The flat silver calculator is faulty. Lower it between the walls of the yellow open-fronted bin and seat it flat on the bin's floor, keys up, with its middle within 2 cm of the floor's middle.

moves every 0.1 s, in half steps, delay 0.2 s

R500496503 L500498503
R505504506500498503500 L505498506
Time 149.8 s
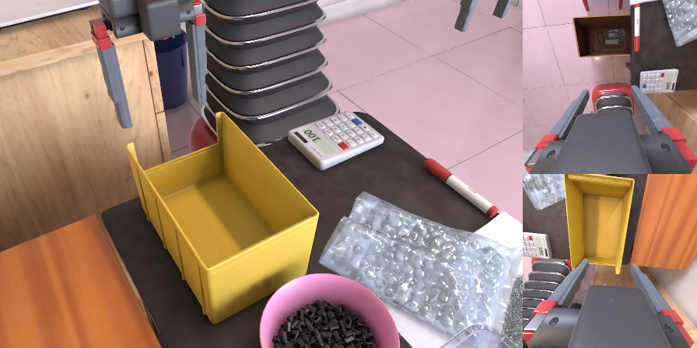C544 R474581359500600500416500446080e477516408 L587582422500600500416500446080e557519461

R513516512502494504500e500524503 L513498512
R531536525504486508500e506542509 L532498524
R552554538505478511500 L551498535
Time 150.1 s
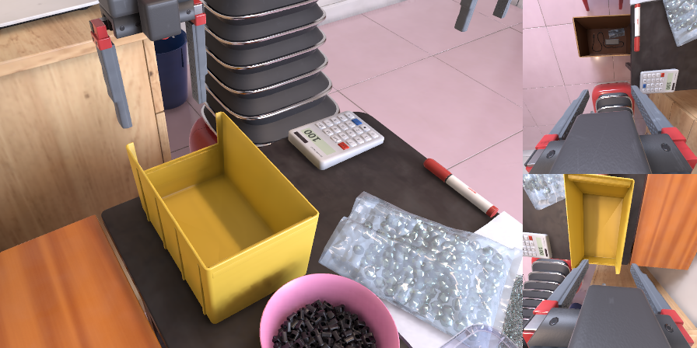C544 R474581359500600500416500446080e477516408 L587582422500600500416500446080e557519461

R574562551505470514500 L569498545
R592564564505466514500 L575498550
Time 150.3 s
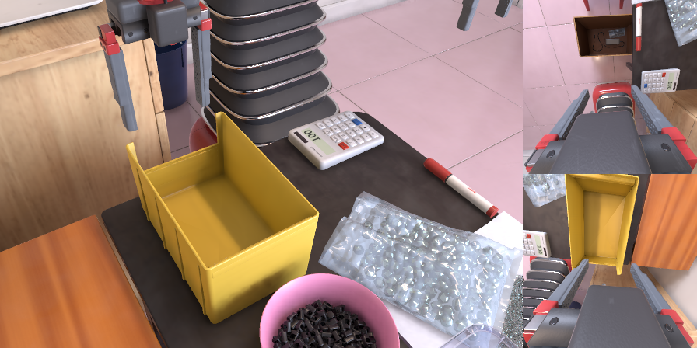C544 R475583360498600501418499443080e477519409 L588582424500600500416500446080e557520461

R604554571503466512500 L569498545
R611544576501470508500e536542539 L553498536
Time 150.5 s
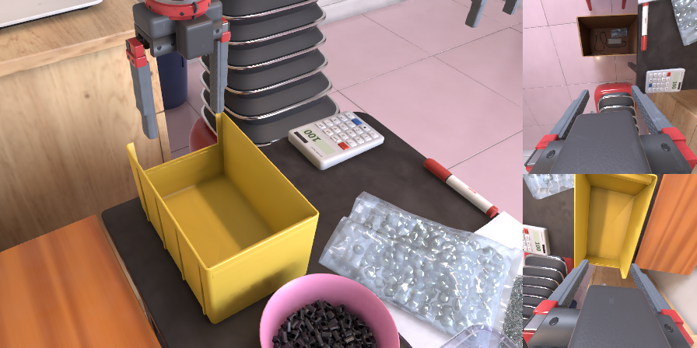C544 R481588364494600502422497437080e478523411 L593582427500600500416500446080e560520461

R616530575499474504500e533530539 L533498522
R617522578497480500500e531522535 L518498513
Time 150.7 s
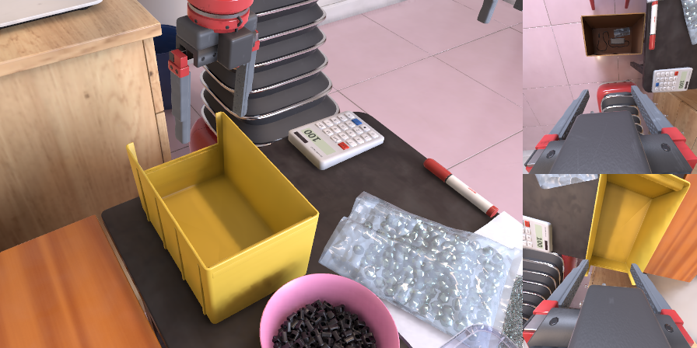C544 R488594369490599503429494430080e481528414 L599582431500600500416500446080e562520462

R620514580495486496500e534520532
R619514582494494495500e531512532
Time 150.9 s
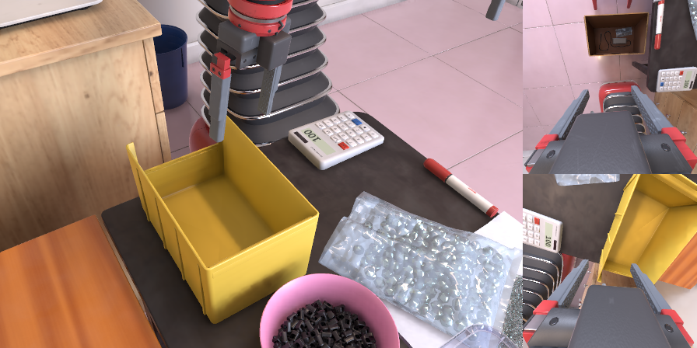C544 R498597375487599501435493424080e484531418 L603582433500600500416500446080e564520462

R617518583493504492500e534510528
R613526583494512491500e539520528
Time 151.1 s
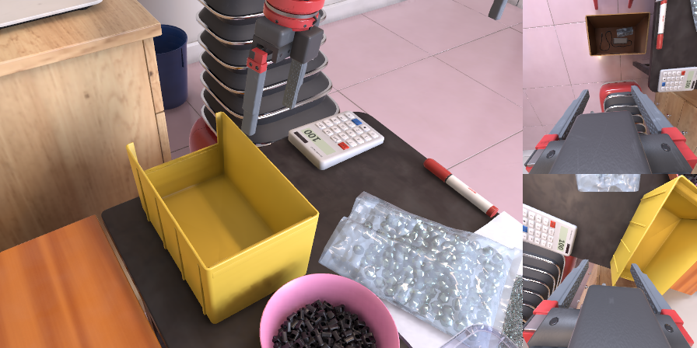C544 R507598381487599499439491421080e486533421 L603582433500600500416500446080e565520462

R604544585495522489500e538532533
R595558584495530489500e537536534
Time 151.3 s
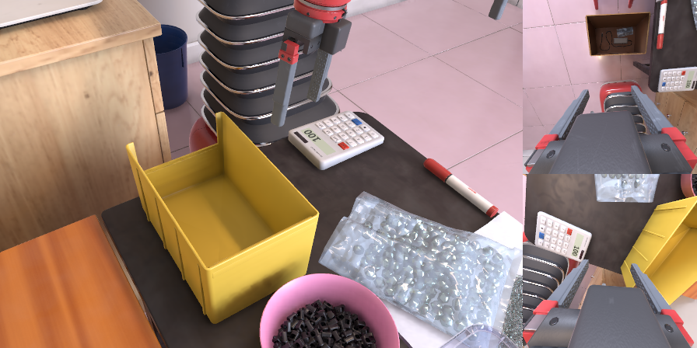C544 R517600388489599497439490421080e488534423 L603582433500600500416500446080e565520462

R577576581497536490500e532544538
R559586578499540492500e528552540
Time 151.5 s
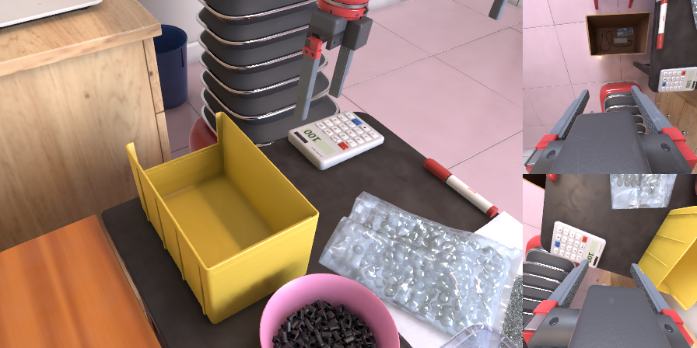C544 R525603395491599496435491424080e492536426 L603582433500600500416500446080e565520462

R542580565500536493500
R525566550501528496500
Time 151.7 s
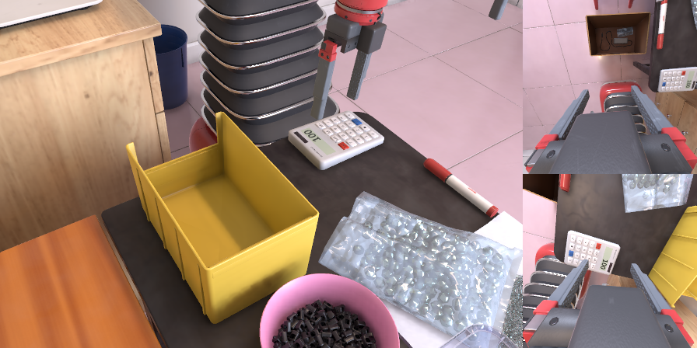C544 R532609401493600495428492431080e494539429 L603582433500600500416500446080e565520462

R515540533502518497500
hold
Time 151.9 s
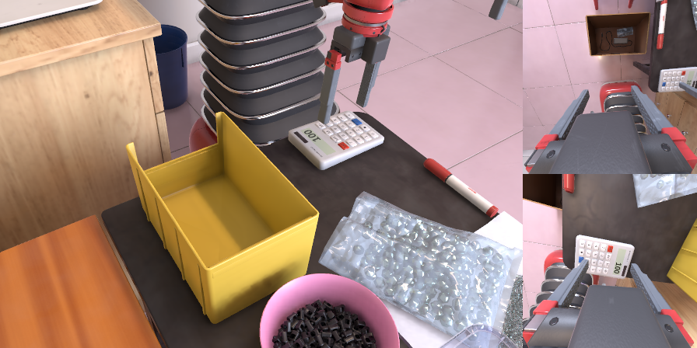C544 R536616407494600496421493439080e497544432 L603582433500600500416500446080e565520462

R502506507
R500500503
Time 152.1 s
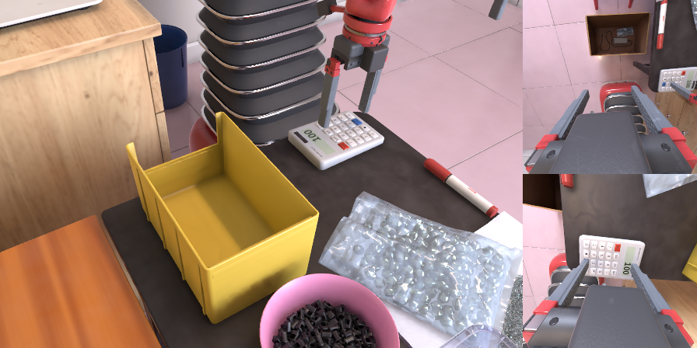C544 R538620410495600497417494445080e497547434 L603582433500600500416500446080e565520462

hold
hold
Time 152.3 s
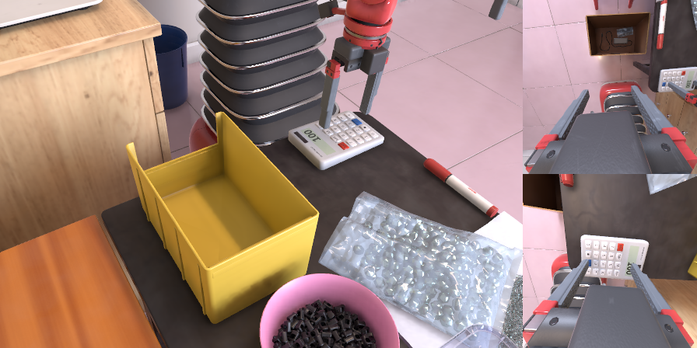C544 R538621411495600497416495446080e498547435 L603582433500600500416500446080e565520462

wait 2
R500496503 L499496502
hold
L499496504
L500496503
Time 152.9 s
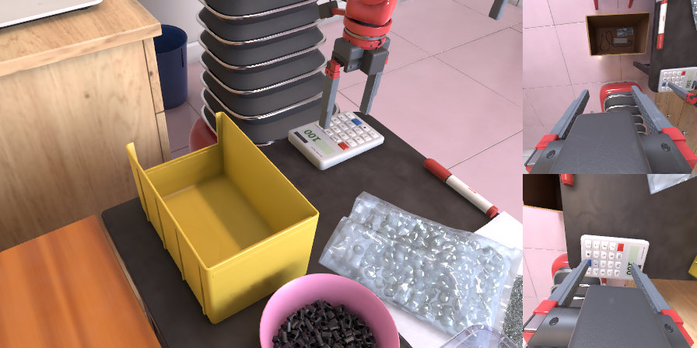C544 R538621411495600498416495446080e498547435 L603582433500600500416500446080e565520462

hold
hold
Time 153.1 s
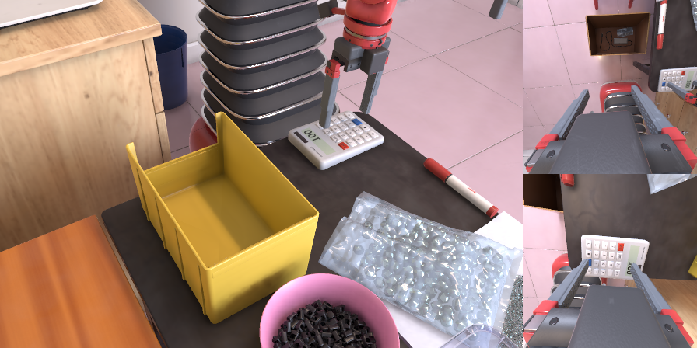C544 R538621411495600498416495446080e498547435 L603582433500600500416500446080e565520462

hold
R499510502
R497524500
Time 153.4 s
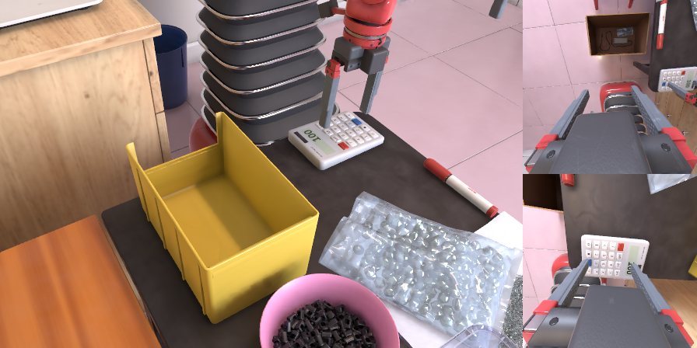C544 R538621411495600498416495446080e498547435 L603581434500600500416500446080e565520462

R496538502
R496544502
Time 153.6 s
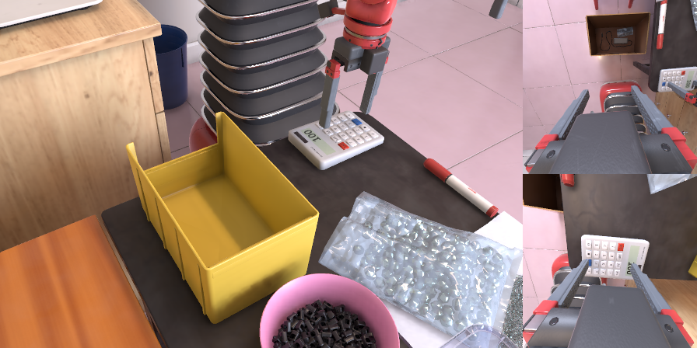C544 R538621411495600498416495446080e498547435 L603581434500600500416500446080e565520462

R496538502
R499526502
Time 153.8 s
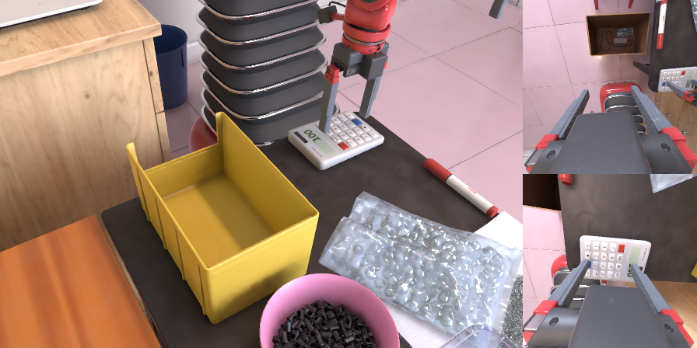C544 R538624411496600498416495446080e498549435 L603581434500600500416500446080e565520462

R500512500
hold
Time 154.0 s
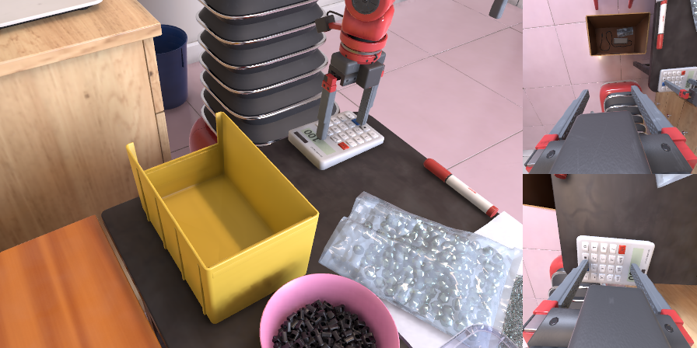C544 R538628411495600498416495446080e498551436 L603581434500600500416500446080e565520462

hold
hold
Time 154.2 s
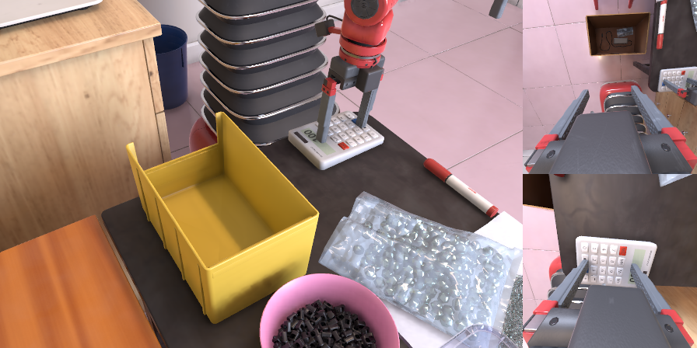C544 R538629411495600497416495446080e499551436 L603581434500600500416500446080e565520462

R499504502500506500500
R499504502500514500500
R498504503500528500500
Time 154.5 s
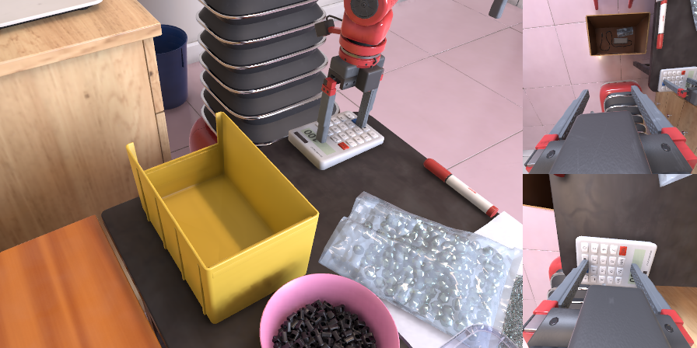C544 R538629411495600497416495446080e499551436 L603581434500600500416500446080e565520462

R495502504500540500500 L499498502
R495502506500548500500
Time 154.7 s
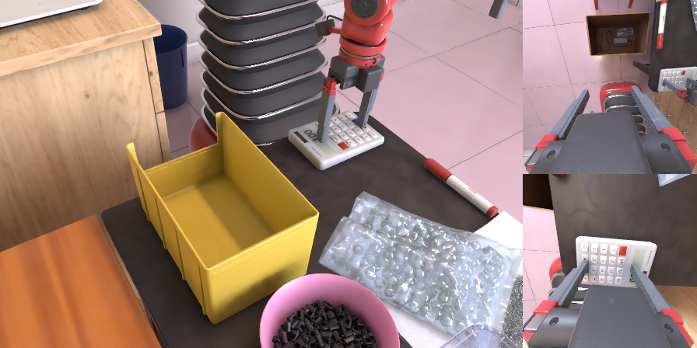C544 R538629411495600497415495448080e499551437 L603581434500600500416500446080e565520462

R495502506500552500500
R495502506500552500500
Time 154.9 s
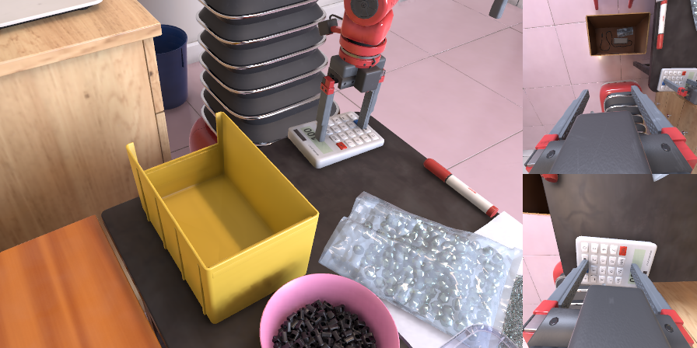C544 R538629411495600498411494456080e499552437 L603581434500600500416500446080e565520462

R495502504500552500500
R494502505500554500500e502508504
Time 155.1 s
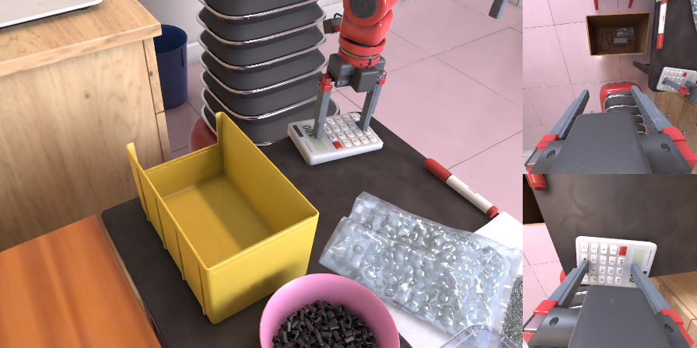C544 R537629412495600498405495469080e499553438 L603581434500600500416500446080e565520462

R494502505500554500500
R494502505500554500500
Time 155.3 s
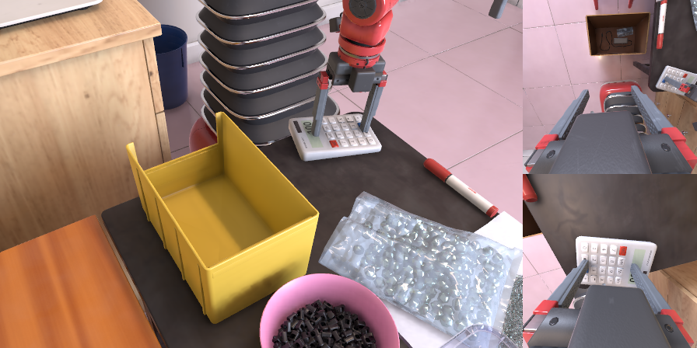C544 R537629412495600499402495482080e499554438 L603581434500600500416500446080e565520462

R494502505500552500500
R495502504500552500500
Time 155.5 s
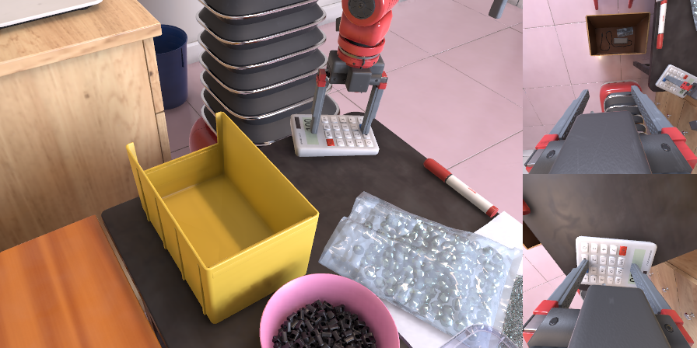C544 R537629412495600500400495497080e499554439 L603581434500600500416500446080e565520462

R495502504500554500500
R495502504500554500500
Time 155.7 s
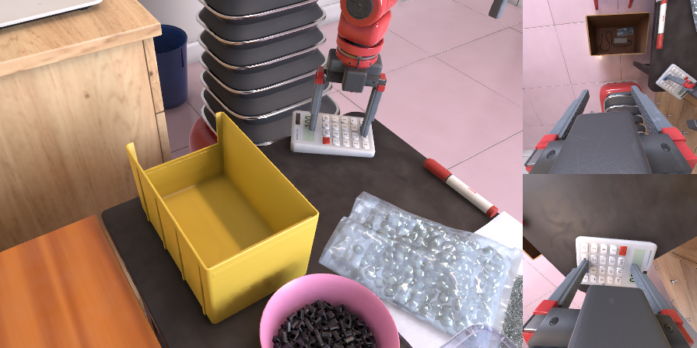C544 R536629413495600501401495511080e499555439 L603581434500600500416500446080e565520462

R495502504500554500500
R494502505500552500500
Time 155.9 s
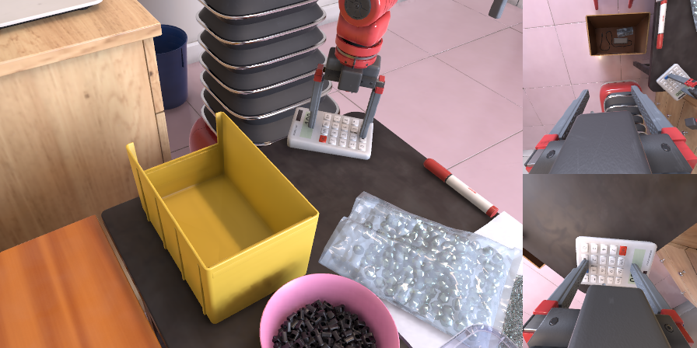C544 R536629413495600501403494525080e500556440 L603581434500600500416500446080e565520462

R492502504500552500500
R494502505500552500500
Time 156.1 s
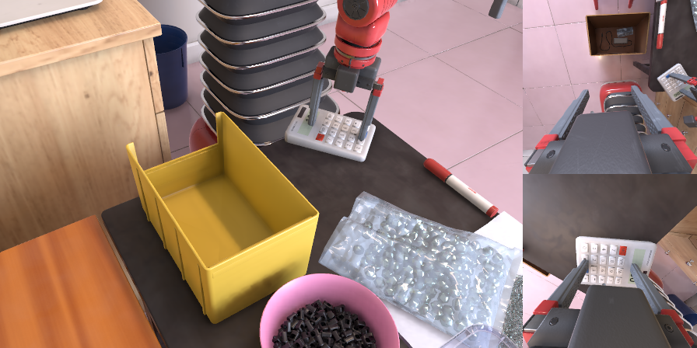C544 R536629413495600502408495539080e500557441 L603581434500600500416500446080e565520462

R493502502500554500500e500508507
R493502502500554500500
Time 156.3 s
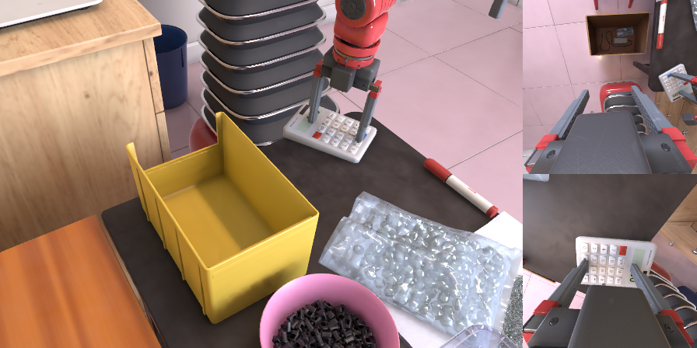C544 R535629413495600503415495552080e500557442 L603581434500600500416500446080e565520462

R494502501500552500500
R496502502500544500500
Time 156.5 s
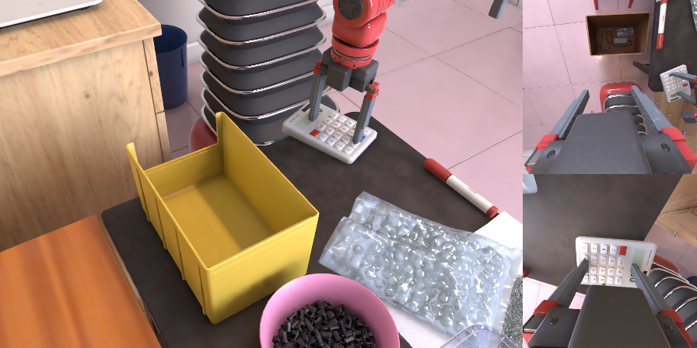C544 R535629414496600503423495564080e500558443 L603581434500600500416500446080e565520462

R496502502500532500500
R496502502500520500500
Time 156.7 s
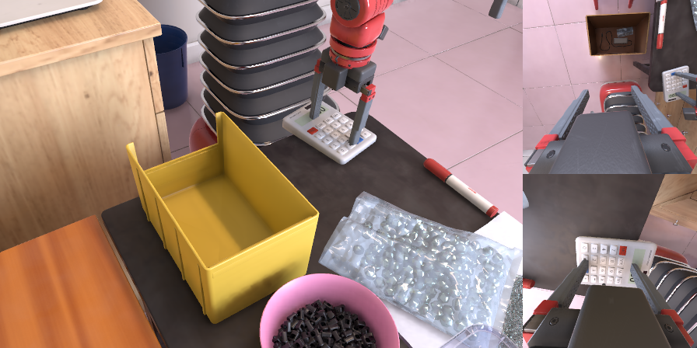C544 R534629414496600504433495574080e500559444 L603581434500600500416500446080e565520462

R499502502
hold
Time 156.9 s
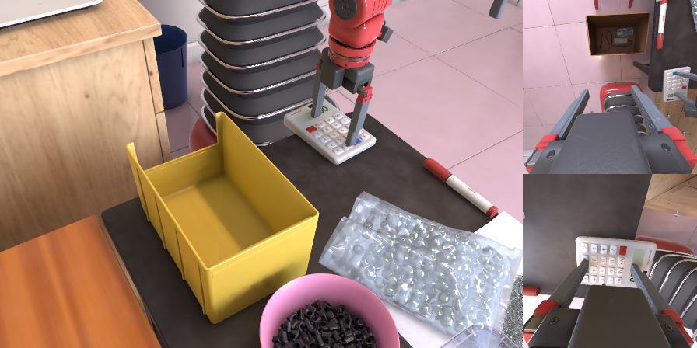C544 R534629414497600504441495581080e501559444 L603581434500600500416500446080e565520462

hold
R499494502
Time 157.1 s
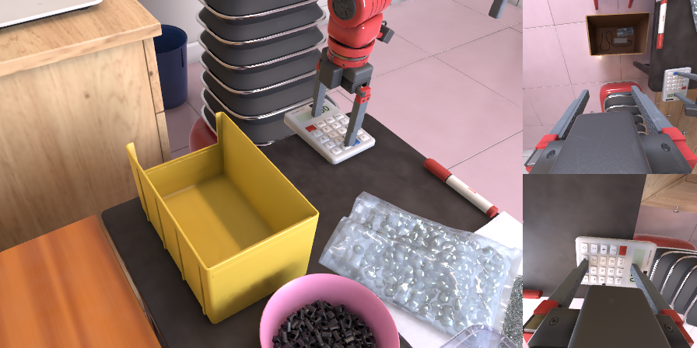C544 R534629414497600505444495583080e501559445 L603581434500600500416500446080e565520462

R496486505498502499500e485492497
R487474518492502494500e453484513
R474464536483502490500e418476537
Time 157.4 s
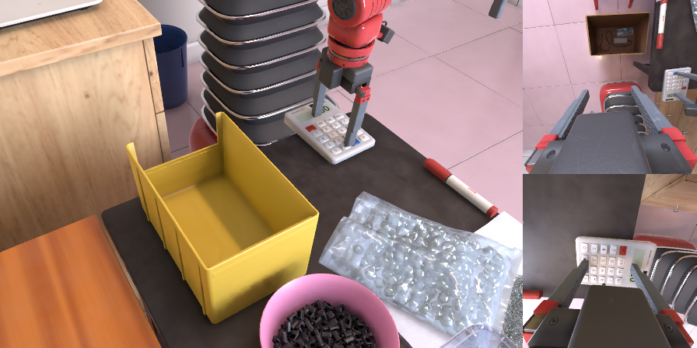C544 R534629414497600505444495583080e501559445 L603581434500600500416500446080e565520462

R460466558473500483500e390480583
R454476573465500477500e379482622
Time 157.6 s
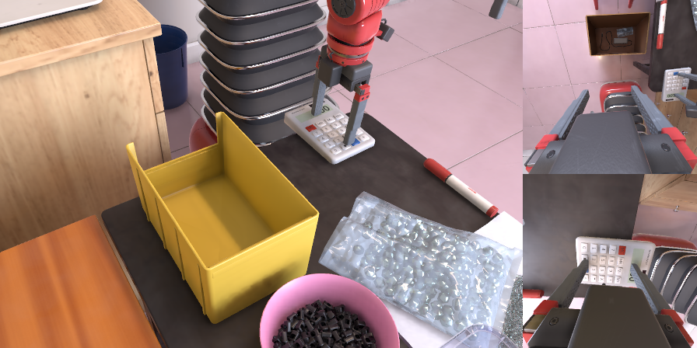C544 R534628414498600503445496583080e499559445 L603582433500600500416500446080e565520462

R457494575462498474500
R466510564461500472500
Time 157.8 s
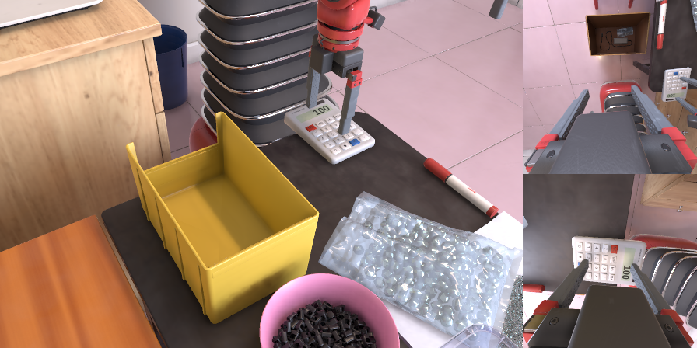C544 R531625417502600496445504584080e490557449 L603581433500600500416500446080e565520462

R477522548460498471500
R485526534458498469500
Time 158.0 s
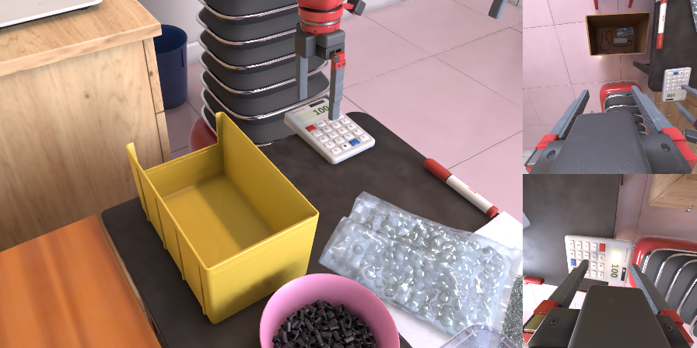C544 R527624423508599486446516582080e480555461 L603581434500600500416500446080e565520462

R492524521458498469500
R496520512457498471500
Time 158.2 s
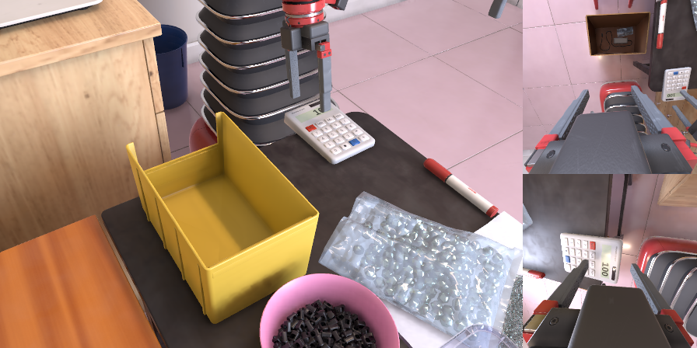C544 R524625427516596476447529580080e473555472 L603581434500600500416500446080e565520462

R500516503457498471500
R498516499456498473500 L500498503
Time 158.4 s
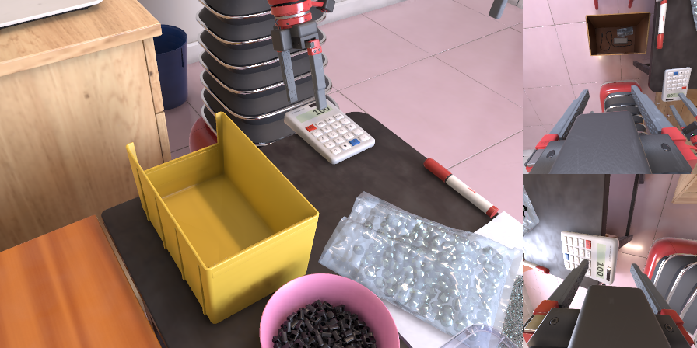C544 R524628429523591465450542576080e468555481 L603581434500600500416500446080e565520462

R498514499457498471500
R500514500457500471495
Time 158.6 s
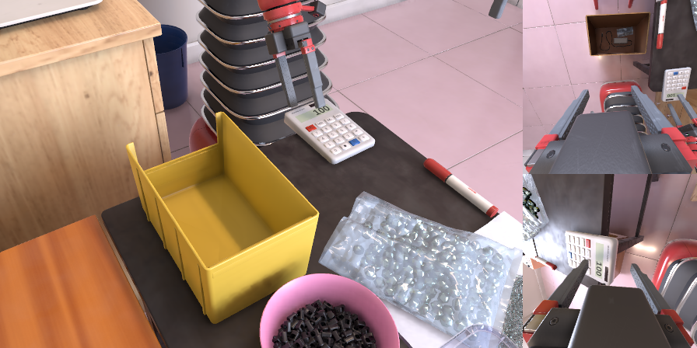C544 R524629430531584455454555570080e465557490 L603581434500600500416500446080e565520462

R504510498455500470500
R508506496454500471487
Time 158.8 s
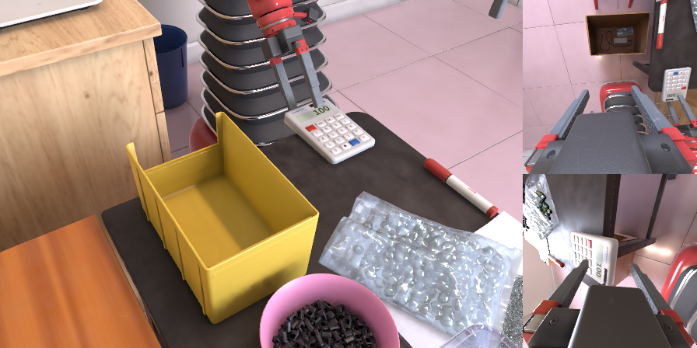C544 R524631429537575446458566563080e464560498 L603581434500600500416500446080e565520462

R510502493456498473500
R511496491457498471492
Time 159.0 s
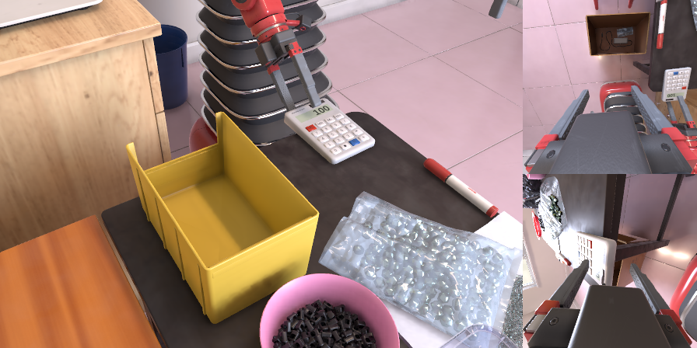C544 R524632429543565437464576554075e466564506 L603581434500600500416500446080e565520462

R511494488458498472500
R509492487461498472497
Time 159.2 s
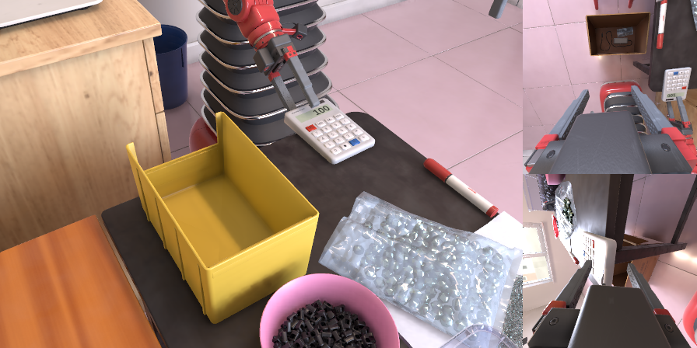C544 R524632428548553430470585544067e470567510 L603581434500600500416500446080e565520462

R508492489465500477500
R505494494476500482500
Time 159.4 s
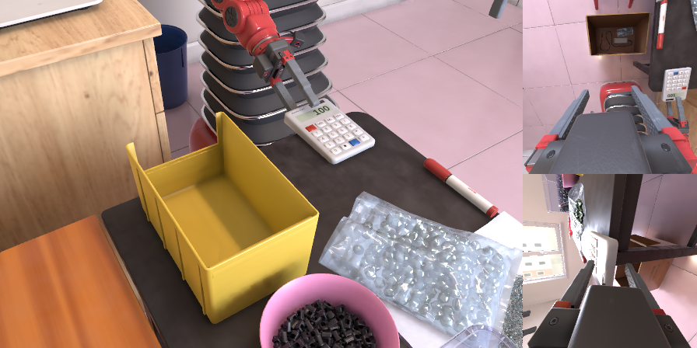C544 R525632427552541425477591534059e473570511 L603581434500600500416500446080e565520462

R502494497485500489500
hold
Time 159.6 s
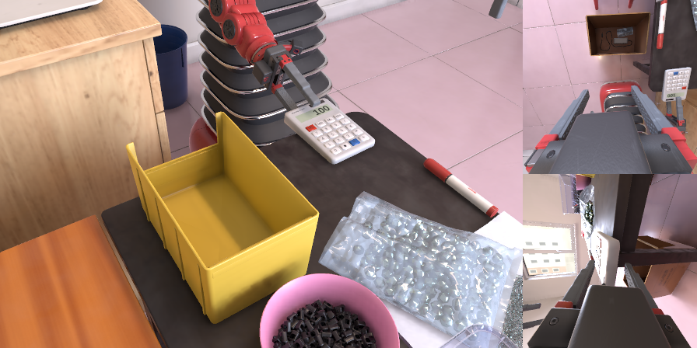C544 R526631426555529421484596524056e475574510 L603581434500600500416500446080e565520462

hold
hold
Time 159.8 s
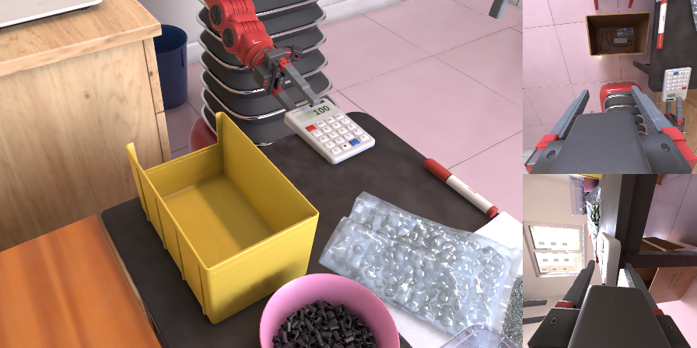C544 R526631426555522420488597518056e477576508 L603581434500600500416500446080e565520462

hold
hold
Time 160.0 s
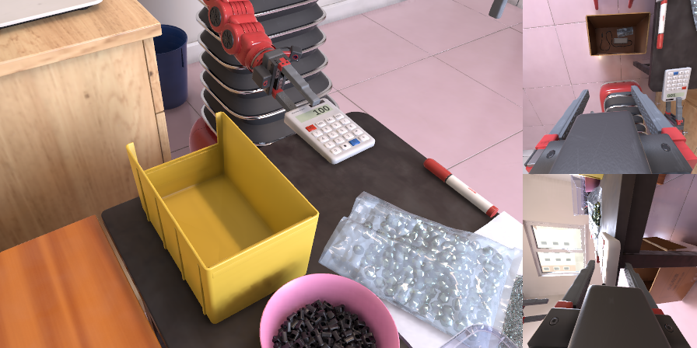C544 R526631426556521420488598518056e477576508 L603581434500600500416500446080e565520462

R500498500498500499460
R500498500498500499460
R500498500500500500460
R500498500499500502460
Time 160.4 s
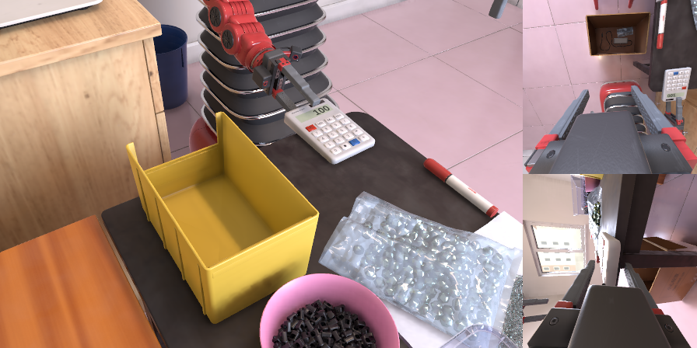C544 R526631426556521420488598518056e477576508 L603581434500600500416500446080e565520462

R502498501499500502464
hold
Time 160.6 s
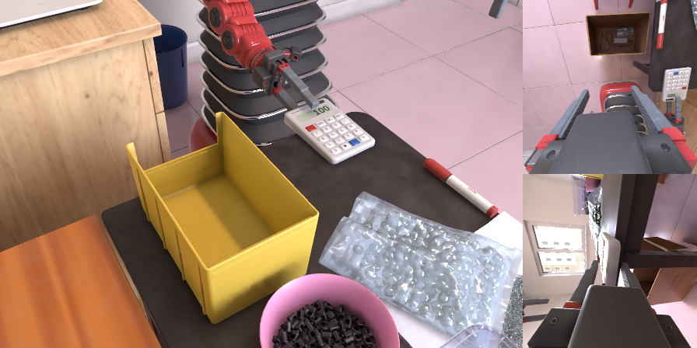C544 R526631426556521420489598517036e477576508 L603581434500600500416500446080e565520462

hold
R499502502
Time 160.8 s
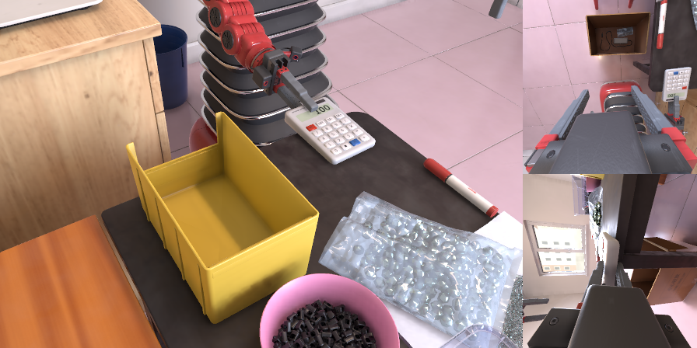C544 R527631425556520419488598517022e477576508 L603581434500600500416500446080e565520462

R499498502
R499492502
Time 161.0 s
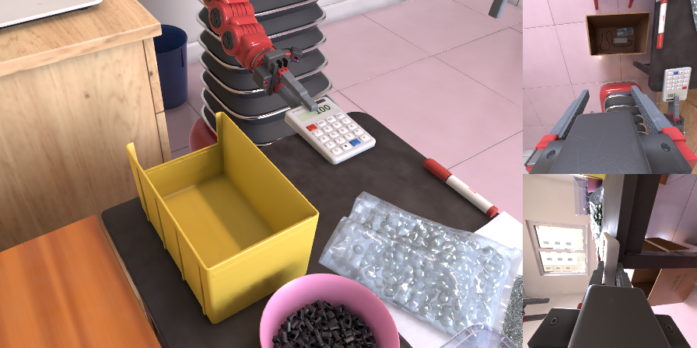C544 R527630425556519419489598516022e478577508 L603581434500600500416500446080e565520462

R499480502
R500466503
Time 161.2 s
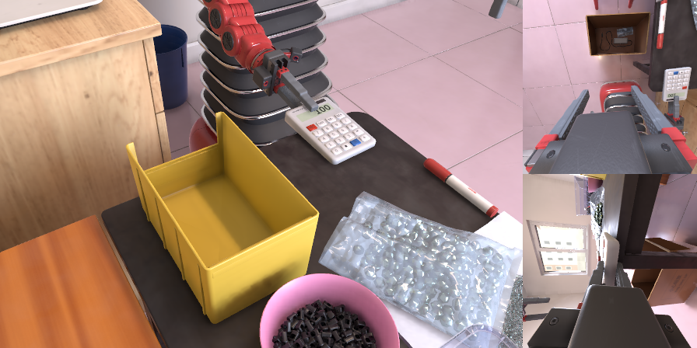C544 R527630425556519419489598515021e478577507 L603581434500600500416500446080e565520462

R501450498505500504500
R505440494506500505500
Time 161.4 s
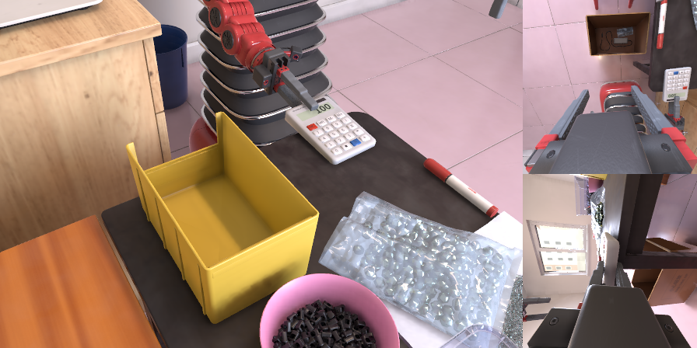C544 R527629425556519419489598516021e477576508 L603581434500600500416500446080e565520462

R514424473508500506500
R526412454511500508500
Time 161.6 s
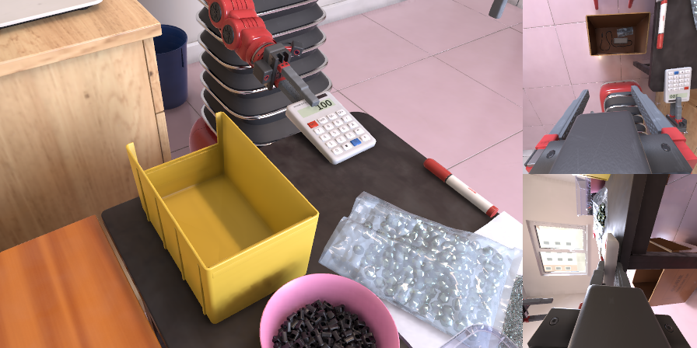C544 R527626425555521419488598517019e476574510 L603582434500600500416500446080e565520462

R533408438517502510500
R538402424521502513500
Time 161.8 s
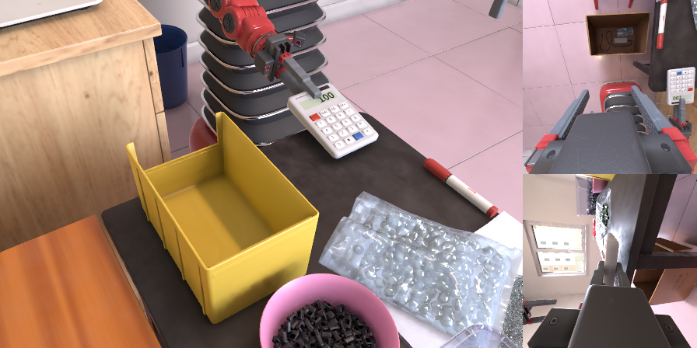C544 R527621424555523420486597519019e474571512 L603581434500600500416500446080e565520462

R527400418519502511500
R508406421516502512500
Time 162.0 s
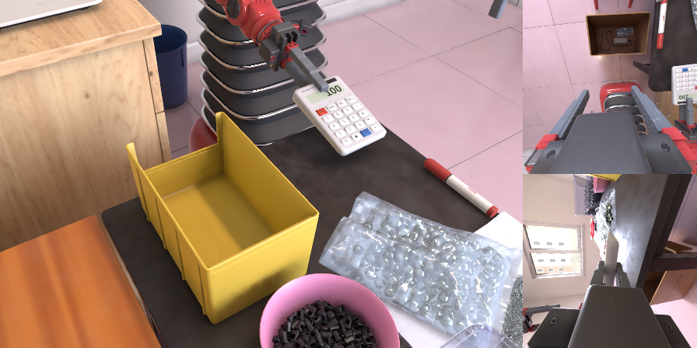C544 R530614419554529421483596524019e472568510 L603581434500600500416500446080e565520462

R484416427515502511500e467438409
R465426432511502508500e463428418
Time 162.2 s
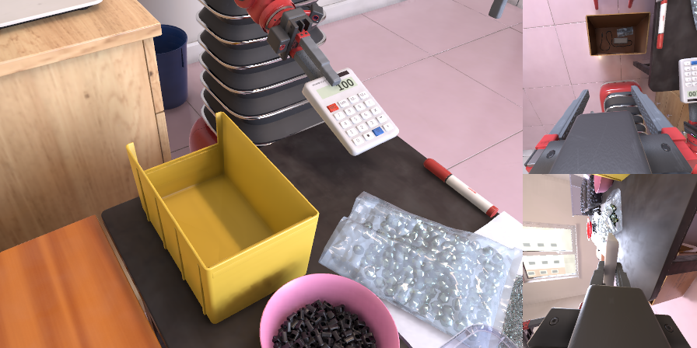C544 R533606412553536423480593530019e470564503 L603581434500600500416500446080e565520462

R452434437510502507500e460418426
R439442441510502507500e463422438
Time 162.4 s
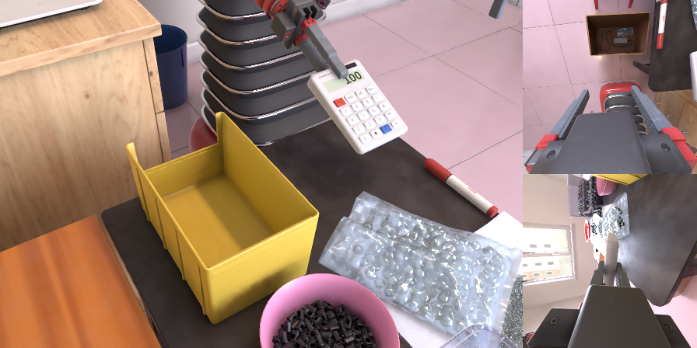C544 R533599406551541425477591534019e467559495 L603581434500600500416500446080e565520462

R435446443510504507500e476440458
R434446442508504506500e483460465
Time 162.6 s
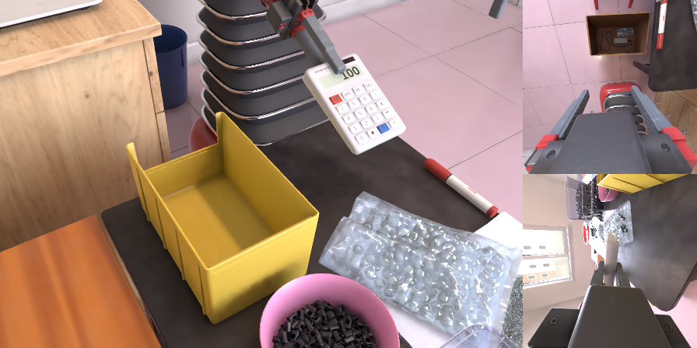C544 R530594401550545426475589537019e464553489 L603581434500600500416500446080e565520462

R432444440508502506500e485476467
R422440433508500506500e483492455
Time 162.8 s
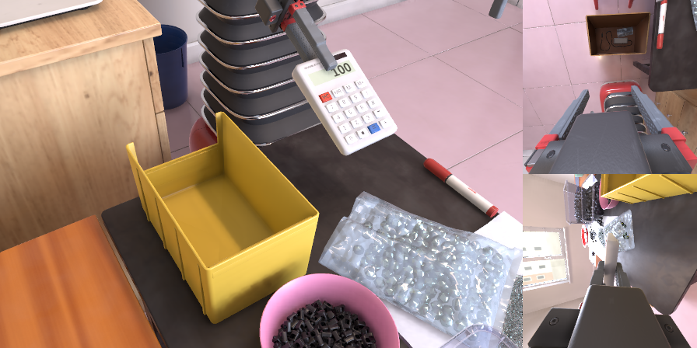C544 R524589396549549427473587540019e461546484 L603581434500600500416500446080e565520462

R408444426508500506500e483510448
R398454423509500504500e476512441
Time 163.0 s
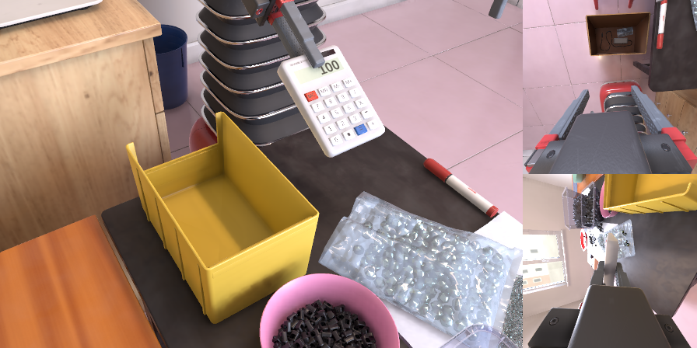C544 R519585391547551428472586543019e460544482 L603581434500600500416500446080e565520462

R393464422506502505500e470506433
R392474421505502504500e463496426
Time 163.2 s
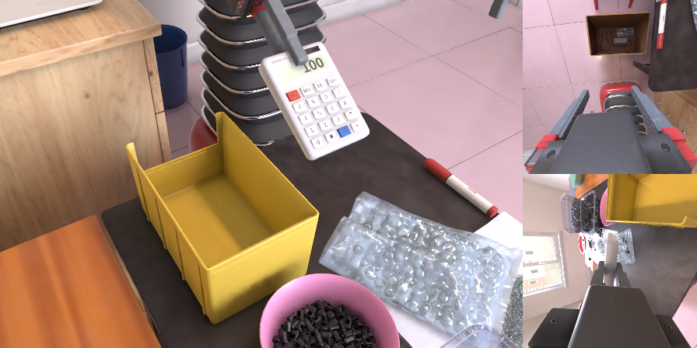C544 R512581385546555430470584546019e458543478 L603581434500600500416500446080e565520462

R396486422505502504500
R407496427505502504500
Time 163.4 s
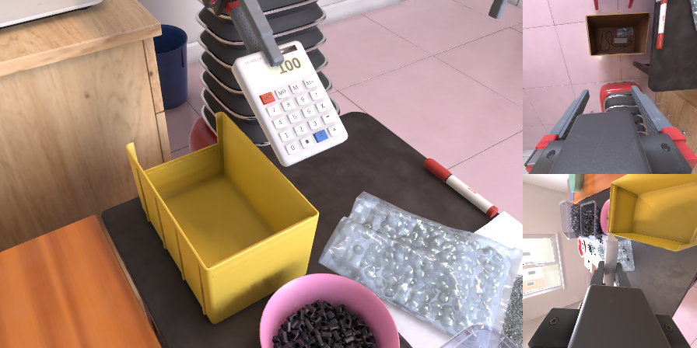C544 R504578378546557432469582547019e456545472 L603581434500600500416500446080e565520462

R426502439
R446504455502504504500
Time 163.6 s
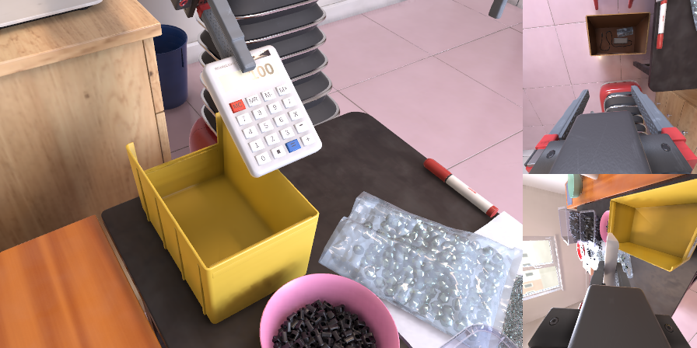C544 R495577372545558432468581549019e453544466 L603581434500600500416500446080e565519462

R470502473
R485502489
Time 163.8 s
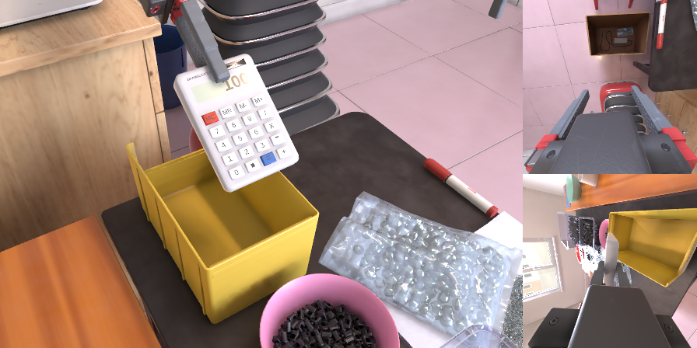C544 R488577366545559433468580550019e451544461 L603581434500600500416500446080e565519462

L500498503
R499498502
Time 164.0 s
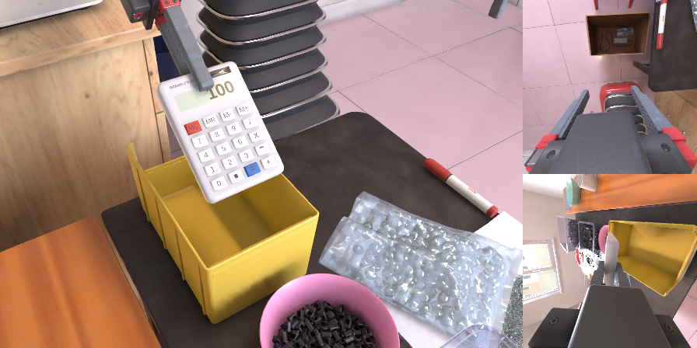C544 R485577363544560433467580550019e451544458 L603581434500600500416500446080e565519462

hold
hold
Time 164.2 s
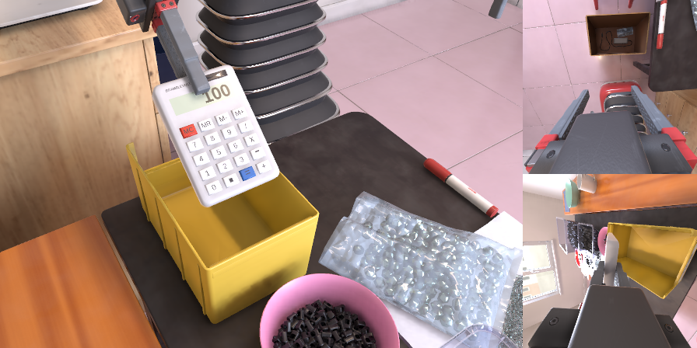C544 R484578362543560433467580551019e451544457 L603581434500600500416500446080e565519462

R504512498500500500500
R506530492502500501500
R512562484503500502500
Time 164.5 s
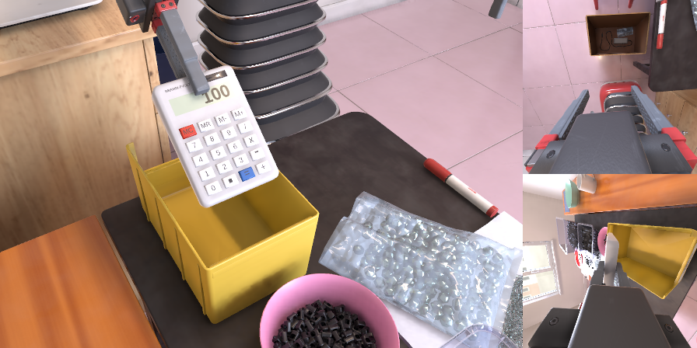C544 R484578362543560433467580551019e451544457 L603582434500600500416500446080e565519462

R515586476503500502500
R516602472503500502500
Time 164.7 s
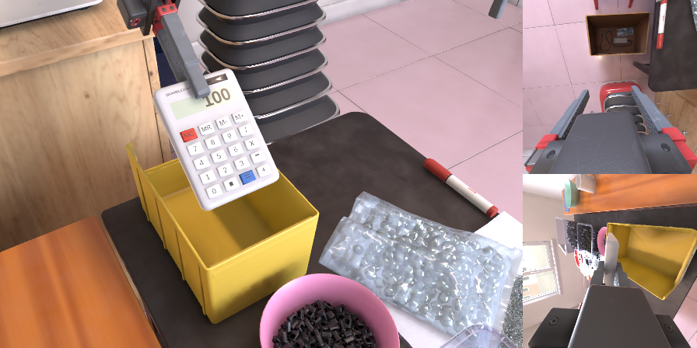C544 R484579362543560433467580551019e451545457 L603581434500600500416500446080e565519462

R517606470
R517602473
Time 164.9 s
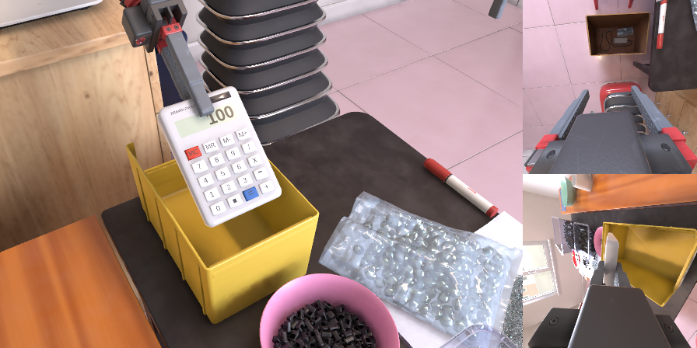C544 R486586360543561434467579552019e454548455 L603581434500600500416500446080e565519462

R518594476
R515578483
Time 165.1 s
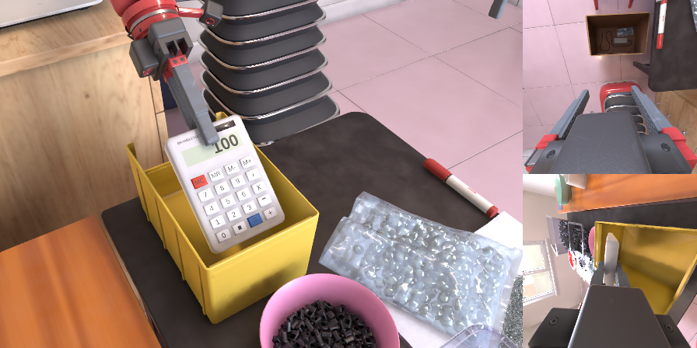C544 R487595357543562435466579552019e457553452 L603581434500600500416500446080e565519462

R509560487500502503500
R506536492
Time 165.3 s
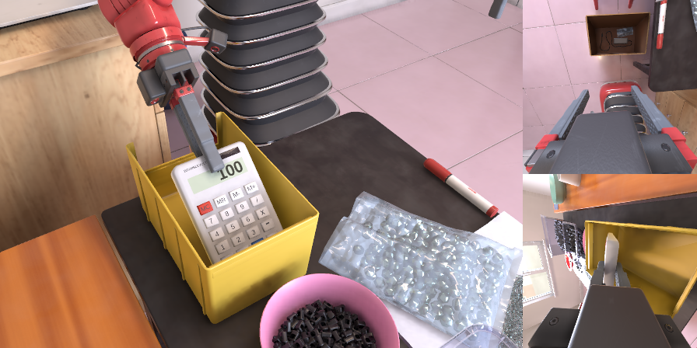C544 R489603355543562435466578552019e461557449 L603581434500600500416500446080e564519462

R504524498502500501540
R502512501500500500540
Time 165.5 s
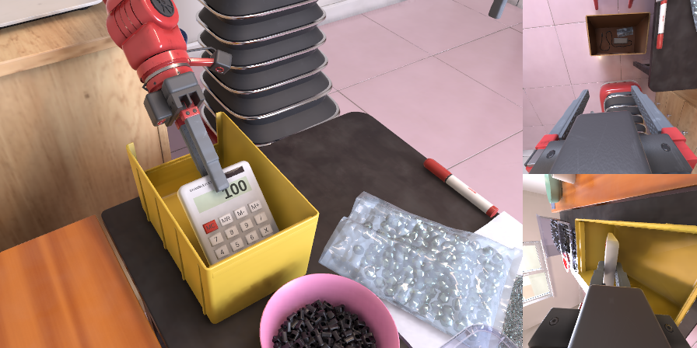C544 R489609353543562435466578552019e463559448 L603582434500600500416500446080e564519462

R500504503500500500540
R500498503500500500540
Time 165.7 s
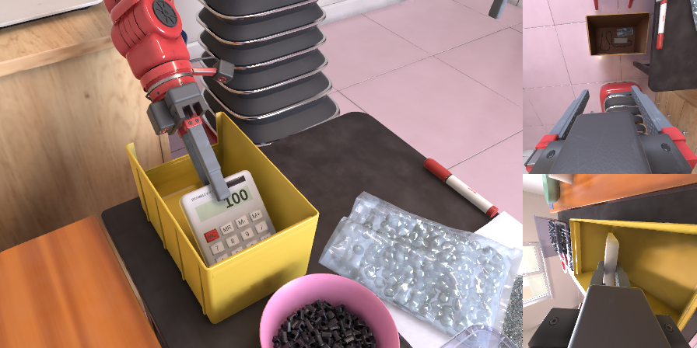C544 R490612353542563435466578553019e464560447 L603582434500600500416500446080e564519462

R500496503500500500534
hold
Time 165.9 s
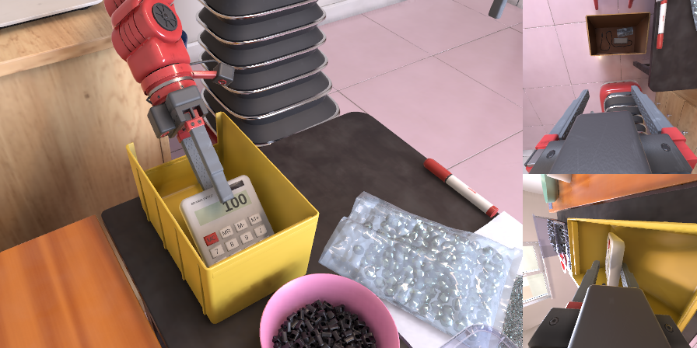C544 R490612353542563435466578553046e465560447 L603581434500600500416500446080e564519462

hold
hold
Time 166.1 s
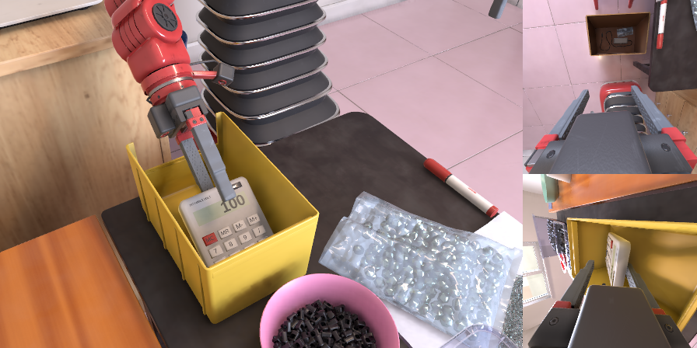C544 R490612353543563435466578553063e465560447 L603581434500600500416500446080e564519462

R499498502
R500510500505500504500
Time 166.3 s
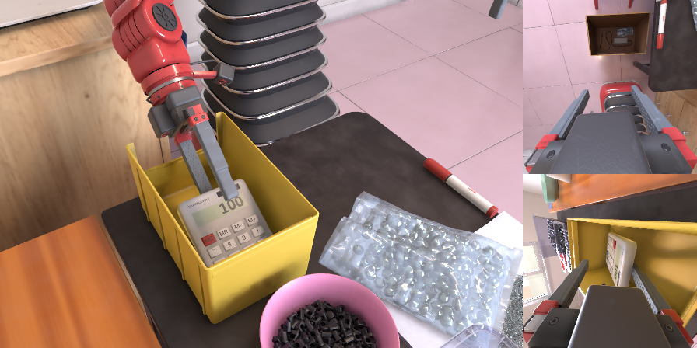C544 R490612353543563435466578553080e465560447 L603581434500600500416500446080e565519462

R501522498510500507500
R503534500515500511500
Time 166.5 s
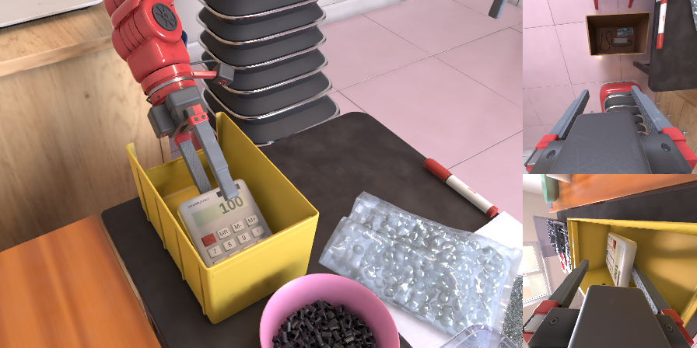C544 R490612353543563435466578553080e465560447 L603582434500600500416500446080e565519462

R502542501518500513500
R498544506519500511500
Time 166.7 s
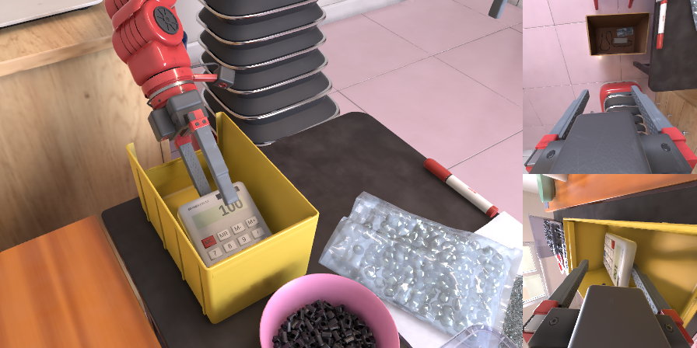C544 R490615352541566437464576555080e465560445 L603581434500600500416500446080e565519462

R495540511519500511500
R490528517521500513500
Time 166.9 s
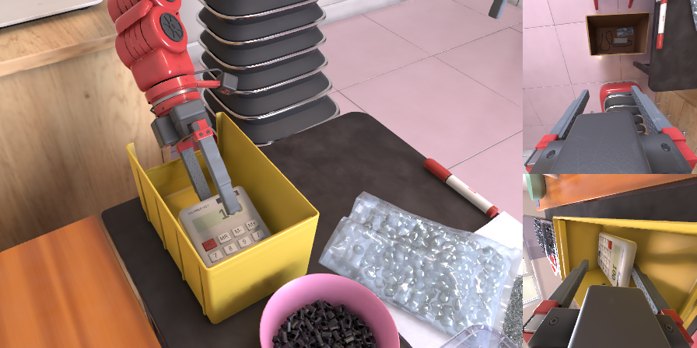C544 R490618352539570440462571559080e466560443 L603581434500600500416500446080e565519462

R486516522519502514500
R485502524518502513500
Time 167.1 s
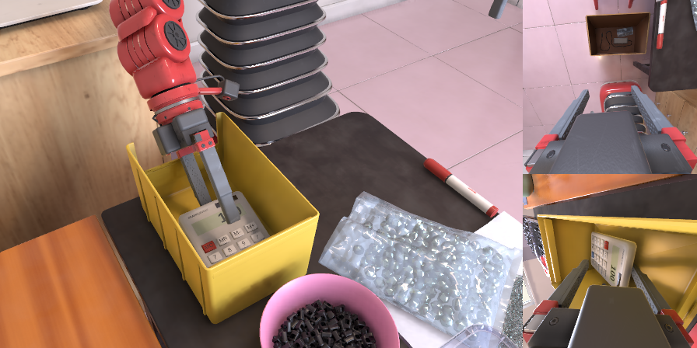C544 R490622353537574444460567562080e467559441 L603582434500600500416500446080e564519462

R486492522
R492470514502500501500
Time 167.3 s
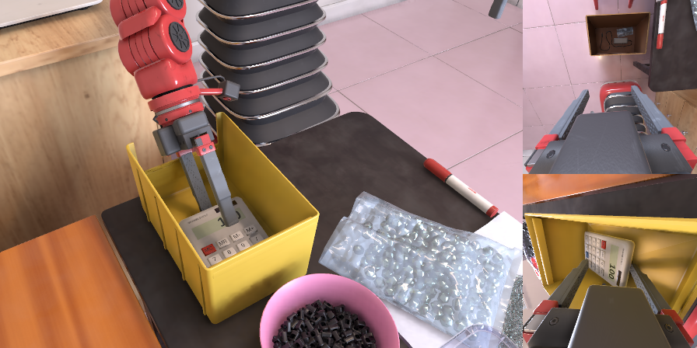C544 R488624355534579448457562566080e467558439 L603582434500600500416500446080e564519462

R498454503490498493500
R511450481481498489500
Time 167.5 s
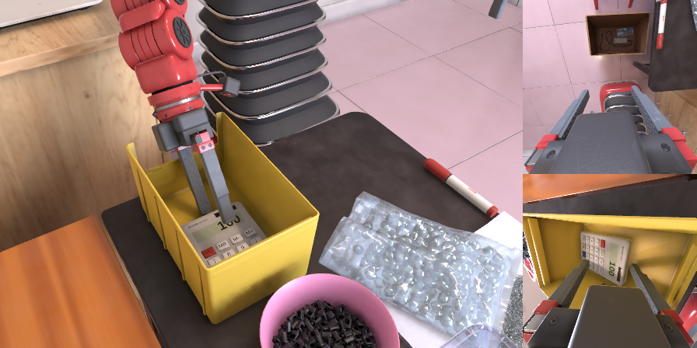C544 R487623356532581451456559568080e467557439 L603581434500600500416500446080e564519462

R524462460476500485500
R529488457479500487500
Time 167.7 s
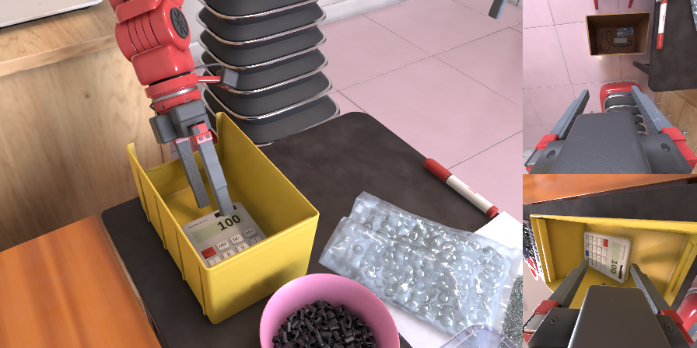C544 R487619357533579449457561567080e465556441 L603582434500600500416500446080e564519462

R522510469
R509516487
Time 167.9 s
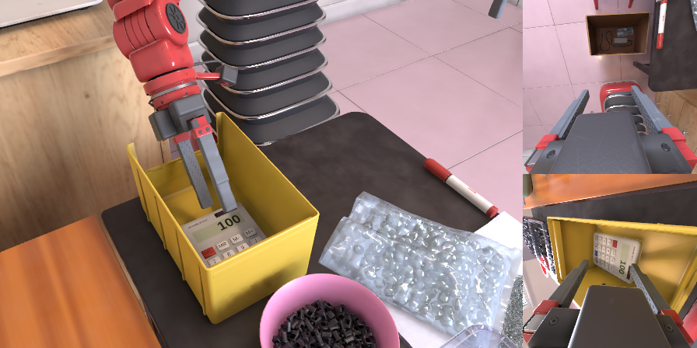C544 R489616353536574444460567562080e465556441 L603581434500600500416500446080e565519462

R496510505502500501500
R486504522506500505500
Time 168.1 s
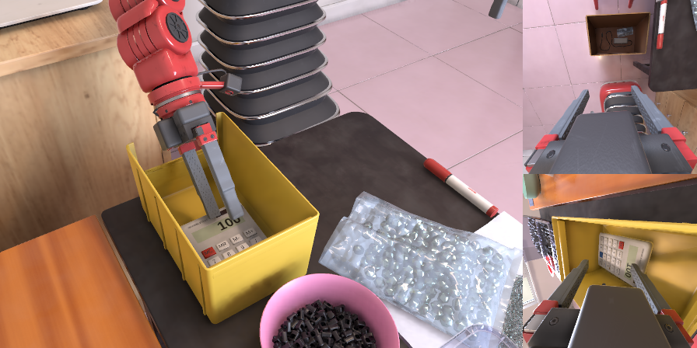C544 R491618350538571441461570560080e467558440 L603582434500600500416500446080e565519462

R478506536513500509500
R475508541515500511500e478482513
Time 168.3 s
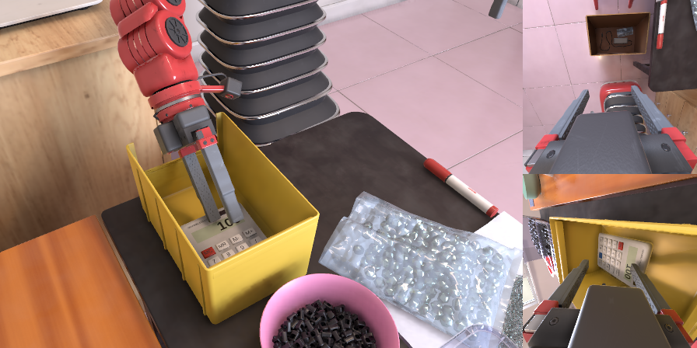C544 R491618351538572442461570560080e467559440 L603581434500600500416500446080e564519462

R476506540513500509500
R484506528511500505500
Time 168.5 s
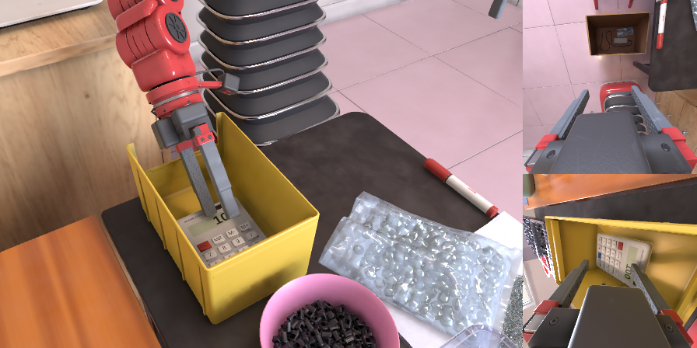C544 R489619354536575444459567563080e466558440 L603581434500600500416500446080e564519462

R490504517
hold
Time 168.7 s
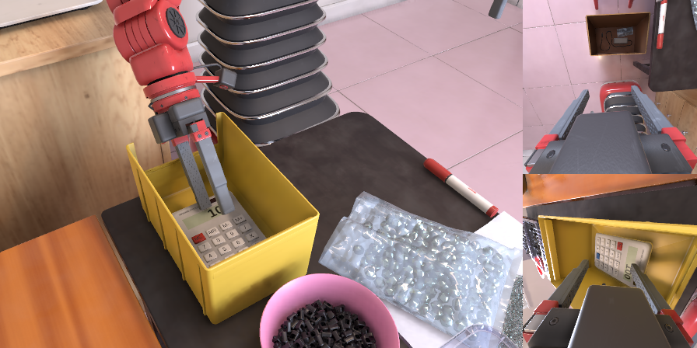C544 R487619356534577447458563565080e464556442 L603582434500600500416500446080e565520462

hold
R498492506
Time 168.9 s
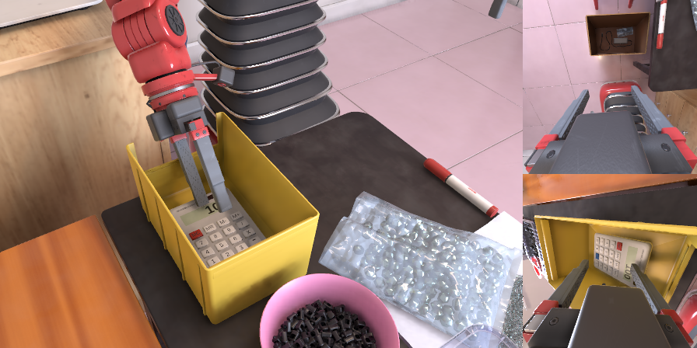C544 R486619357534579448457562566080e464556442 L603581434500600500416500446080e565520462

R498480506
R498456506
R498432506
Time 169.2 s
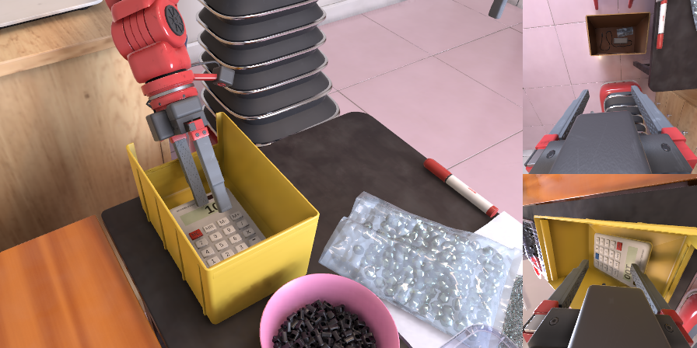C544 R486619357534579448457562566080e463556442 L603582434500600500416500446080e564520462

R497408508
R493392512
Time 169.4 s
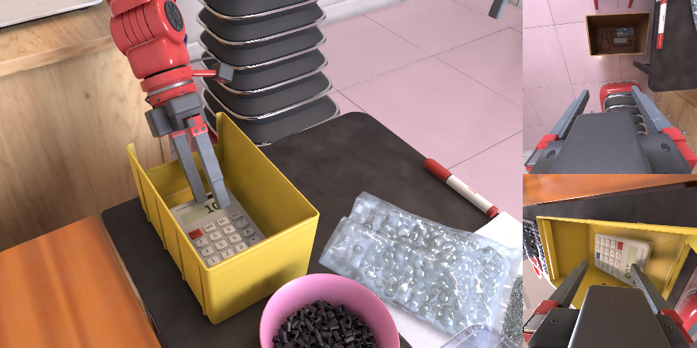C544 R486617358534579449457561566080e462554442 L603582434500600500416500446080e564520462

R492380514
R493382517
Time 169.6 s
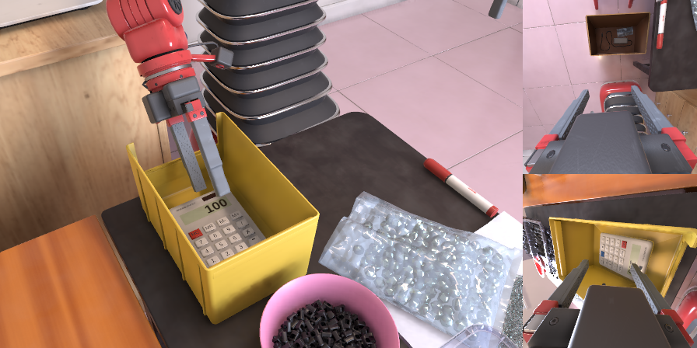C544 R486611358533579449457561567080e460552443 L603581434500600500416500446080e564520462

R492396514
R496420512
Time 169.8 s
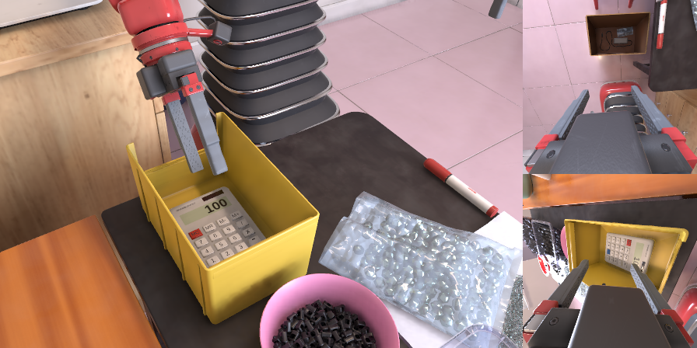C544 R485602359533579448457561566080e457547444 L603581434500600500416500446080e565520462

R497450508
hold
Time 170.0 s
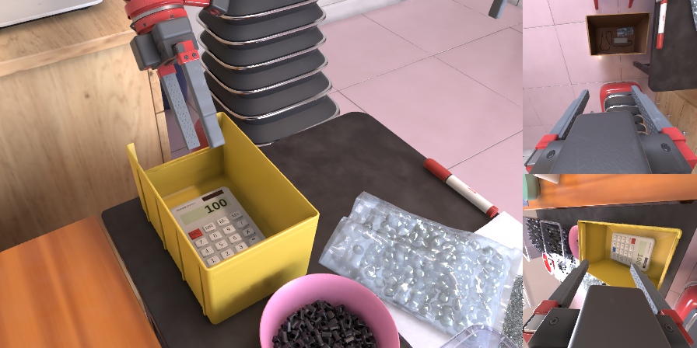C544 R485593360533579448457561566080e455542445 L603581434500600500416500446080e565520462

hold
hold
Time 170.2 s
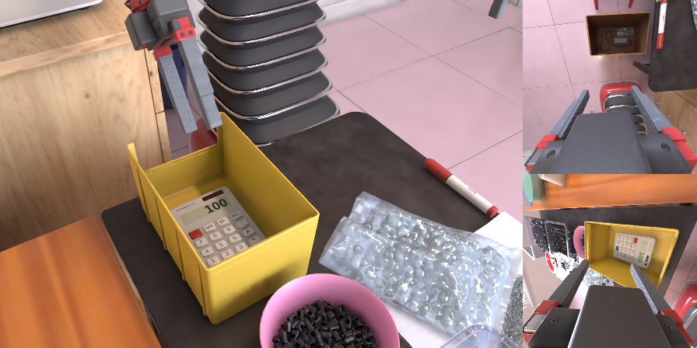C544 R484588361533579448457561566080e453540445 L603581434500600500416500446080e565520462

hold
hold
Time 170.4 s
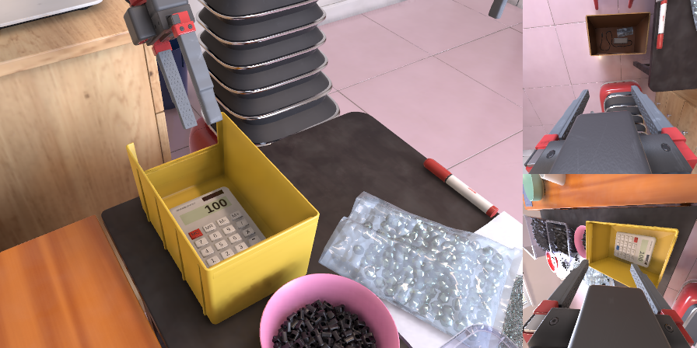C544 R484587361533579449457561566080e453540445 L603581434500600500416500446080e565520462

hold
hold
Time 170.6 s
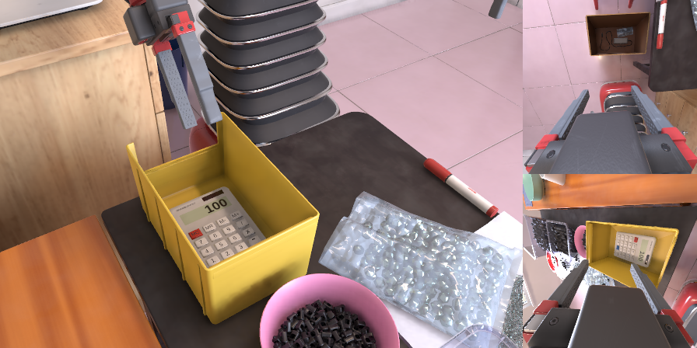C544 R484587361534579449457561566080e453540445 L603581434500600500416500446080e565520462

hold
hold
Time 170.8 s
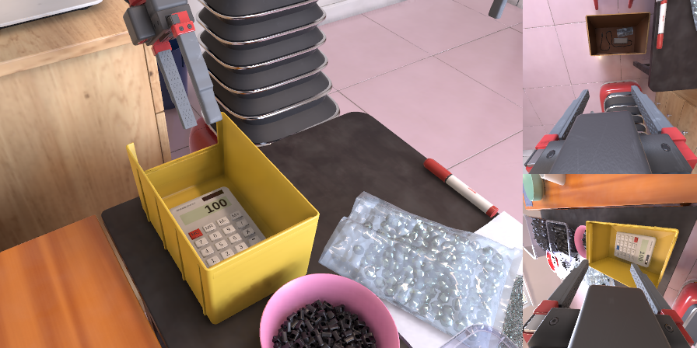C544 R484587361534579449457561566080e453540445 L603581434500600500416500446080e565520462

hold
hold
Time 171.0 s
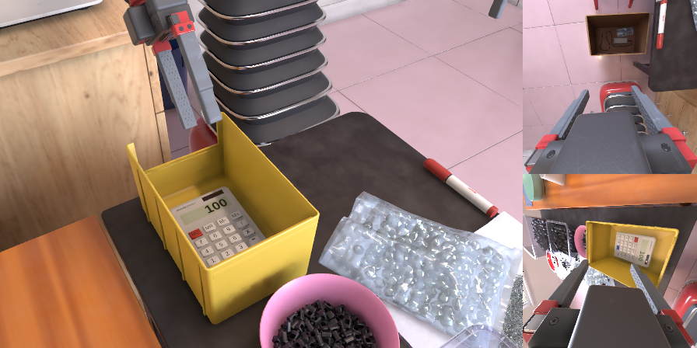C544 R484587361534579449457561566080e453540445 L603581434500600500416500446080e565520462

hold
hold
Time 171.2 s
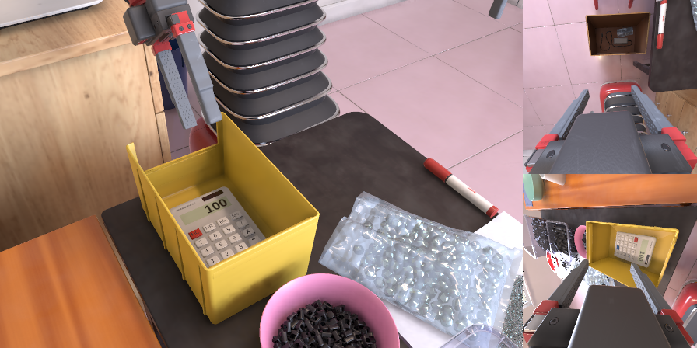C544 R484587361534579449457561566080e453540445 L603581434500600500416500446080e565520462

done
